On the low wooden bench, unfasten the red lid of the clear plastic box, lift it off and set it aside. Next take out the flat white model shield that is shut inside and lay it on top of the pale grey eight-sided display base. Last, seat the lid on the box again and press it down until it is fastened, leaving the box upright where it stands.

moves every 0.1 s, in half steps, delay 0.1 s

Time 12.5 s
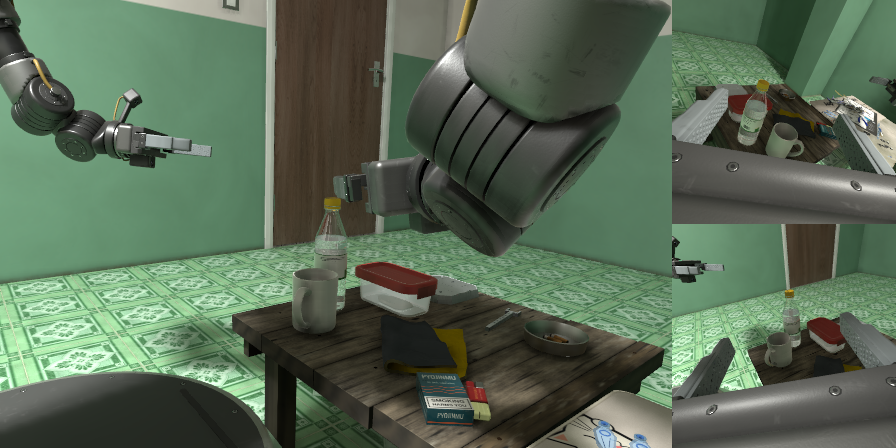C510 R520511385479507598597486522110e539446291 L443508471600507496497488401110e349440464

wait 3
Re506502496 L500498500e496502505
R500498500 Le493502506
Re512504492 Le491504507
Re512504492 Le491504507
Re514508493 Le490506509
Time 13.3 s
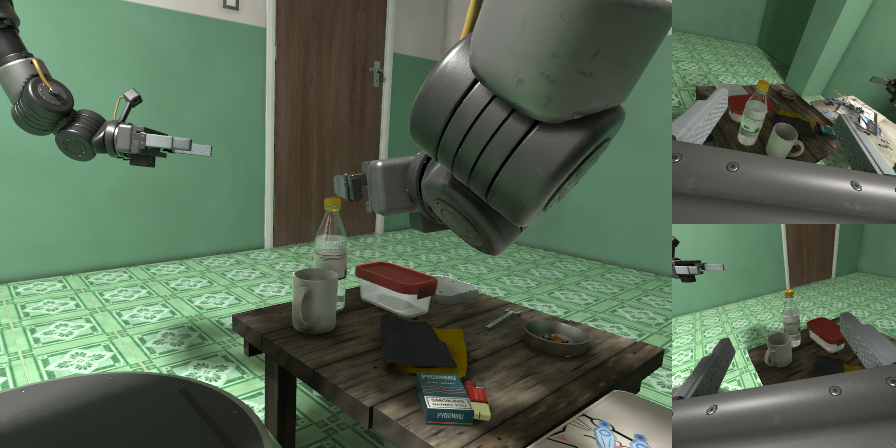C510 R520511385479507598597486522110e540447290 L443508471600507496497488401110e348440465

Re515508491 Le489506511
Re515508489 Le488508512
Re518510488 Le486508514
Re519512486 Le485510515
Re519512486 Le485510515
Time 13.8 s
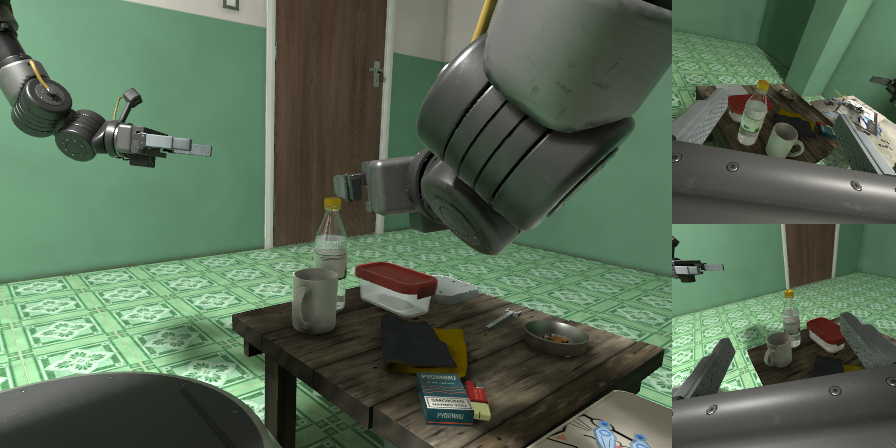C510 R520511385479507598597486522110e544449288 L443508471600507496497488401110e345442468

Re519512486 Le487510516
Re519514486 Le486510518
Re518516484 Le486510518
Re518516484 L500498500e488512519
Re517516485 Le488510519
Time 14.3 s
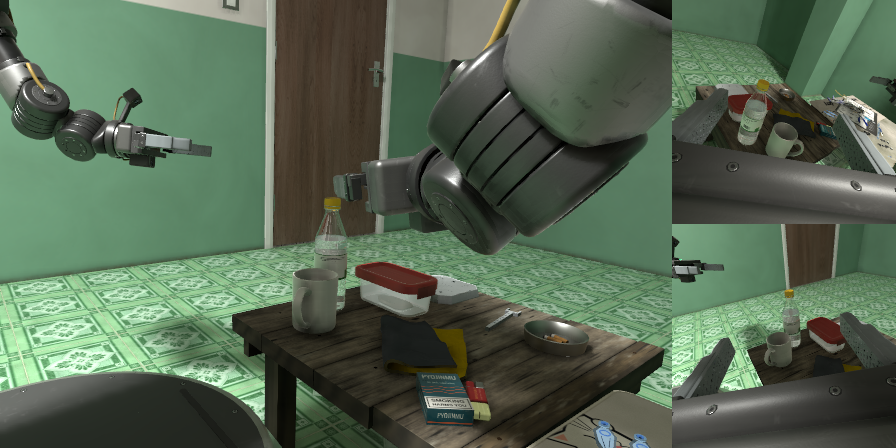C510 R520511385479507598597486522110e549452284 L443508471600507496497488401110e342445472

Re515516485 Le490512520
Re515516485 Le490510520
R500498500e513516484 Le491510520
Re512518486 Le492510518
Re512518486 Le494510519
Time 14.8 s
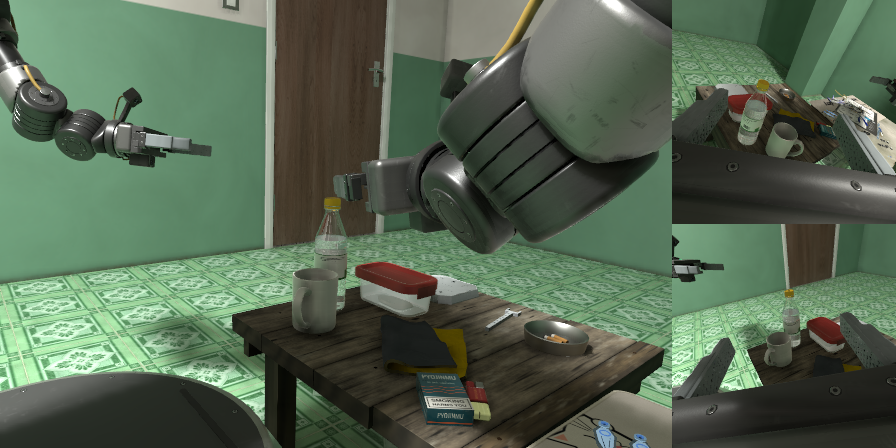C510 R520511385479507598597486522110e552456280 L443508471600507496497488401110e339447477

Re511518485 Le496510520
Re511518485 Le498510521
Re508518486 Le498510521
Re508518486 Le500508522
Re508518486 Le500508520
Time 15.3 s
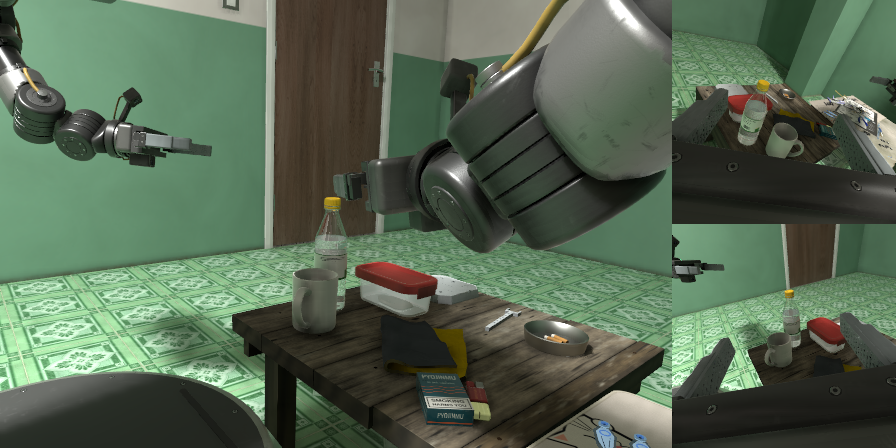C510 R520511385479507598597486522110e555461277 L443508471600507496497488401110e338450482

Re506520485 Le502508520
Re506520485 Le503508523
R500500500e505520487 Le507506525
Re505520487 Le508506523
Re504520486 Le510506524
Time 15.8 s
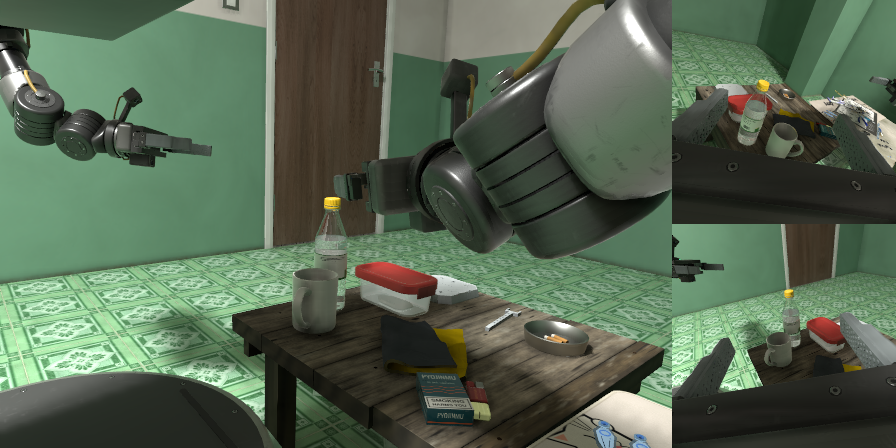C510 R520511385479507598597487522110e557466273 L443508471600507496497488401110e339451488

Re504520486 Le513506525
Re503520488 Le516504524
R500500500e502516490 L500502500e513504521
Re501514492 Le513504516
Re500512494 Le512504514
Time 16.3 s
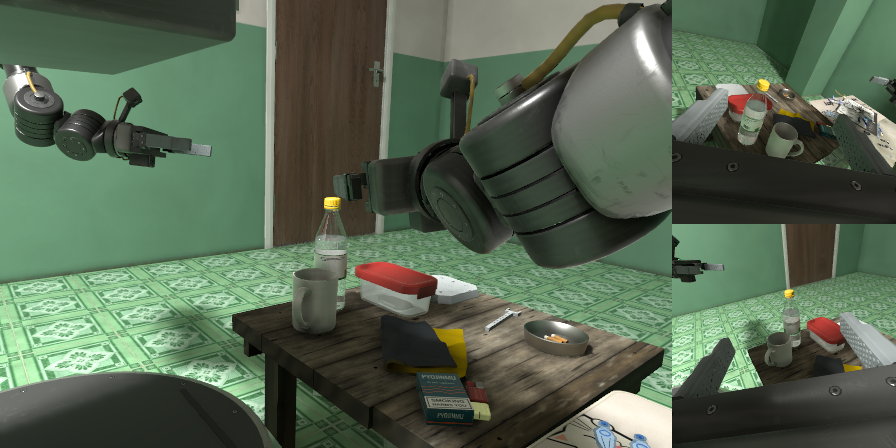C510 R520511385479507597597487522110e558470270 L443508471600507496497488401110e342452494

Re500512494 Le510504513
R500502500e500512494 Le511502511
Re500510496
hold
Re501504498 Le505502504
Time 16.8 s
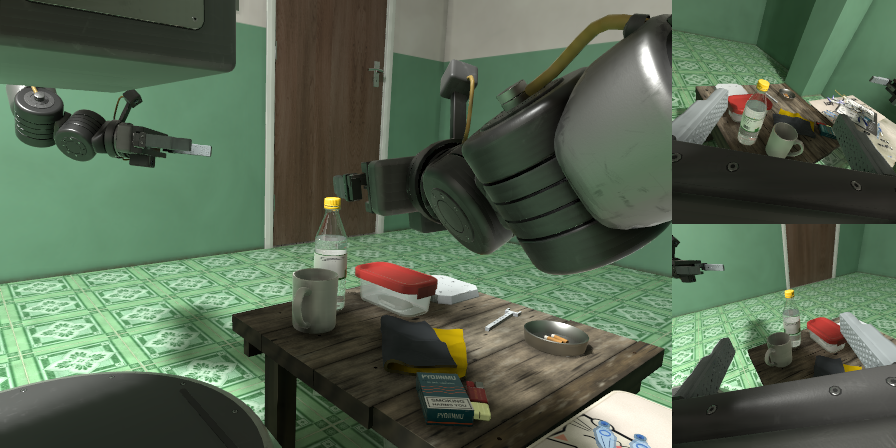C510 R520511385479507597597486522110e558473268 L443508471600507496497488401110e345452497

hold
hold
hold
hold
R502504516494498498500 L513506505502504501500
R506508537489496495500 L528510510503508503500
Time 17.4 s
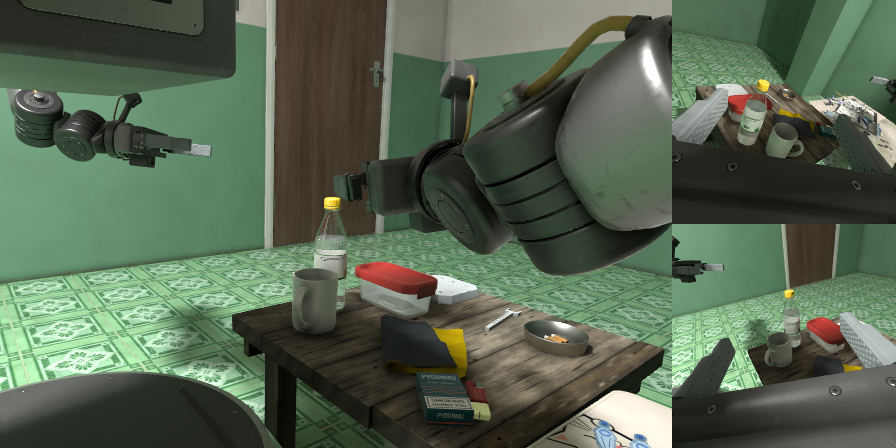C510 R520511385479507597597486522110e558474268 L443508471600507496497488401110e345452498

R511512567482494492500 L551520519506516507500
R514516590472492490500 L567528526507522509500
R515520608466490488500 L583532535510526513500
R517520614462488486500 L590536538512528514497
R519520614462488486500e563466650 L591536540512528514500
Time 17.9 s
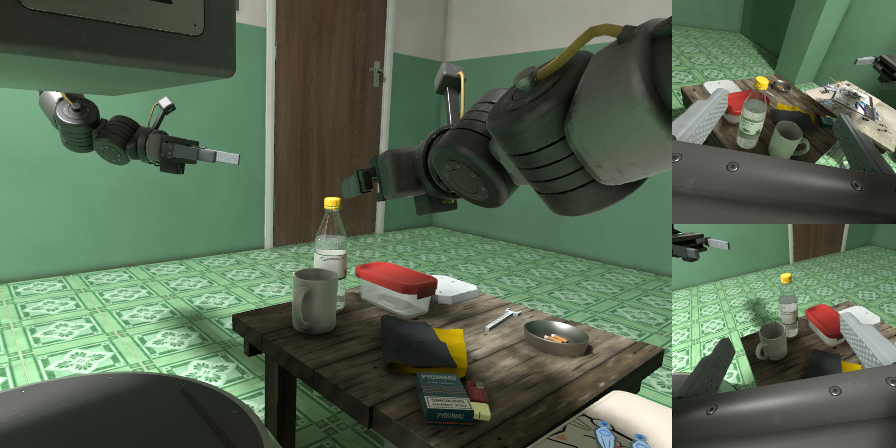C510 R523515403474526593594485530110e567476284 L457513475598513482483493402110e345458497

R522520613463488485500e556448662 L591536541511530515496
R521520615463488485500e543436672 L593536543511530515500
R522520613462490486500 L593536541511530515500
R520518613462490486500 L592538539512530514500
R519518610462490486500 L590536538512530514500
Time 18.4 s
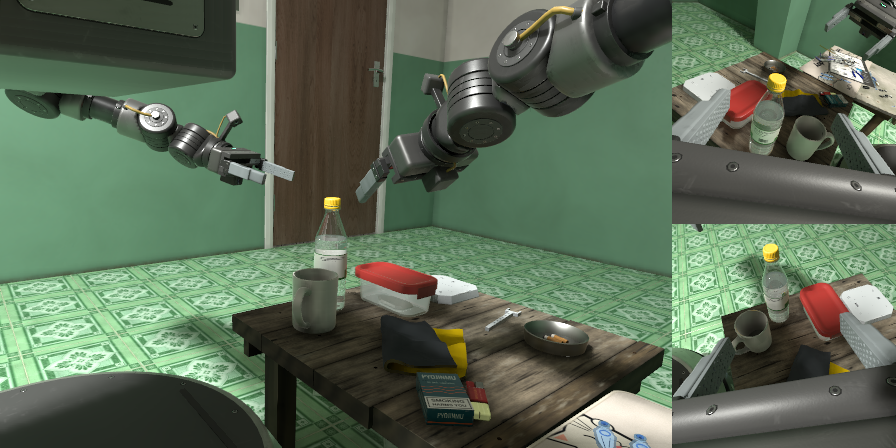C510 R528520431470556577589486544110e578464324 L480522485588526460459499409106e359483498

R522518609463488485500 L590536538511530515500
R522518609463488485500 L590534538511528515497
R523518611463488485500 L592534539514530514500
R520516608463490485500 L588534539512528514500
R520514602467490486500 L582530537512526514500
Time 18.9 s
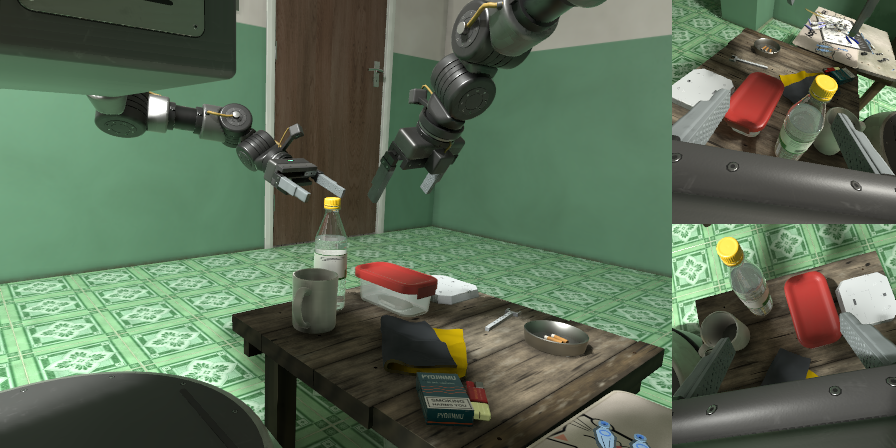C510 R534525459471580552582492557110e570450366 L503532495572539442437501422105e397489507

R518514592469492487500e373466648 L573528533510524513500e672432505
R517510574476494490500 L558520527509518510500e644432498
R512504555484494491500 L542514524508512506500e609448489
R507504531492496494500 L522510516505506504500e561472489
Le526488494
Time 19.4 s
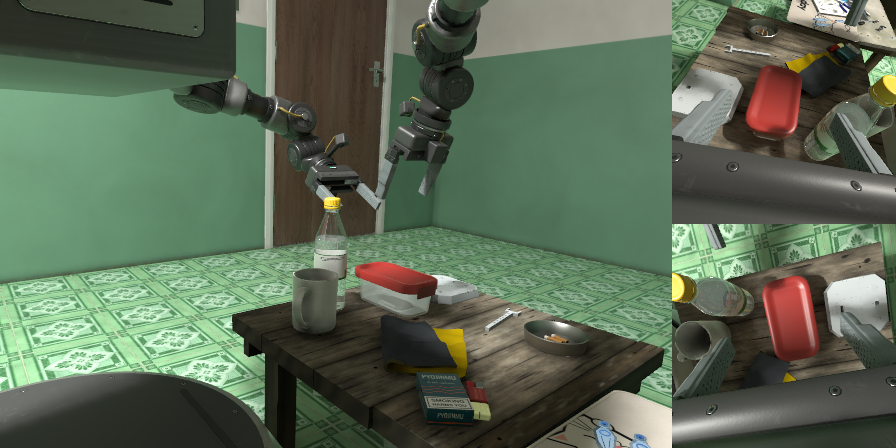C510 R538527480476593529577500563110e541444399 L519538502556549433424500435103e435475508

R503502503 L502502501502500501500
hold
hold
R500502500 L500502500
R500510500e500512500 L500510500e500510500
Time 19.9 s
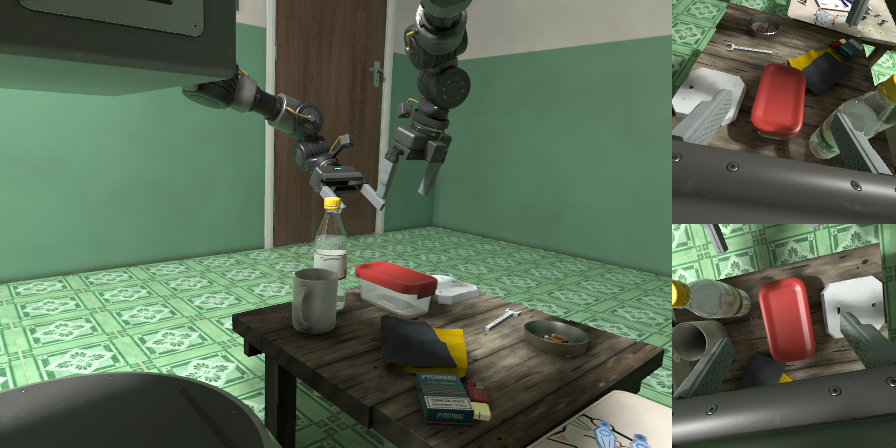C510 R538527482477593528577500564110e537445402 L520538503555550433423500436103e438474508

R500524500e500526500 L500524500e500524500
R500540500e500540500 L500540500e501540498
R500552500e499548502 L500552500e503548497
R500554500e497552501 L500554500e506548496
R500548500e497548501 L500548500e503546497
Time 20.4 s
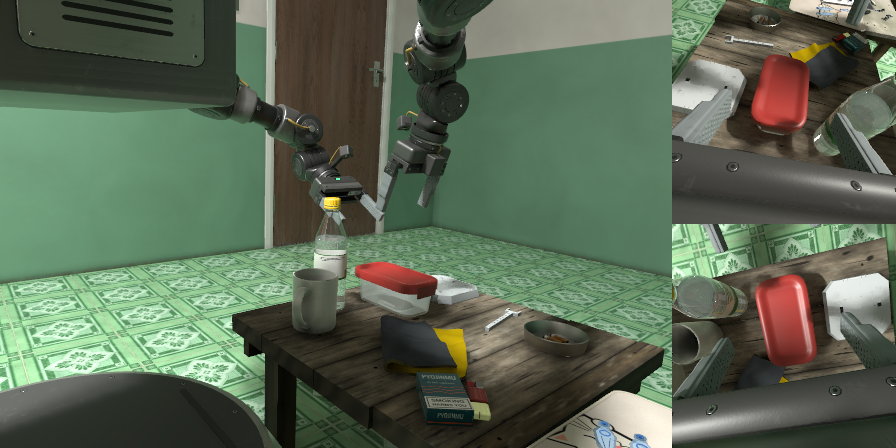C510 R538535482477593528577500564110e537452402 L520546503555550433423500436103e439481507

R501542498e500544500 L500544500e500544500
R500542500e500542500 L500542500e499544502
R500544500e500542500 L500544500e500544500
R500542500e500542500 L500542500e500544500
R501540498e500540500 L500540500e500542500
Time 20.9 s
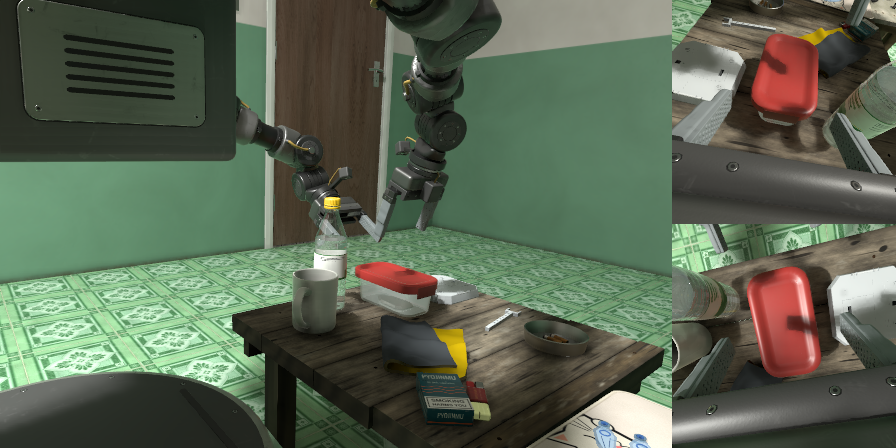C510 R538547482477593528577500564110e537464402 L521557503555550433423500436103e439492507

R503540499e500540500 L500540500e499540502
R500540500e500540500 L500538500e499540502
R500534500e500536500 L500532500e494538504
R500520500e503524499 L500520500e493530506
hold
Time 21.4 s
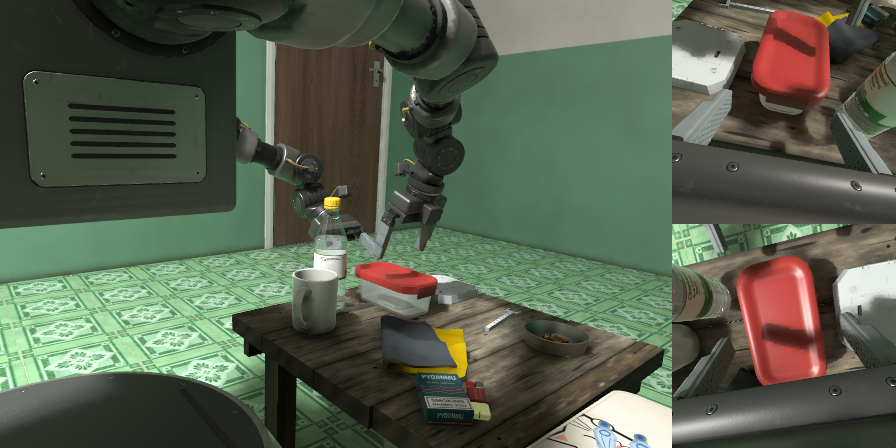C510 R538557482477593528577500564110e537474402 L521567503555550433423500436103e439502507

L500500500
R498500499
hold
hold
R498506499 L505506493
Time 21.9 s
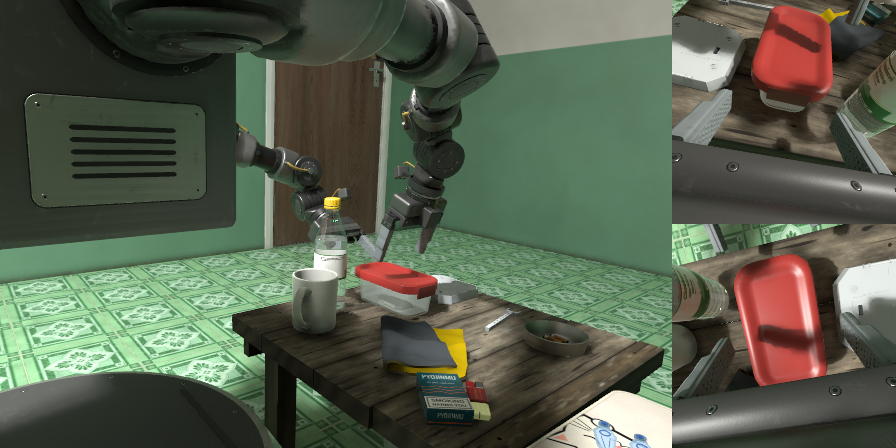C510 R538558482477593528577500564110e537475402 L520568503555550433423500436103e438504508

R496512500 L509512484
R493522501500502500500 L516520472500502500500e504512495
R492530503 L521526465e507514494
R493534501500502500500 L527530461500502500500e513514490
R496534500500502500500 L527532461e514518488
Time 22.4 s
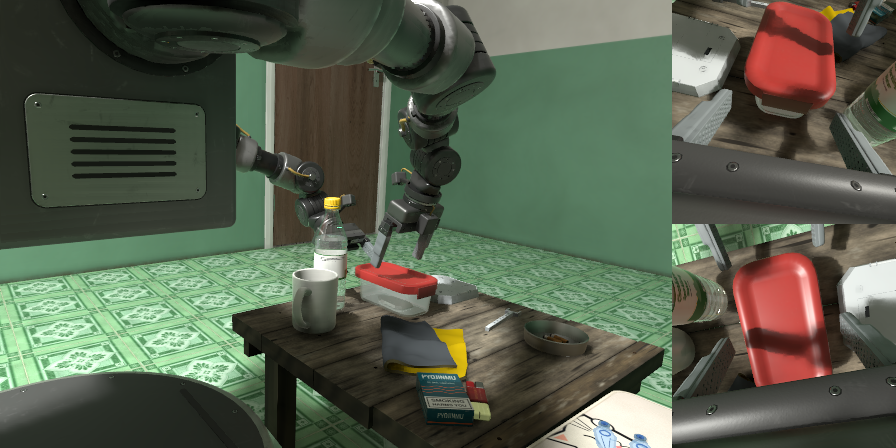C510 R537561482477593528577500563110e536478403 L523572498555550433422500437103e439506507

R496532500 L526530463e515518489
R497528501 L524526469500500500500e517516485
R498522499 L518520477e515512489
R500514500 L513512484
L505506493
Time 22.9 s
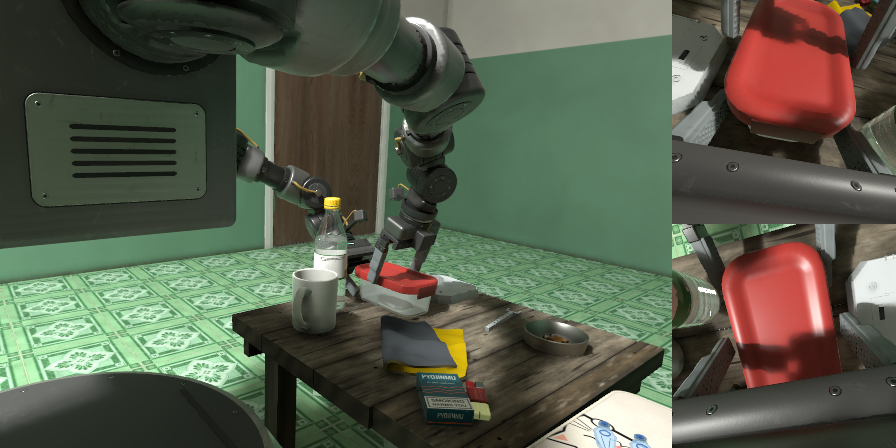C510 R536569482477593528578500563110e534483404 L529579490554550432422500438103e443510503

R500502500 L501502498
hold
R500500500500500500475 L500500500500500500467
hold
R500500500
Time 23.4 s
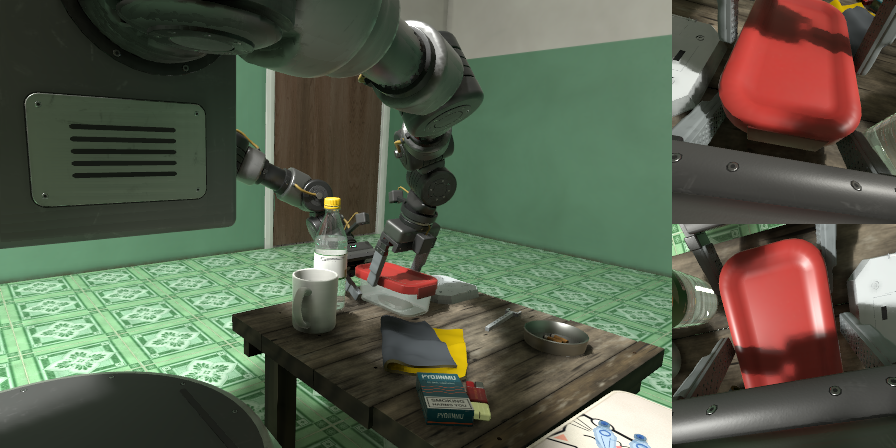C510 R536570482478593528578500563106e534484404 L530580489554550432422500437103e444510503

hold
hold
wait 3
R500496500
R500490500
R502478501
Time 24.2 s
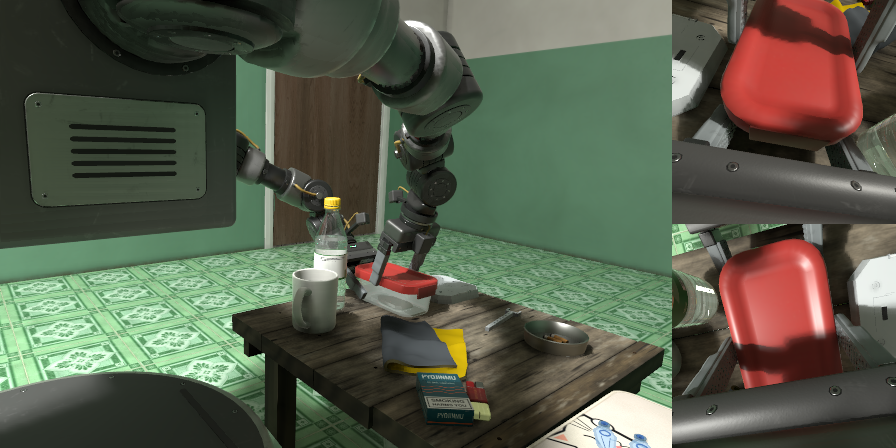C510 R536570482477593528578500563097e534484404 L530580489554550432422500437077e444511503

R502468501
R500464500
R498466499
R500478500
hold
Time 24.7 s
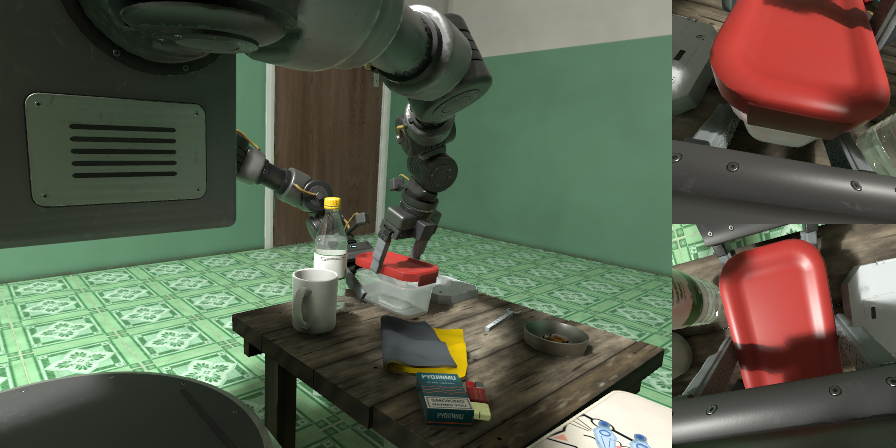C510 R536563482478593528578500563097e536478403 L530580489554550432422500437077e444511503

R500500500
hold
hold
R506496485 L501498498500500500519
R515494469500502500500
R531490446500506500500
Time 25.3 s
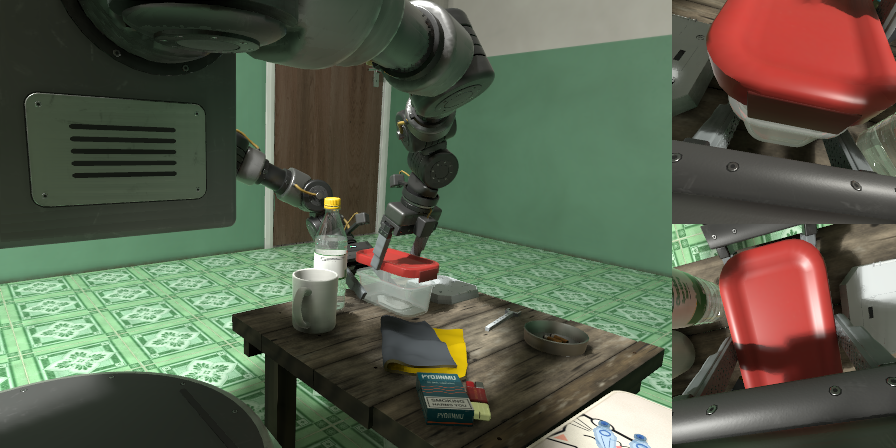C510 R536562481478593528578500563097e537477402 L530580489554550432422500437077e444510503

R542490425499510502500
R553494409499516502500 L499500502
R556502402499524502500 L498498504
R557508400500528500500 L491490511
R557510400500530500500 L482478523
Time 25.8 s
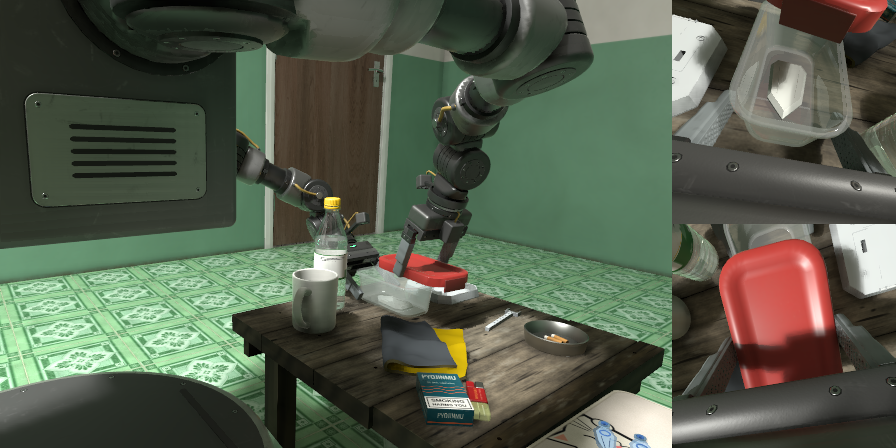C510 R547561463481593530585500553097e559473383 L530579489554550432422500437096e444510503

R557512400499532502500 L470464540
R559512401499532502500 L464454550501498503500
R560512399500532500500 L470450546502494505500
R559512401498532499500 L487454531505490509500
R555518404498530499500 L508462512510482513500
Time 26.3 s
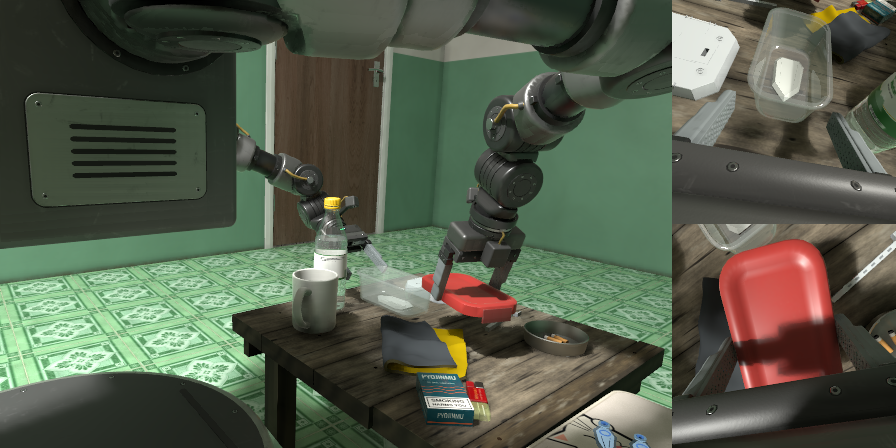C510 R562563438490593535596500528097e574475356 L524571498555551434423499436096e437504508

R551528411499526502500 L524466499513474516500
R542542426500518500500 L532468492514470519500
R532556444500510500500 L535468489513470521500
R522558464 L538468488515470521500
R514552478 L538468488516468520500
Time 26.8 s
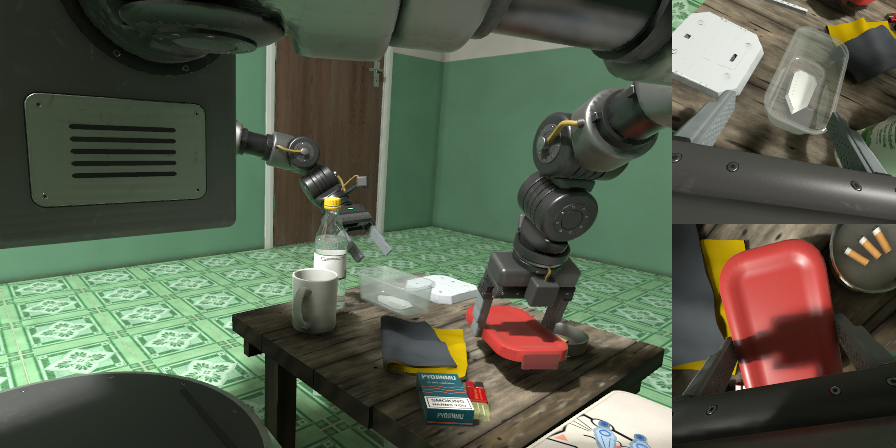C510 R573572417497593536600500509097e579480337 L529562498558565452439496421096e430500512

R505534489 L536468487516468520500
R502520494 L534468486514468519500
R501510498 L527474487511468520500
R500504500500500500514 L521484487507468518500
R499500502500500500512 L514496486504466517500
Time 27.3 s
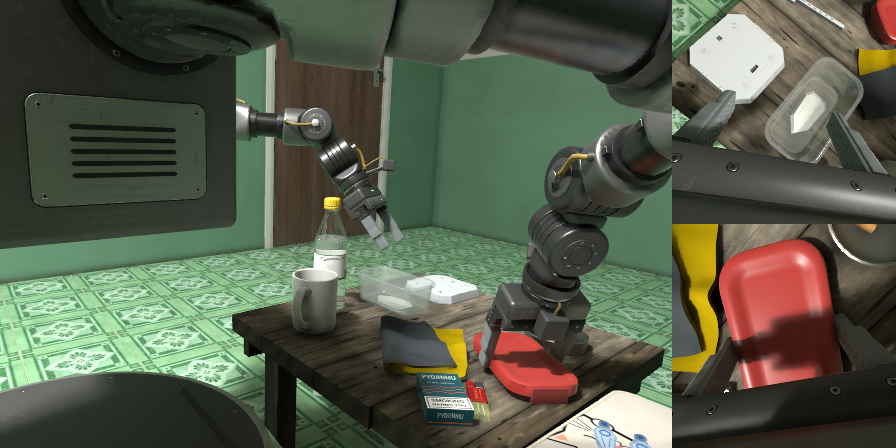C510 R575580414497593536600500509097e579486335 L537555495556580476463498407096e437494511

L506506485503464514500
L502510486501462513500
L500512485499462513503
L501512483496462514500
R500498500 L498514484496464514500
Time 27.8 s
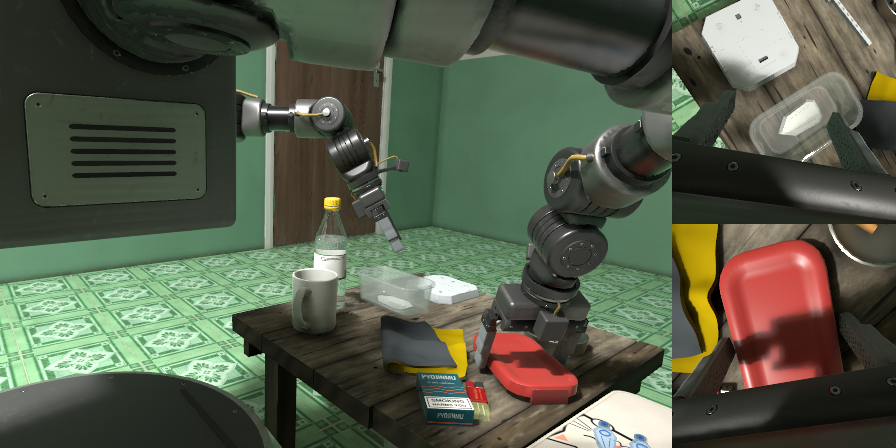C510 R575580414497593536600500509109e579486335 L539555492550587495494497400096e445493508

R499490497 L498512484498462514500
R500480496 L498512484499462513500
R500460494 L499512482499462513500
R501446492 L497512481499464513500e545482475
R500446494 L497512481498464514500e551472471
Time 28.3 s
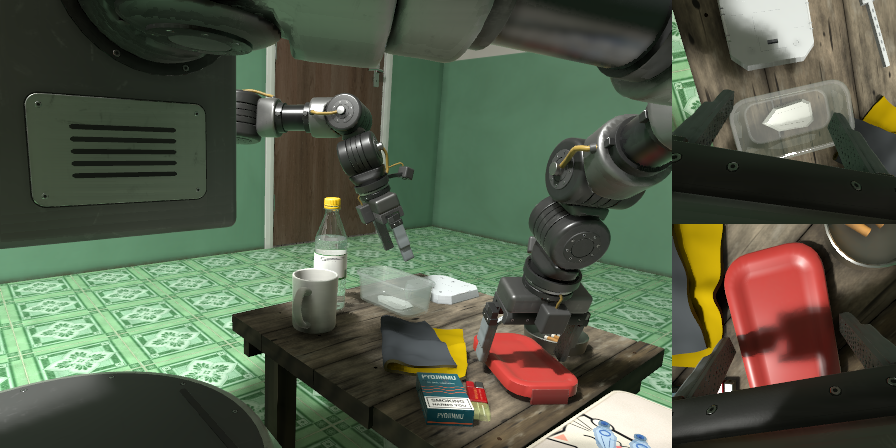C510 R575576414497593536600500509109e580483334 L539559488539592507527496404099e455493503

R500458494 L496510483498462514500e549468471
R502476496 L496512483496462514500e548472468
L497510486498466510500e543474470
L498508488499474508500e532478476
L499504493500484506500e526484480
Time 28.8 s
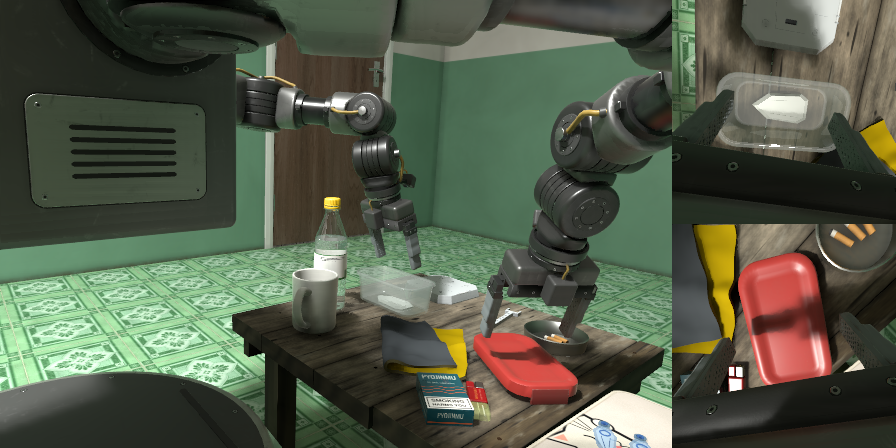C510 R575567412497593536600500508109e580478331 L538562483525595516556498417099e466486496

L498502495
hold
L500500500500500500500
hold
hold
L498508499
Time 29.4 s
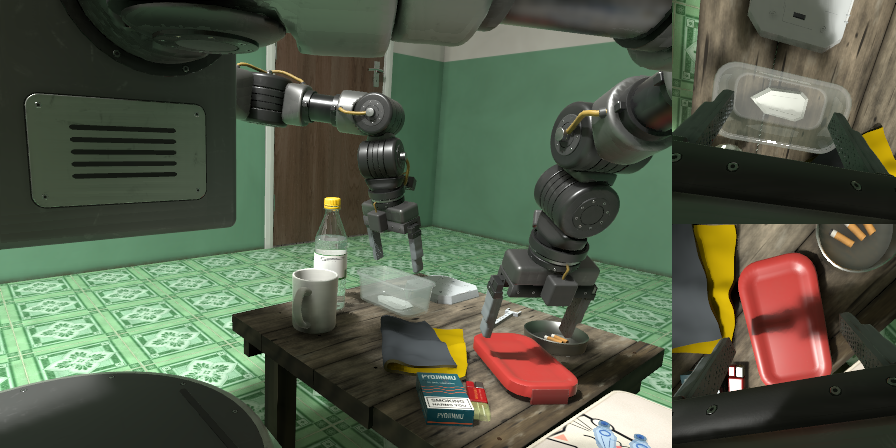C510 R575568412497593536600500509109e580478331 L538562482521596517562500422099e469484493

L496520498e500502500
L496542498e501506498
L496558498e502520494
L496568498
L498568499
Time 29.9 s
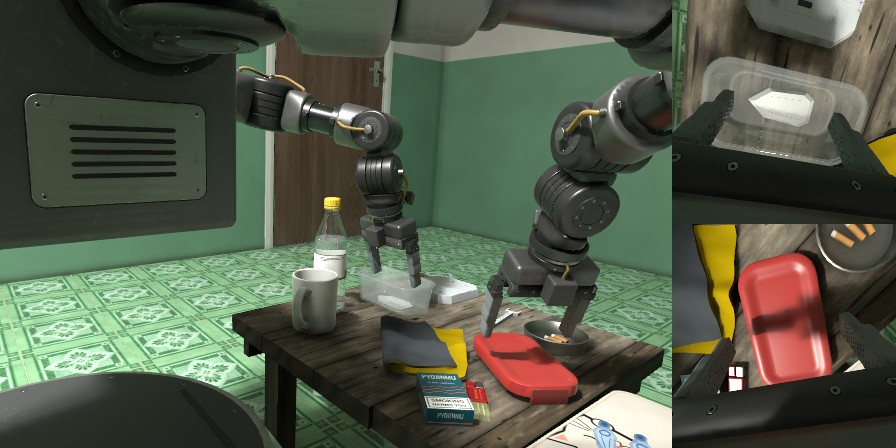C510 R575567412497593536600500509109e580478331 L537572482521596517562500422099e469486493

L497554501
L498538499
L500522500
L500514500
L500510500
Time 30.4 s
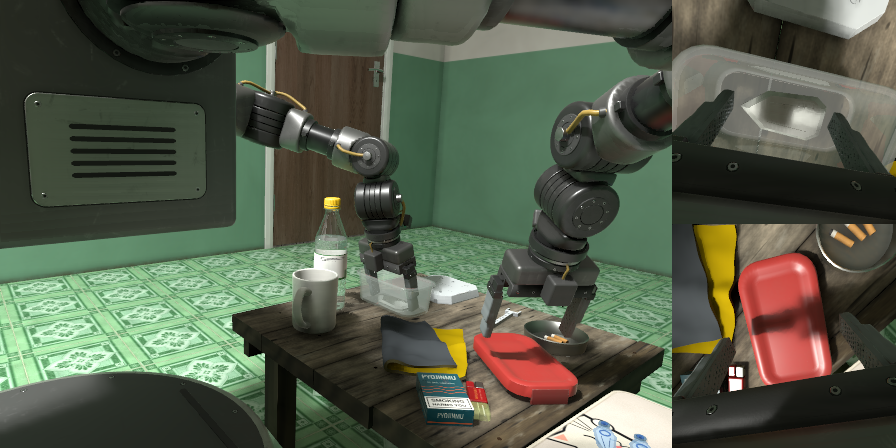C510 R575567412497593536600500509109e580478331 L537582482521596517562500422099e469493491

hold
L500510500500498500480
hold
hold
hold
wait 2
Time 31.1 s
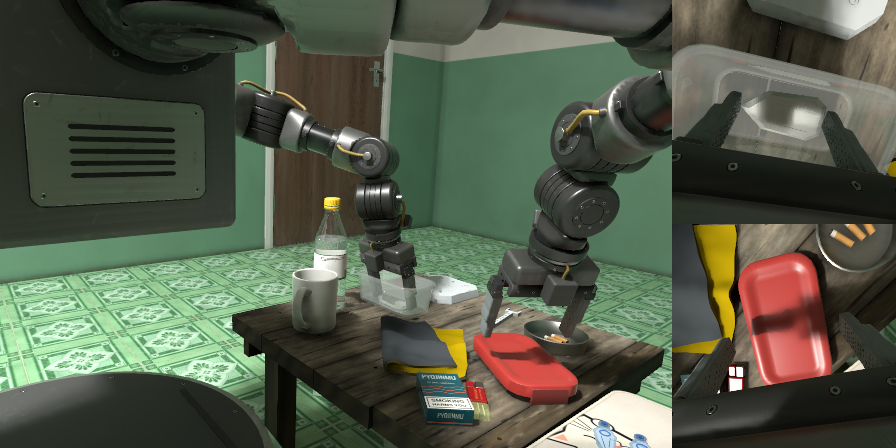C510 R575567412497593536600500509109e580478331 L537582482522596517563500422084e469494491

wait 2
L497504501
L497496501
L499474502
L499450502
L499426502
L500438500
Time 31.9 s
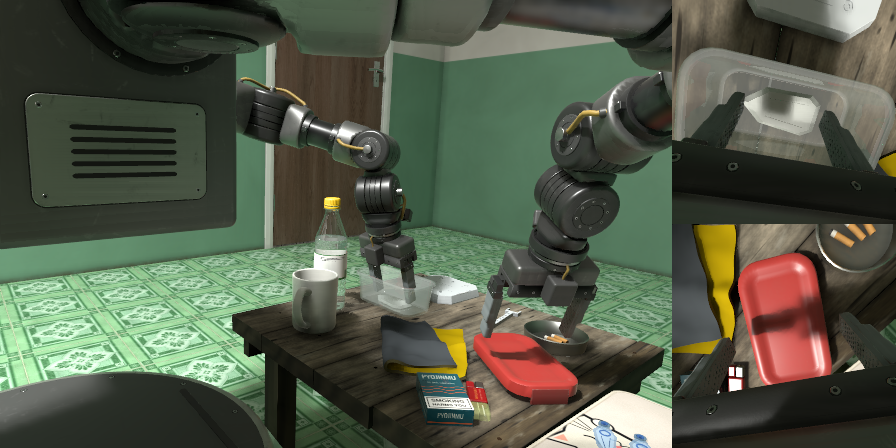C510 R575568412497593536600500509109e580478331 L537577482521596518563500422079e469491492

hold
L500496500
hold
L500500500499500502511
L500504500496502505500
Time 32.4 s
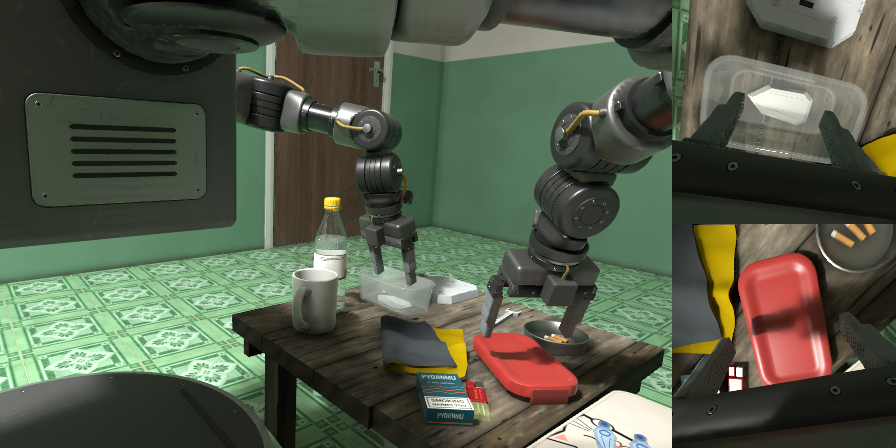C510 R575567412497593536600500509109e580478331 L537569482521596517563500422079e469486493

L500512500492504510518
L499520502487504516500
L499528502485504520500
L501534503486504518500
L502536501490504513500
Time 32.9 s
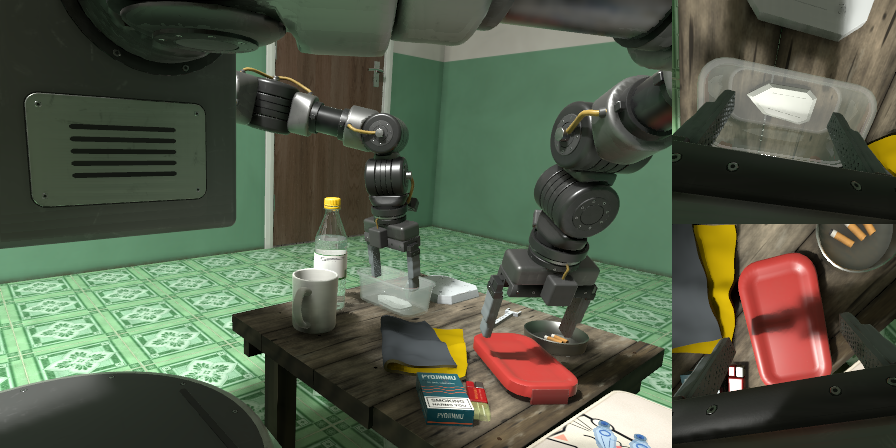C510 R575567412497593536600500509109e580478331 L537573483512599509561500421097e473487489

L500536500
L500534500
L499528502500500500500
L500518500
L501512498
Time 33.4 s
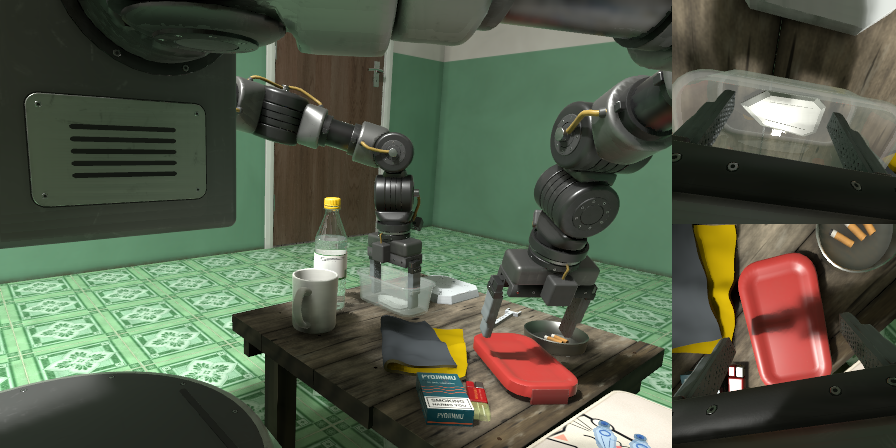C510 R575567412497593536600500509109e580478331 L537582483506600504559500420097e476492484

L500508500
hold
L500508500500500500482
hold
hold
hold
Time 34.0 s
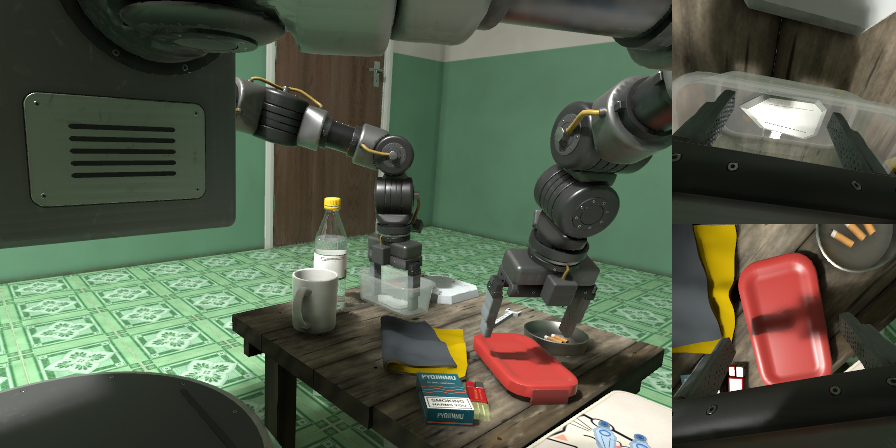C510 R575567412497593536600500509109e580478331 L537582483506600504559500419096e477492483

hold
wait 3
L498506499
L498500499
L498490499
L498474499
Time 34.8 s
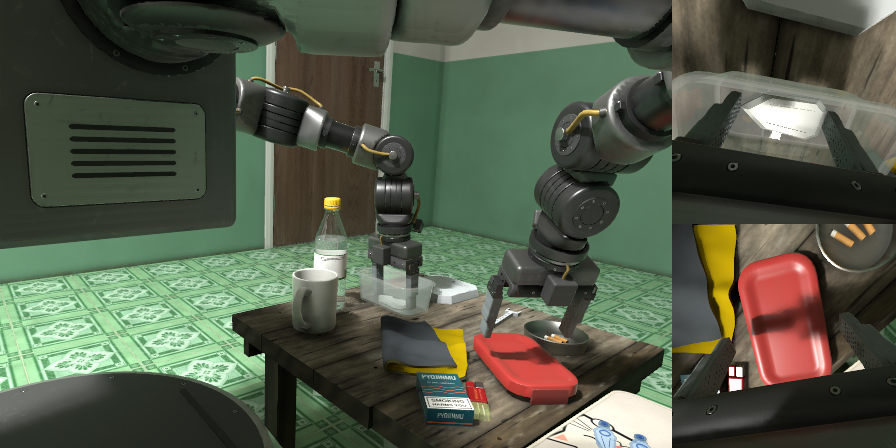C510 R575568412497593536600500509109e580478331 L537582483506600504559500419085e477492483

L500452500
L502436501e502452512
L500428500e499436513
L500430500e501432509
L500446500e498446504
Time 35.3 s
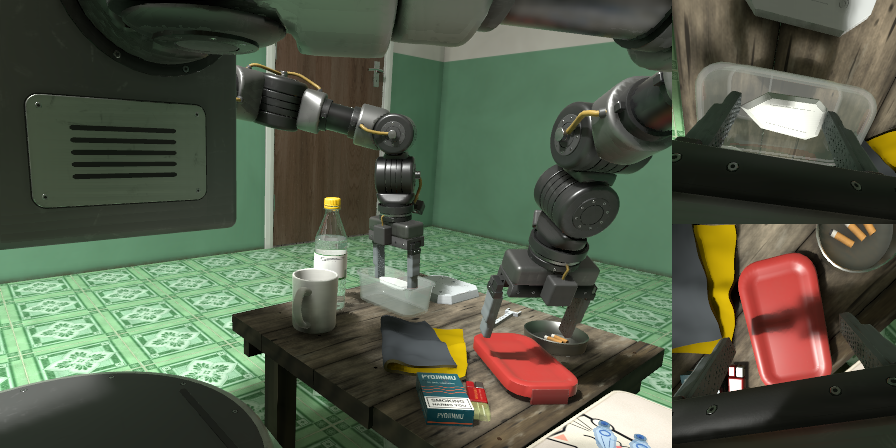C510 R575568412497593536600500509109e580478331 L537570483506600505559500420085e476483486

L500464500e502460501
hold
L498494499
hold
hold
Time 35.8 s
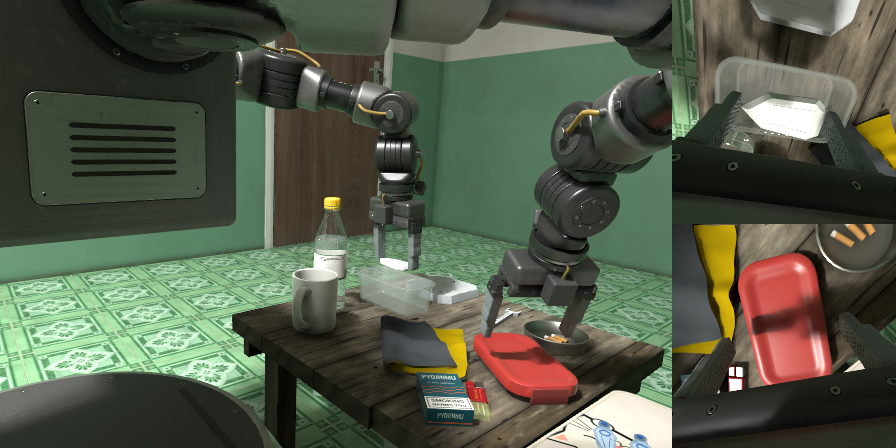C510 R575567412497593536600500509109e580478331 L537562483506600504559500419085e476475487

hold
L510500506502500496500
L520502515505500493500
L536502528510498487500
L549504538514496482500
L560504549518496477500
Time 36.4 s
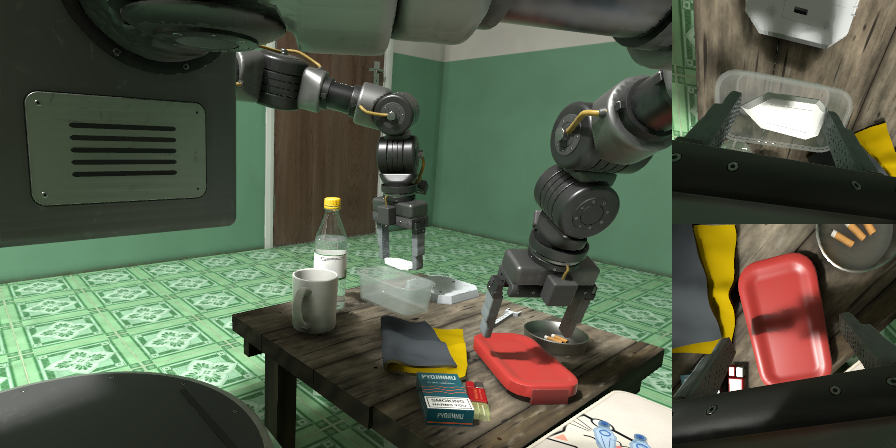C510 R575567412497593536600500509109e580478331 L541563485510599507560500420085e476475486

L566506554522496474500
L568512555522496474500
L569520553519496475500
L562530548515496480500
L552538541511498485500
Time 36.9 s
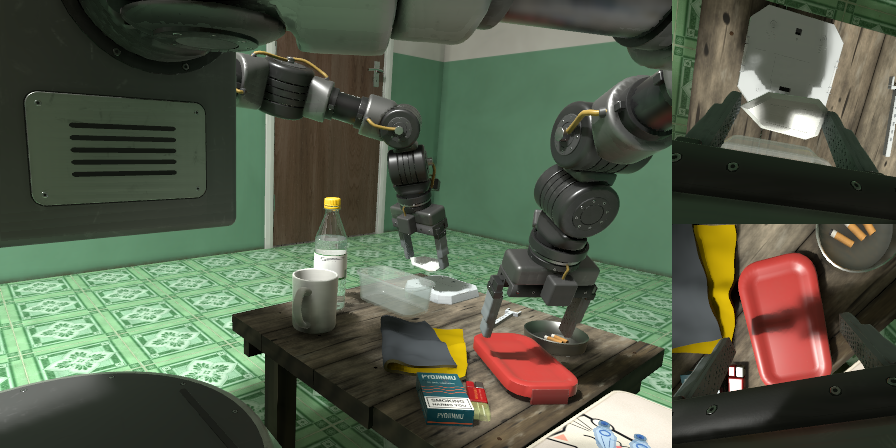C510 R575567412497593536600500509109e580477331 L557565498528593523563500422085e479480482

L537536531
L525528519504500495500
L512514507
hold
L499500502501500498500
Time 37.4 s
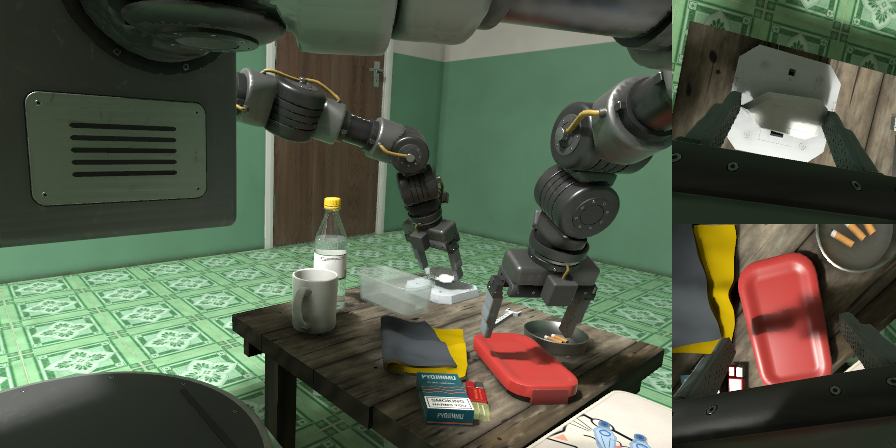C510 R575568412497593536600500509109e580477331 L565572505535589528563500423085e485489473

hold
hold
L501500498
hold
hold
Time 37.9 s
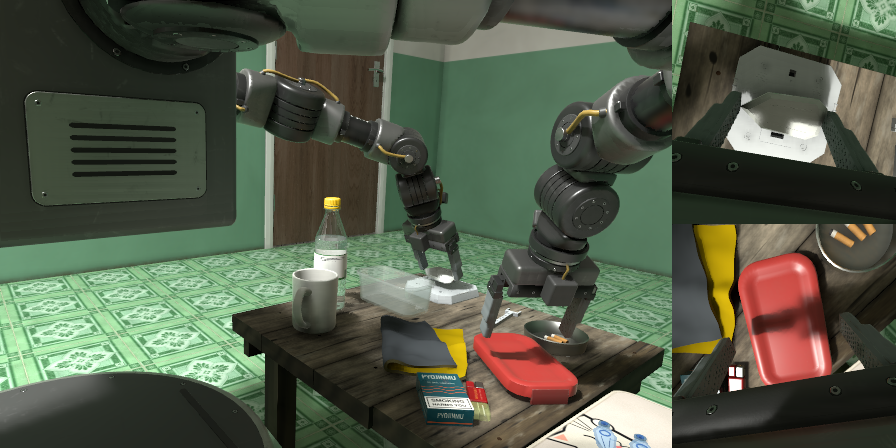C510 R575568412497593536600500509109e580478331 L565572505535589529563500423085e484489474

L500506500
L501514498
L501522498
L501522498
L499518497
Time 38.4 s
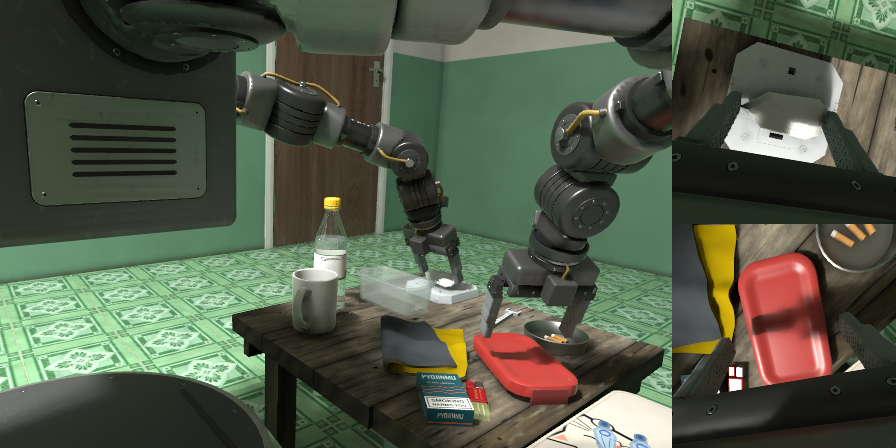C510 R575568412497593536600500509109e580478331 L565575504535589529563500423085e485491472

L501512498
hold
L499508497499500502515
hold
L498504499
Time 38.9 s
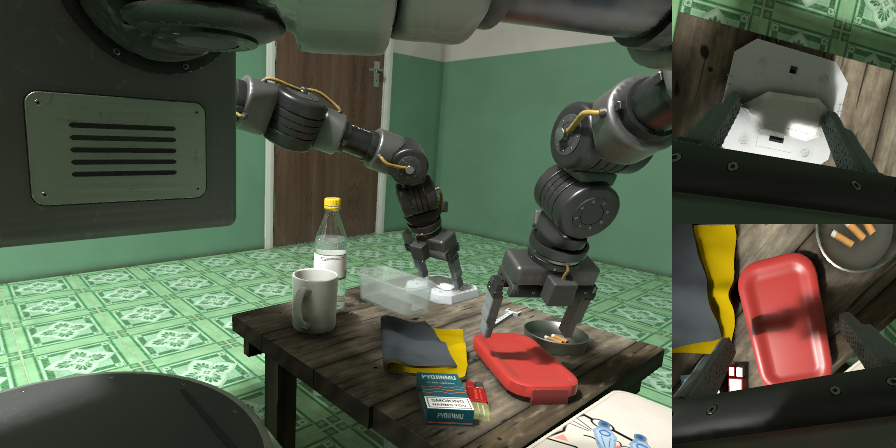C510 R575567412497593536600500509109e580478331 L566577504535589528564499423085e485493471

hold
hold
hold
hold
R499506502 L496484498
R500516504 L490466498
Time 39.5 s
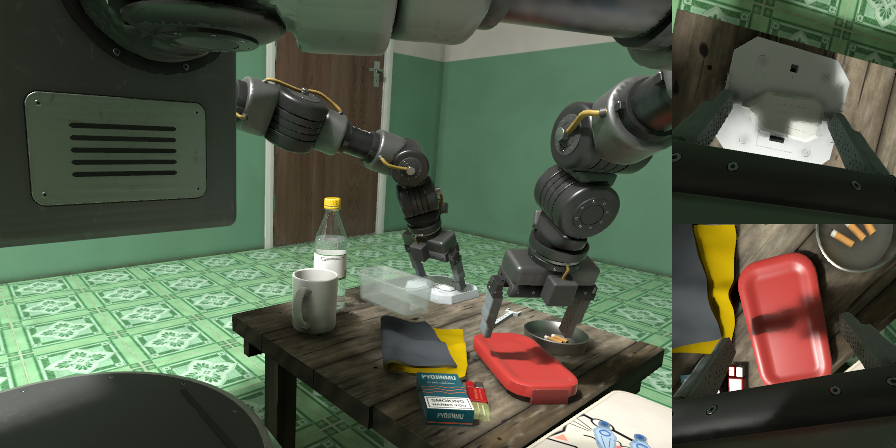C510 R575568412497593536600500509109e580478331 L565578504535589528563500423100e485493470

R500528506 L480436502
R499538508 L465420507e458422574
R500542506 L449414522501504498500
R500540504 L435426536501510498500
R499532502 L421450549501516498500
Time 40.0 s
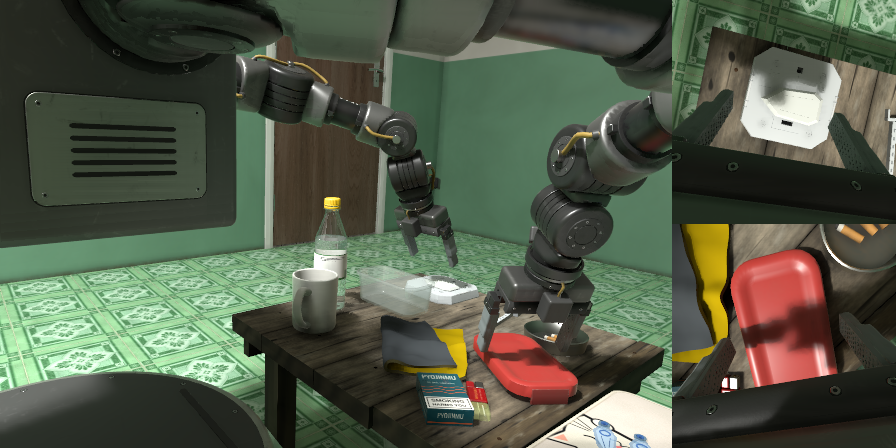C510 R575575414497593536600500509109e580482334 L559563506536589529563500422100e477479486

R499522502 L411468556501522498500
R500512500 L403482561502524496500
R500504500500500500476 L402486563502526496500
L399488564502528496500
L402488563500528496500
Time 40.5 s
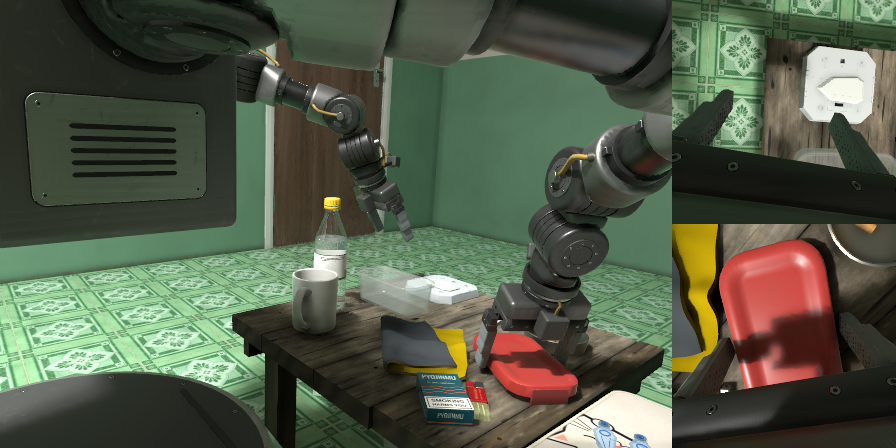C510 R575580414497593536600500509109e579486335 L537554520543587524548500412100e450470507

L405490562500526494500e383490542
L413490557502524494500
L433492541502520496500
L455494529501514498500
L477498514
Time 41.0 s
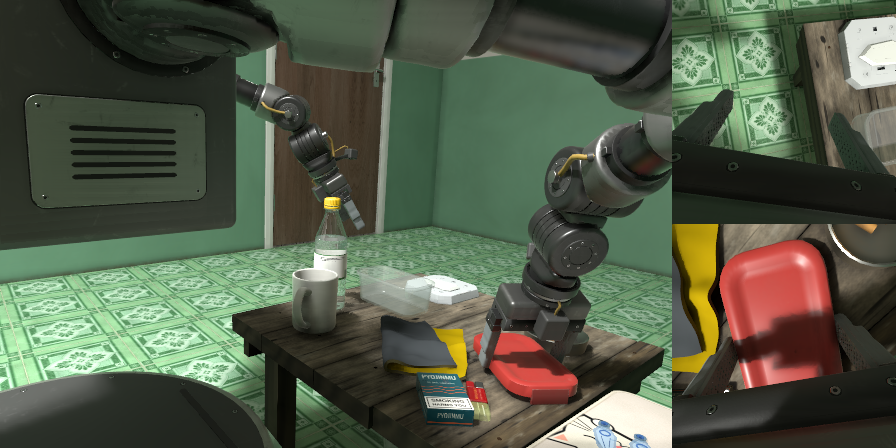C510 R575580414497593536600500509097e579486335 L515551534551585515528500404100e423468517

hold
hold
hold
R499486502
R497470507500498500500
R488448523503494499500
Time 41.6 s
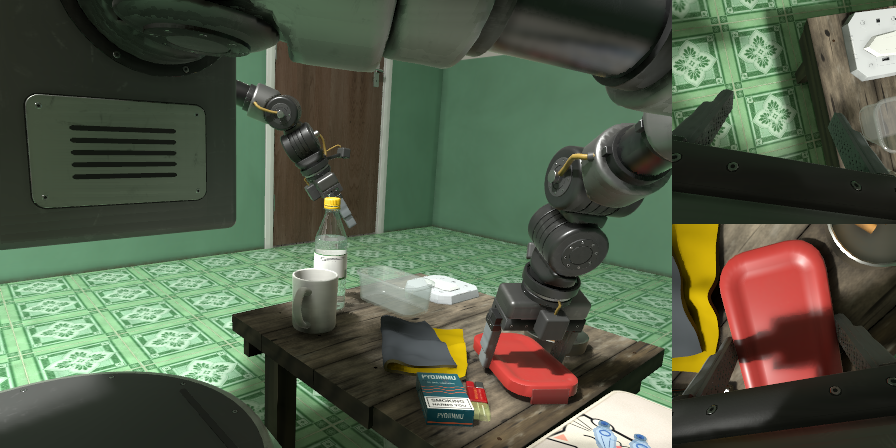C510 R575579414497593536600500509097e579485335 L513551536551585514525500403100e420468518

R474438541503490499500
R461432562503484499500
R453438576503480497500
R448448587503478497500
R447460590503476497500e477472586
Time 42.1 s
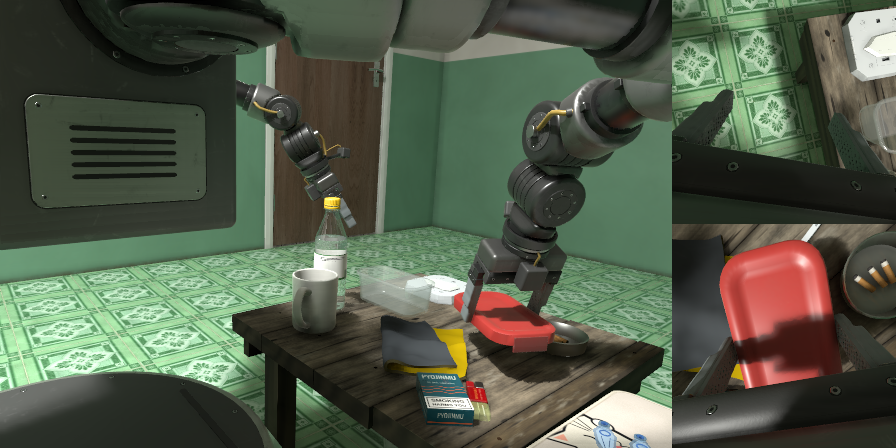C510 R568565426494593537598499519097e578477343 L513551536551585514525500403100e420468518

R442476597505476498500
R441488599506476496500
R439500600506474496500
R439500600506474496500
R438502602505474498500
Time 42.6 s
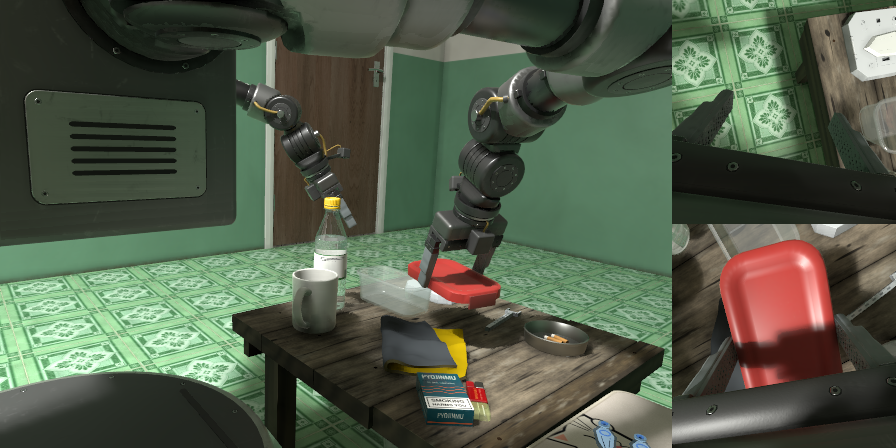C510 R554559450488591539592495539097e570474365 L513551536551585514525500403100e420468518

R439502600505474498500
R443502595505476498500
R448502587506478496500
R460502565505482498500
R473500545503488497500
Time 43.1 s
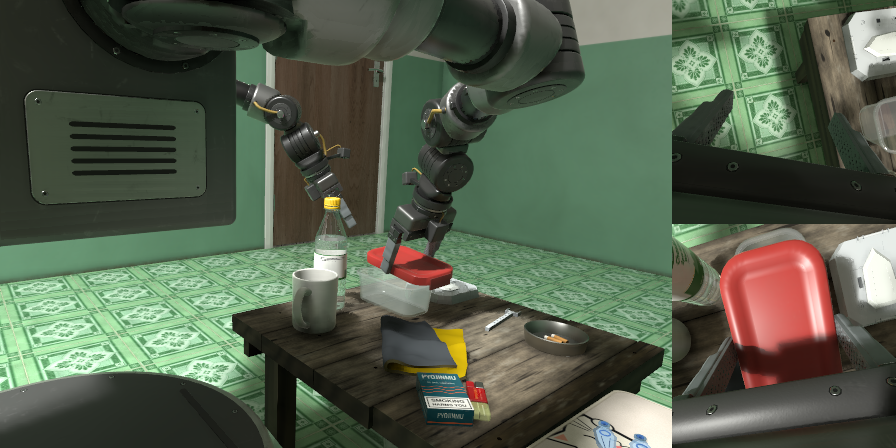C510 R539560474481590539581492558097e554477388 L512551536551585514526500403100e420468518

R489498521
hold
hold
hold
R500508500
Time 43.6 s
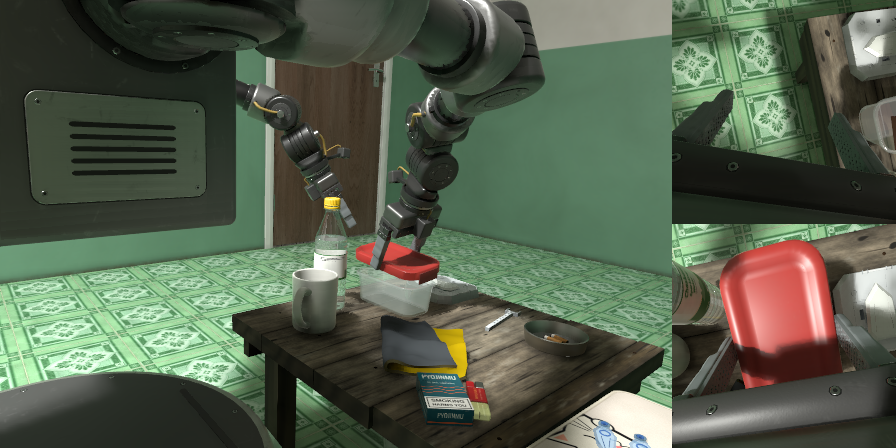C510 R536560480481590539578490562097e548477393 L513551536551585514525500403100e420468518

R500518500
R497524501
R497522503
R496514505
R495508507
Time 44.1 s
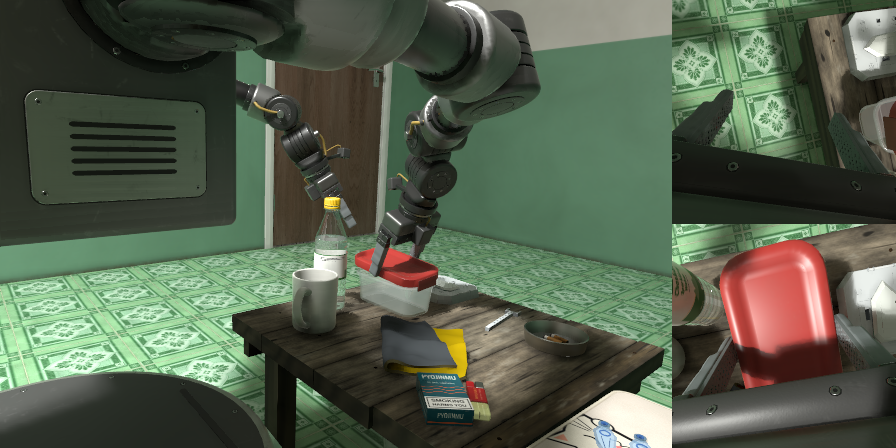C510 R535564481480590539578490562097e547480394 L513551536551585514526500403100e420468518

R495504507498500499500
R497506503495500496500
R500508500492500492500
R502510501492500492500
R503506503493500495500
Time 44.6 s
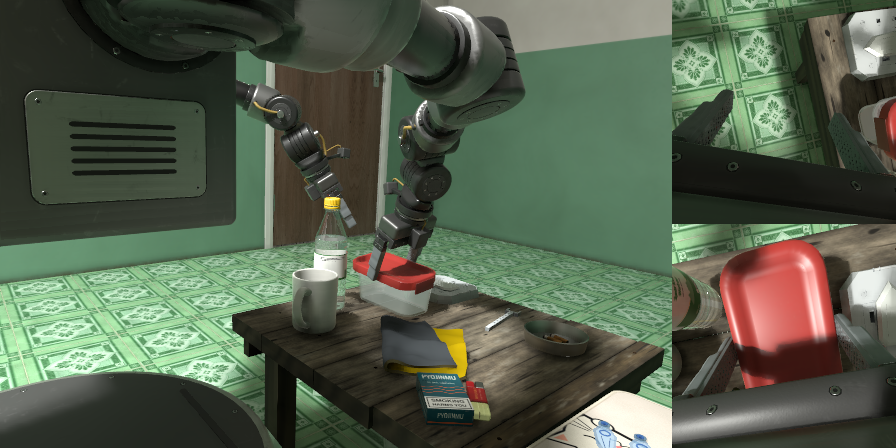C510 R535566482483591537577490562097e544481397 L513551536551585514526500403100e420468518

R505504504
R507500505
R507502503497500501500
R506504502495500507500
R502508501492500510500
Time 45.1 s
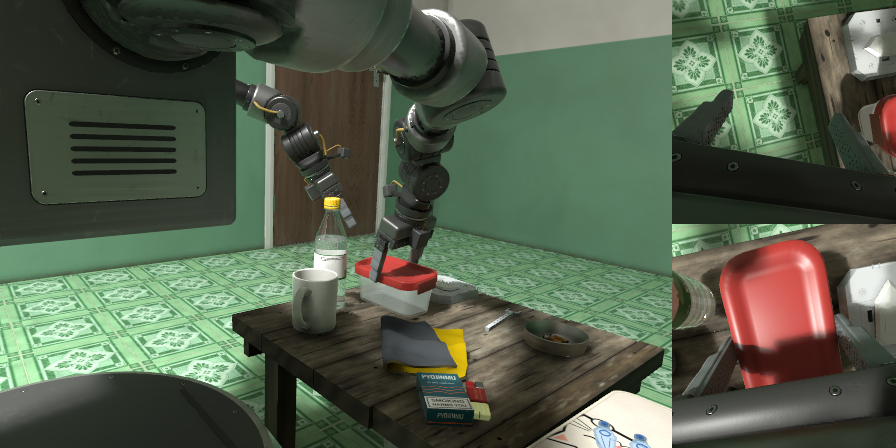C510 R536567483484593533577491563097e539481400 L513551536551585514525500403100e420468518

R500508500492500510500
R497506501492500508500
hold
R500500500499500502500
hold
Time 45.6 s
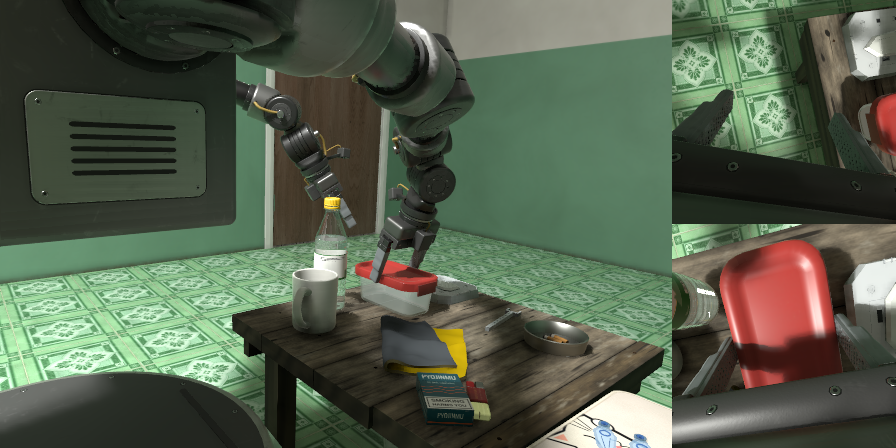C510 R536569483478593528578500563097e531484405 L512551536551585514526500403100e420468518

hold
hold
R500506500
R500512500
R500516500
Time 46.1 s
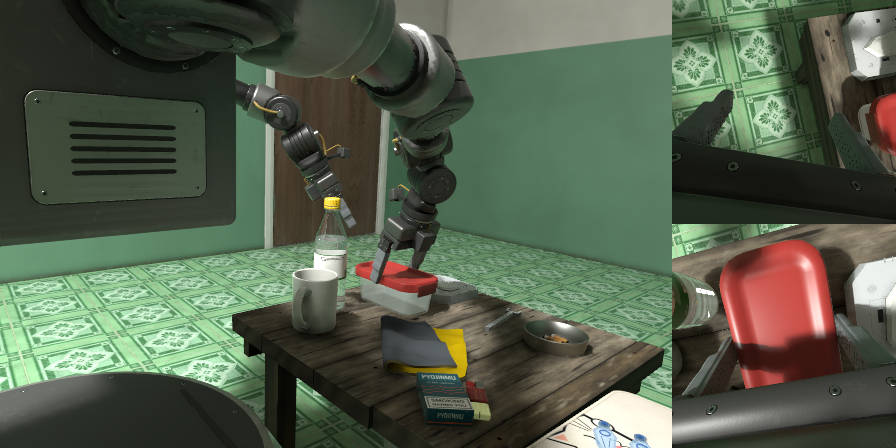C510 R536569483477593528578500563097e531485405 L513551536551585514525500403100e420468518

R500518500
R500520500
R500518500
hold
hold
R500508500
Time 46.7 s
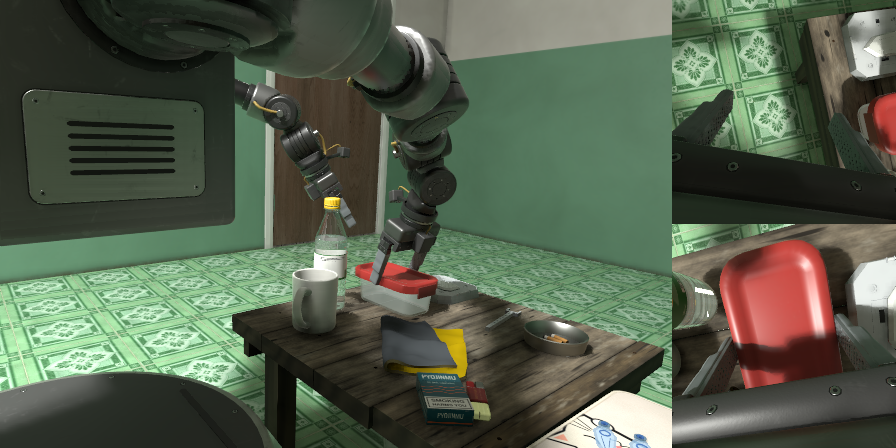C510 R536570483477593528577500563097e530486405 L512551536551585514525500403100e420468518

R500502500500500500514
R500500500
hold
hold
R500494500
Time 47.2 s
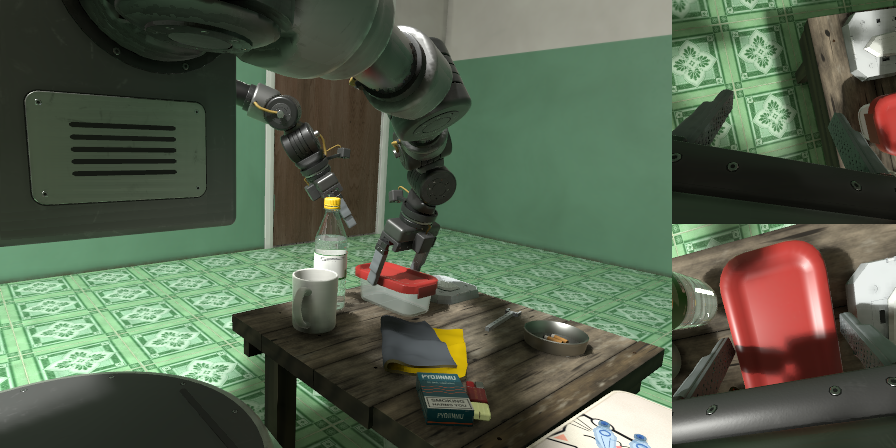C510 R536570483477593528577500563110e531485405 L512551536551585514526500403100e420468518

R503470499
R509440495 L500500500
R523418486
R536412476
R539416473
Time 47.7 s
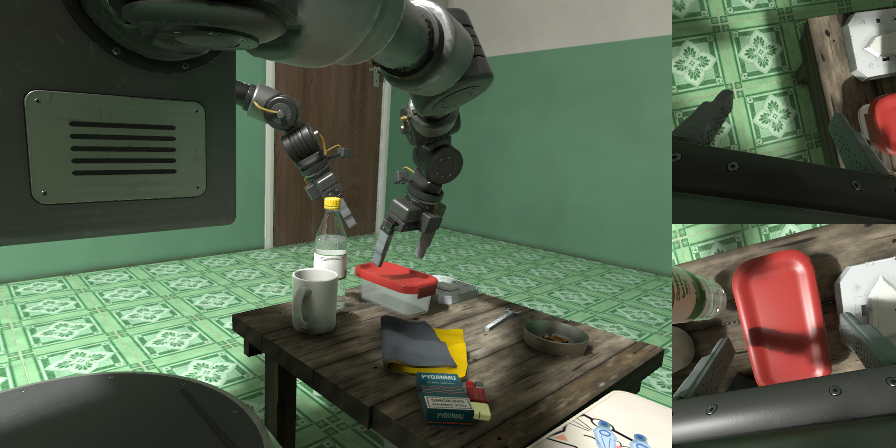C510 R539558481477593528578500563110e536478403 L513551536551585514525500403100e420468518

R534430475
R520458484
R509484493
hold
R500500500
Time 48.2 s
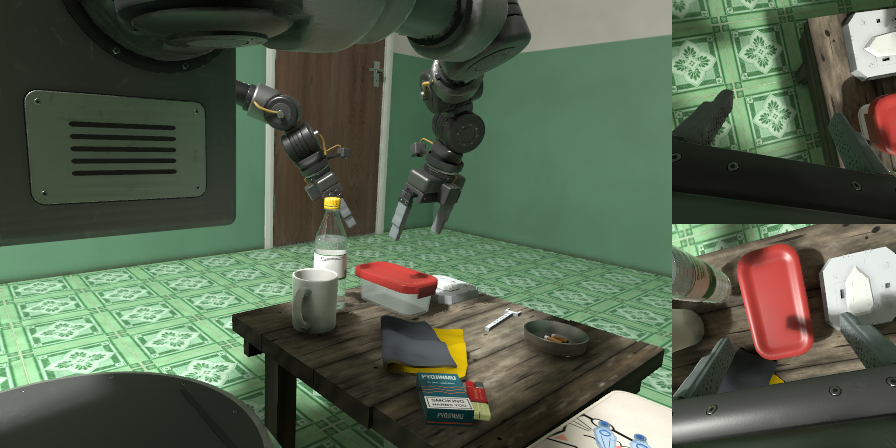C510 R545546477477593528577500563110e544467397 L512551536551585514525500403100e420468518

hold
hold
hold
hold
hold
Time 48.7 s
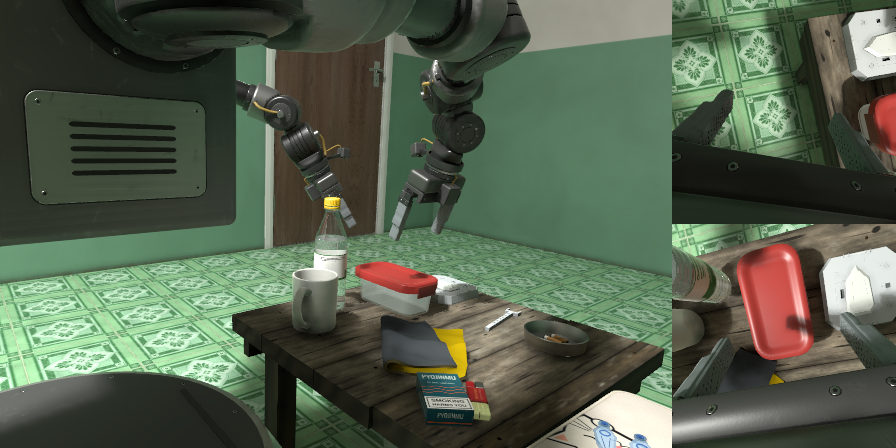C510 R545546477477593528577500563110e544467397 L513551536551585514526500403100e420468518

hold
hold
hold
hold
hold
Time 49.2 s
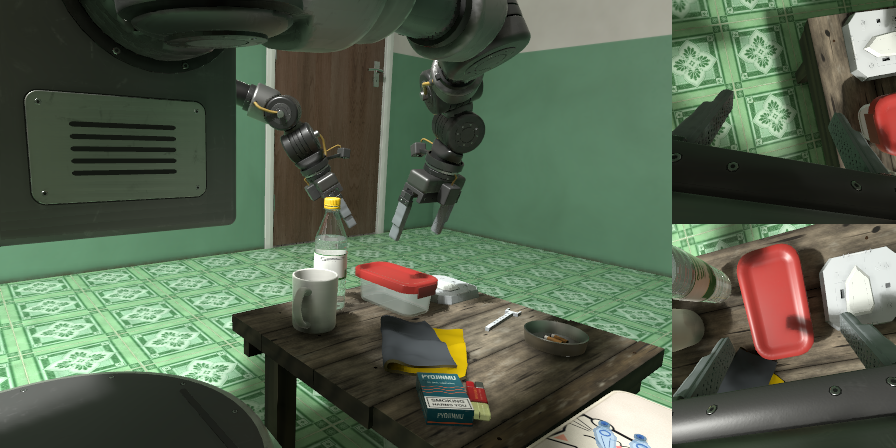C510 R545546477477593528577500563110e544467397 L513551536551585514525500403100e420468518

done
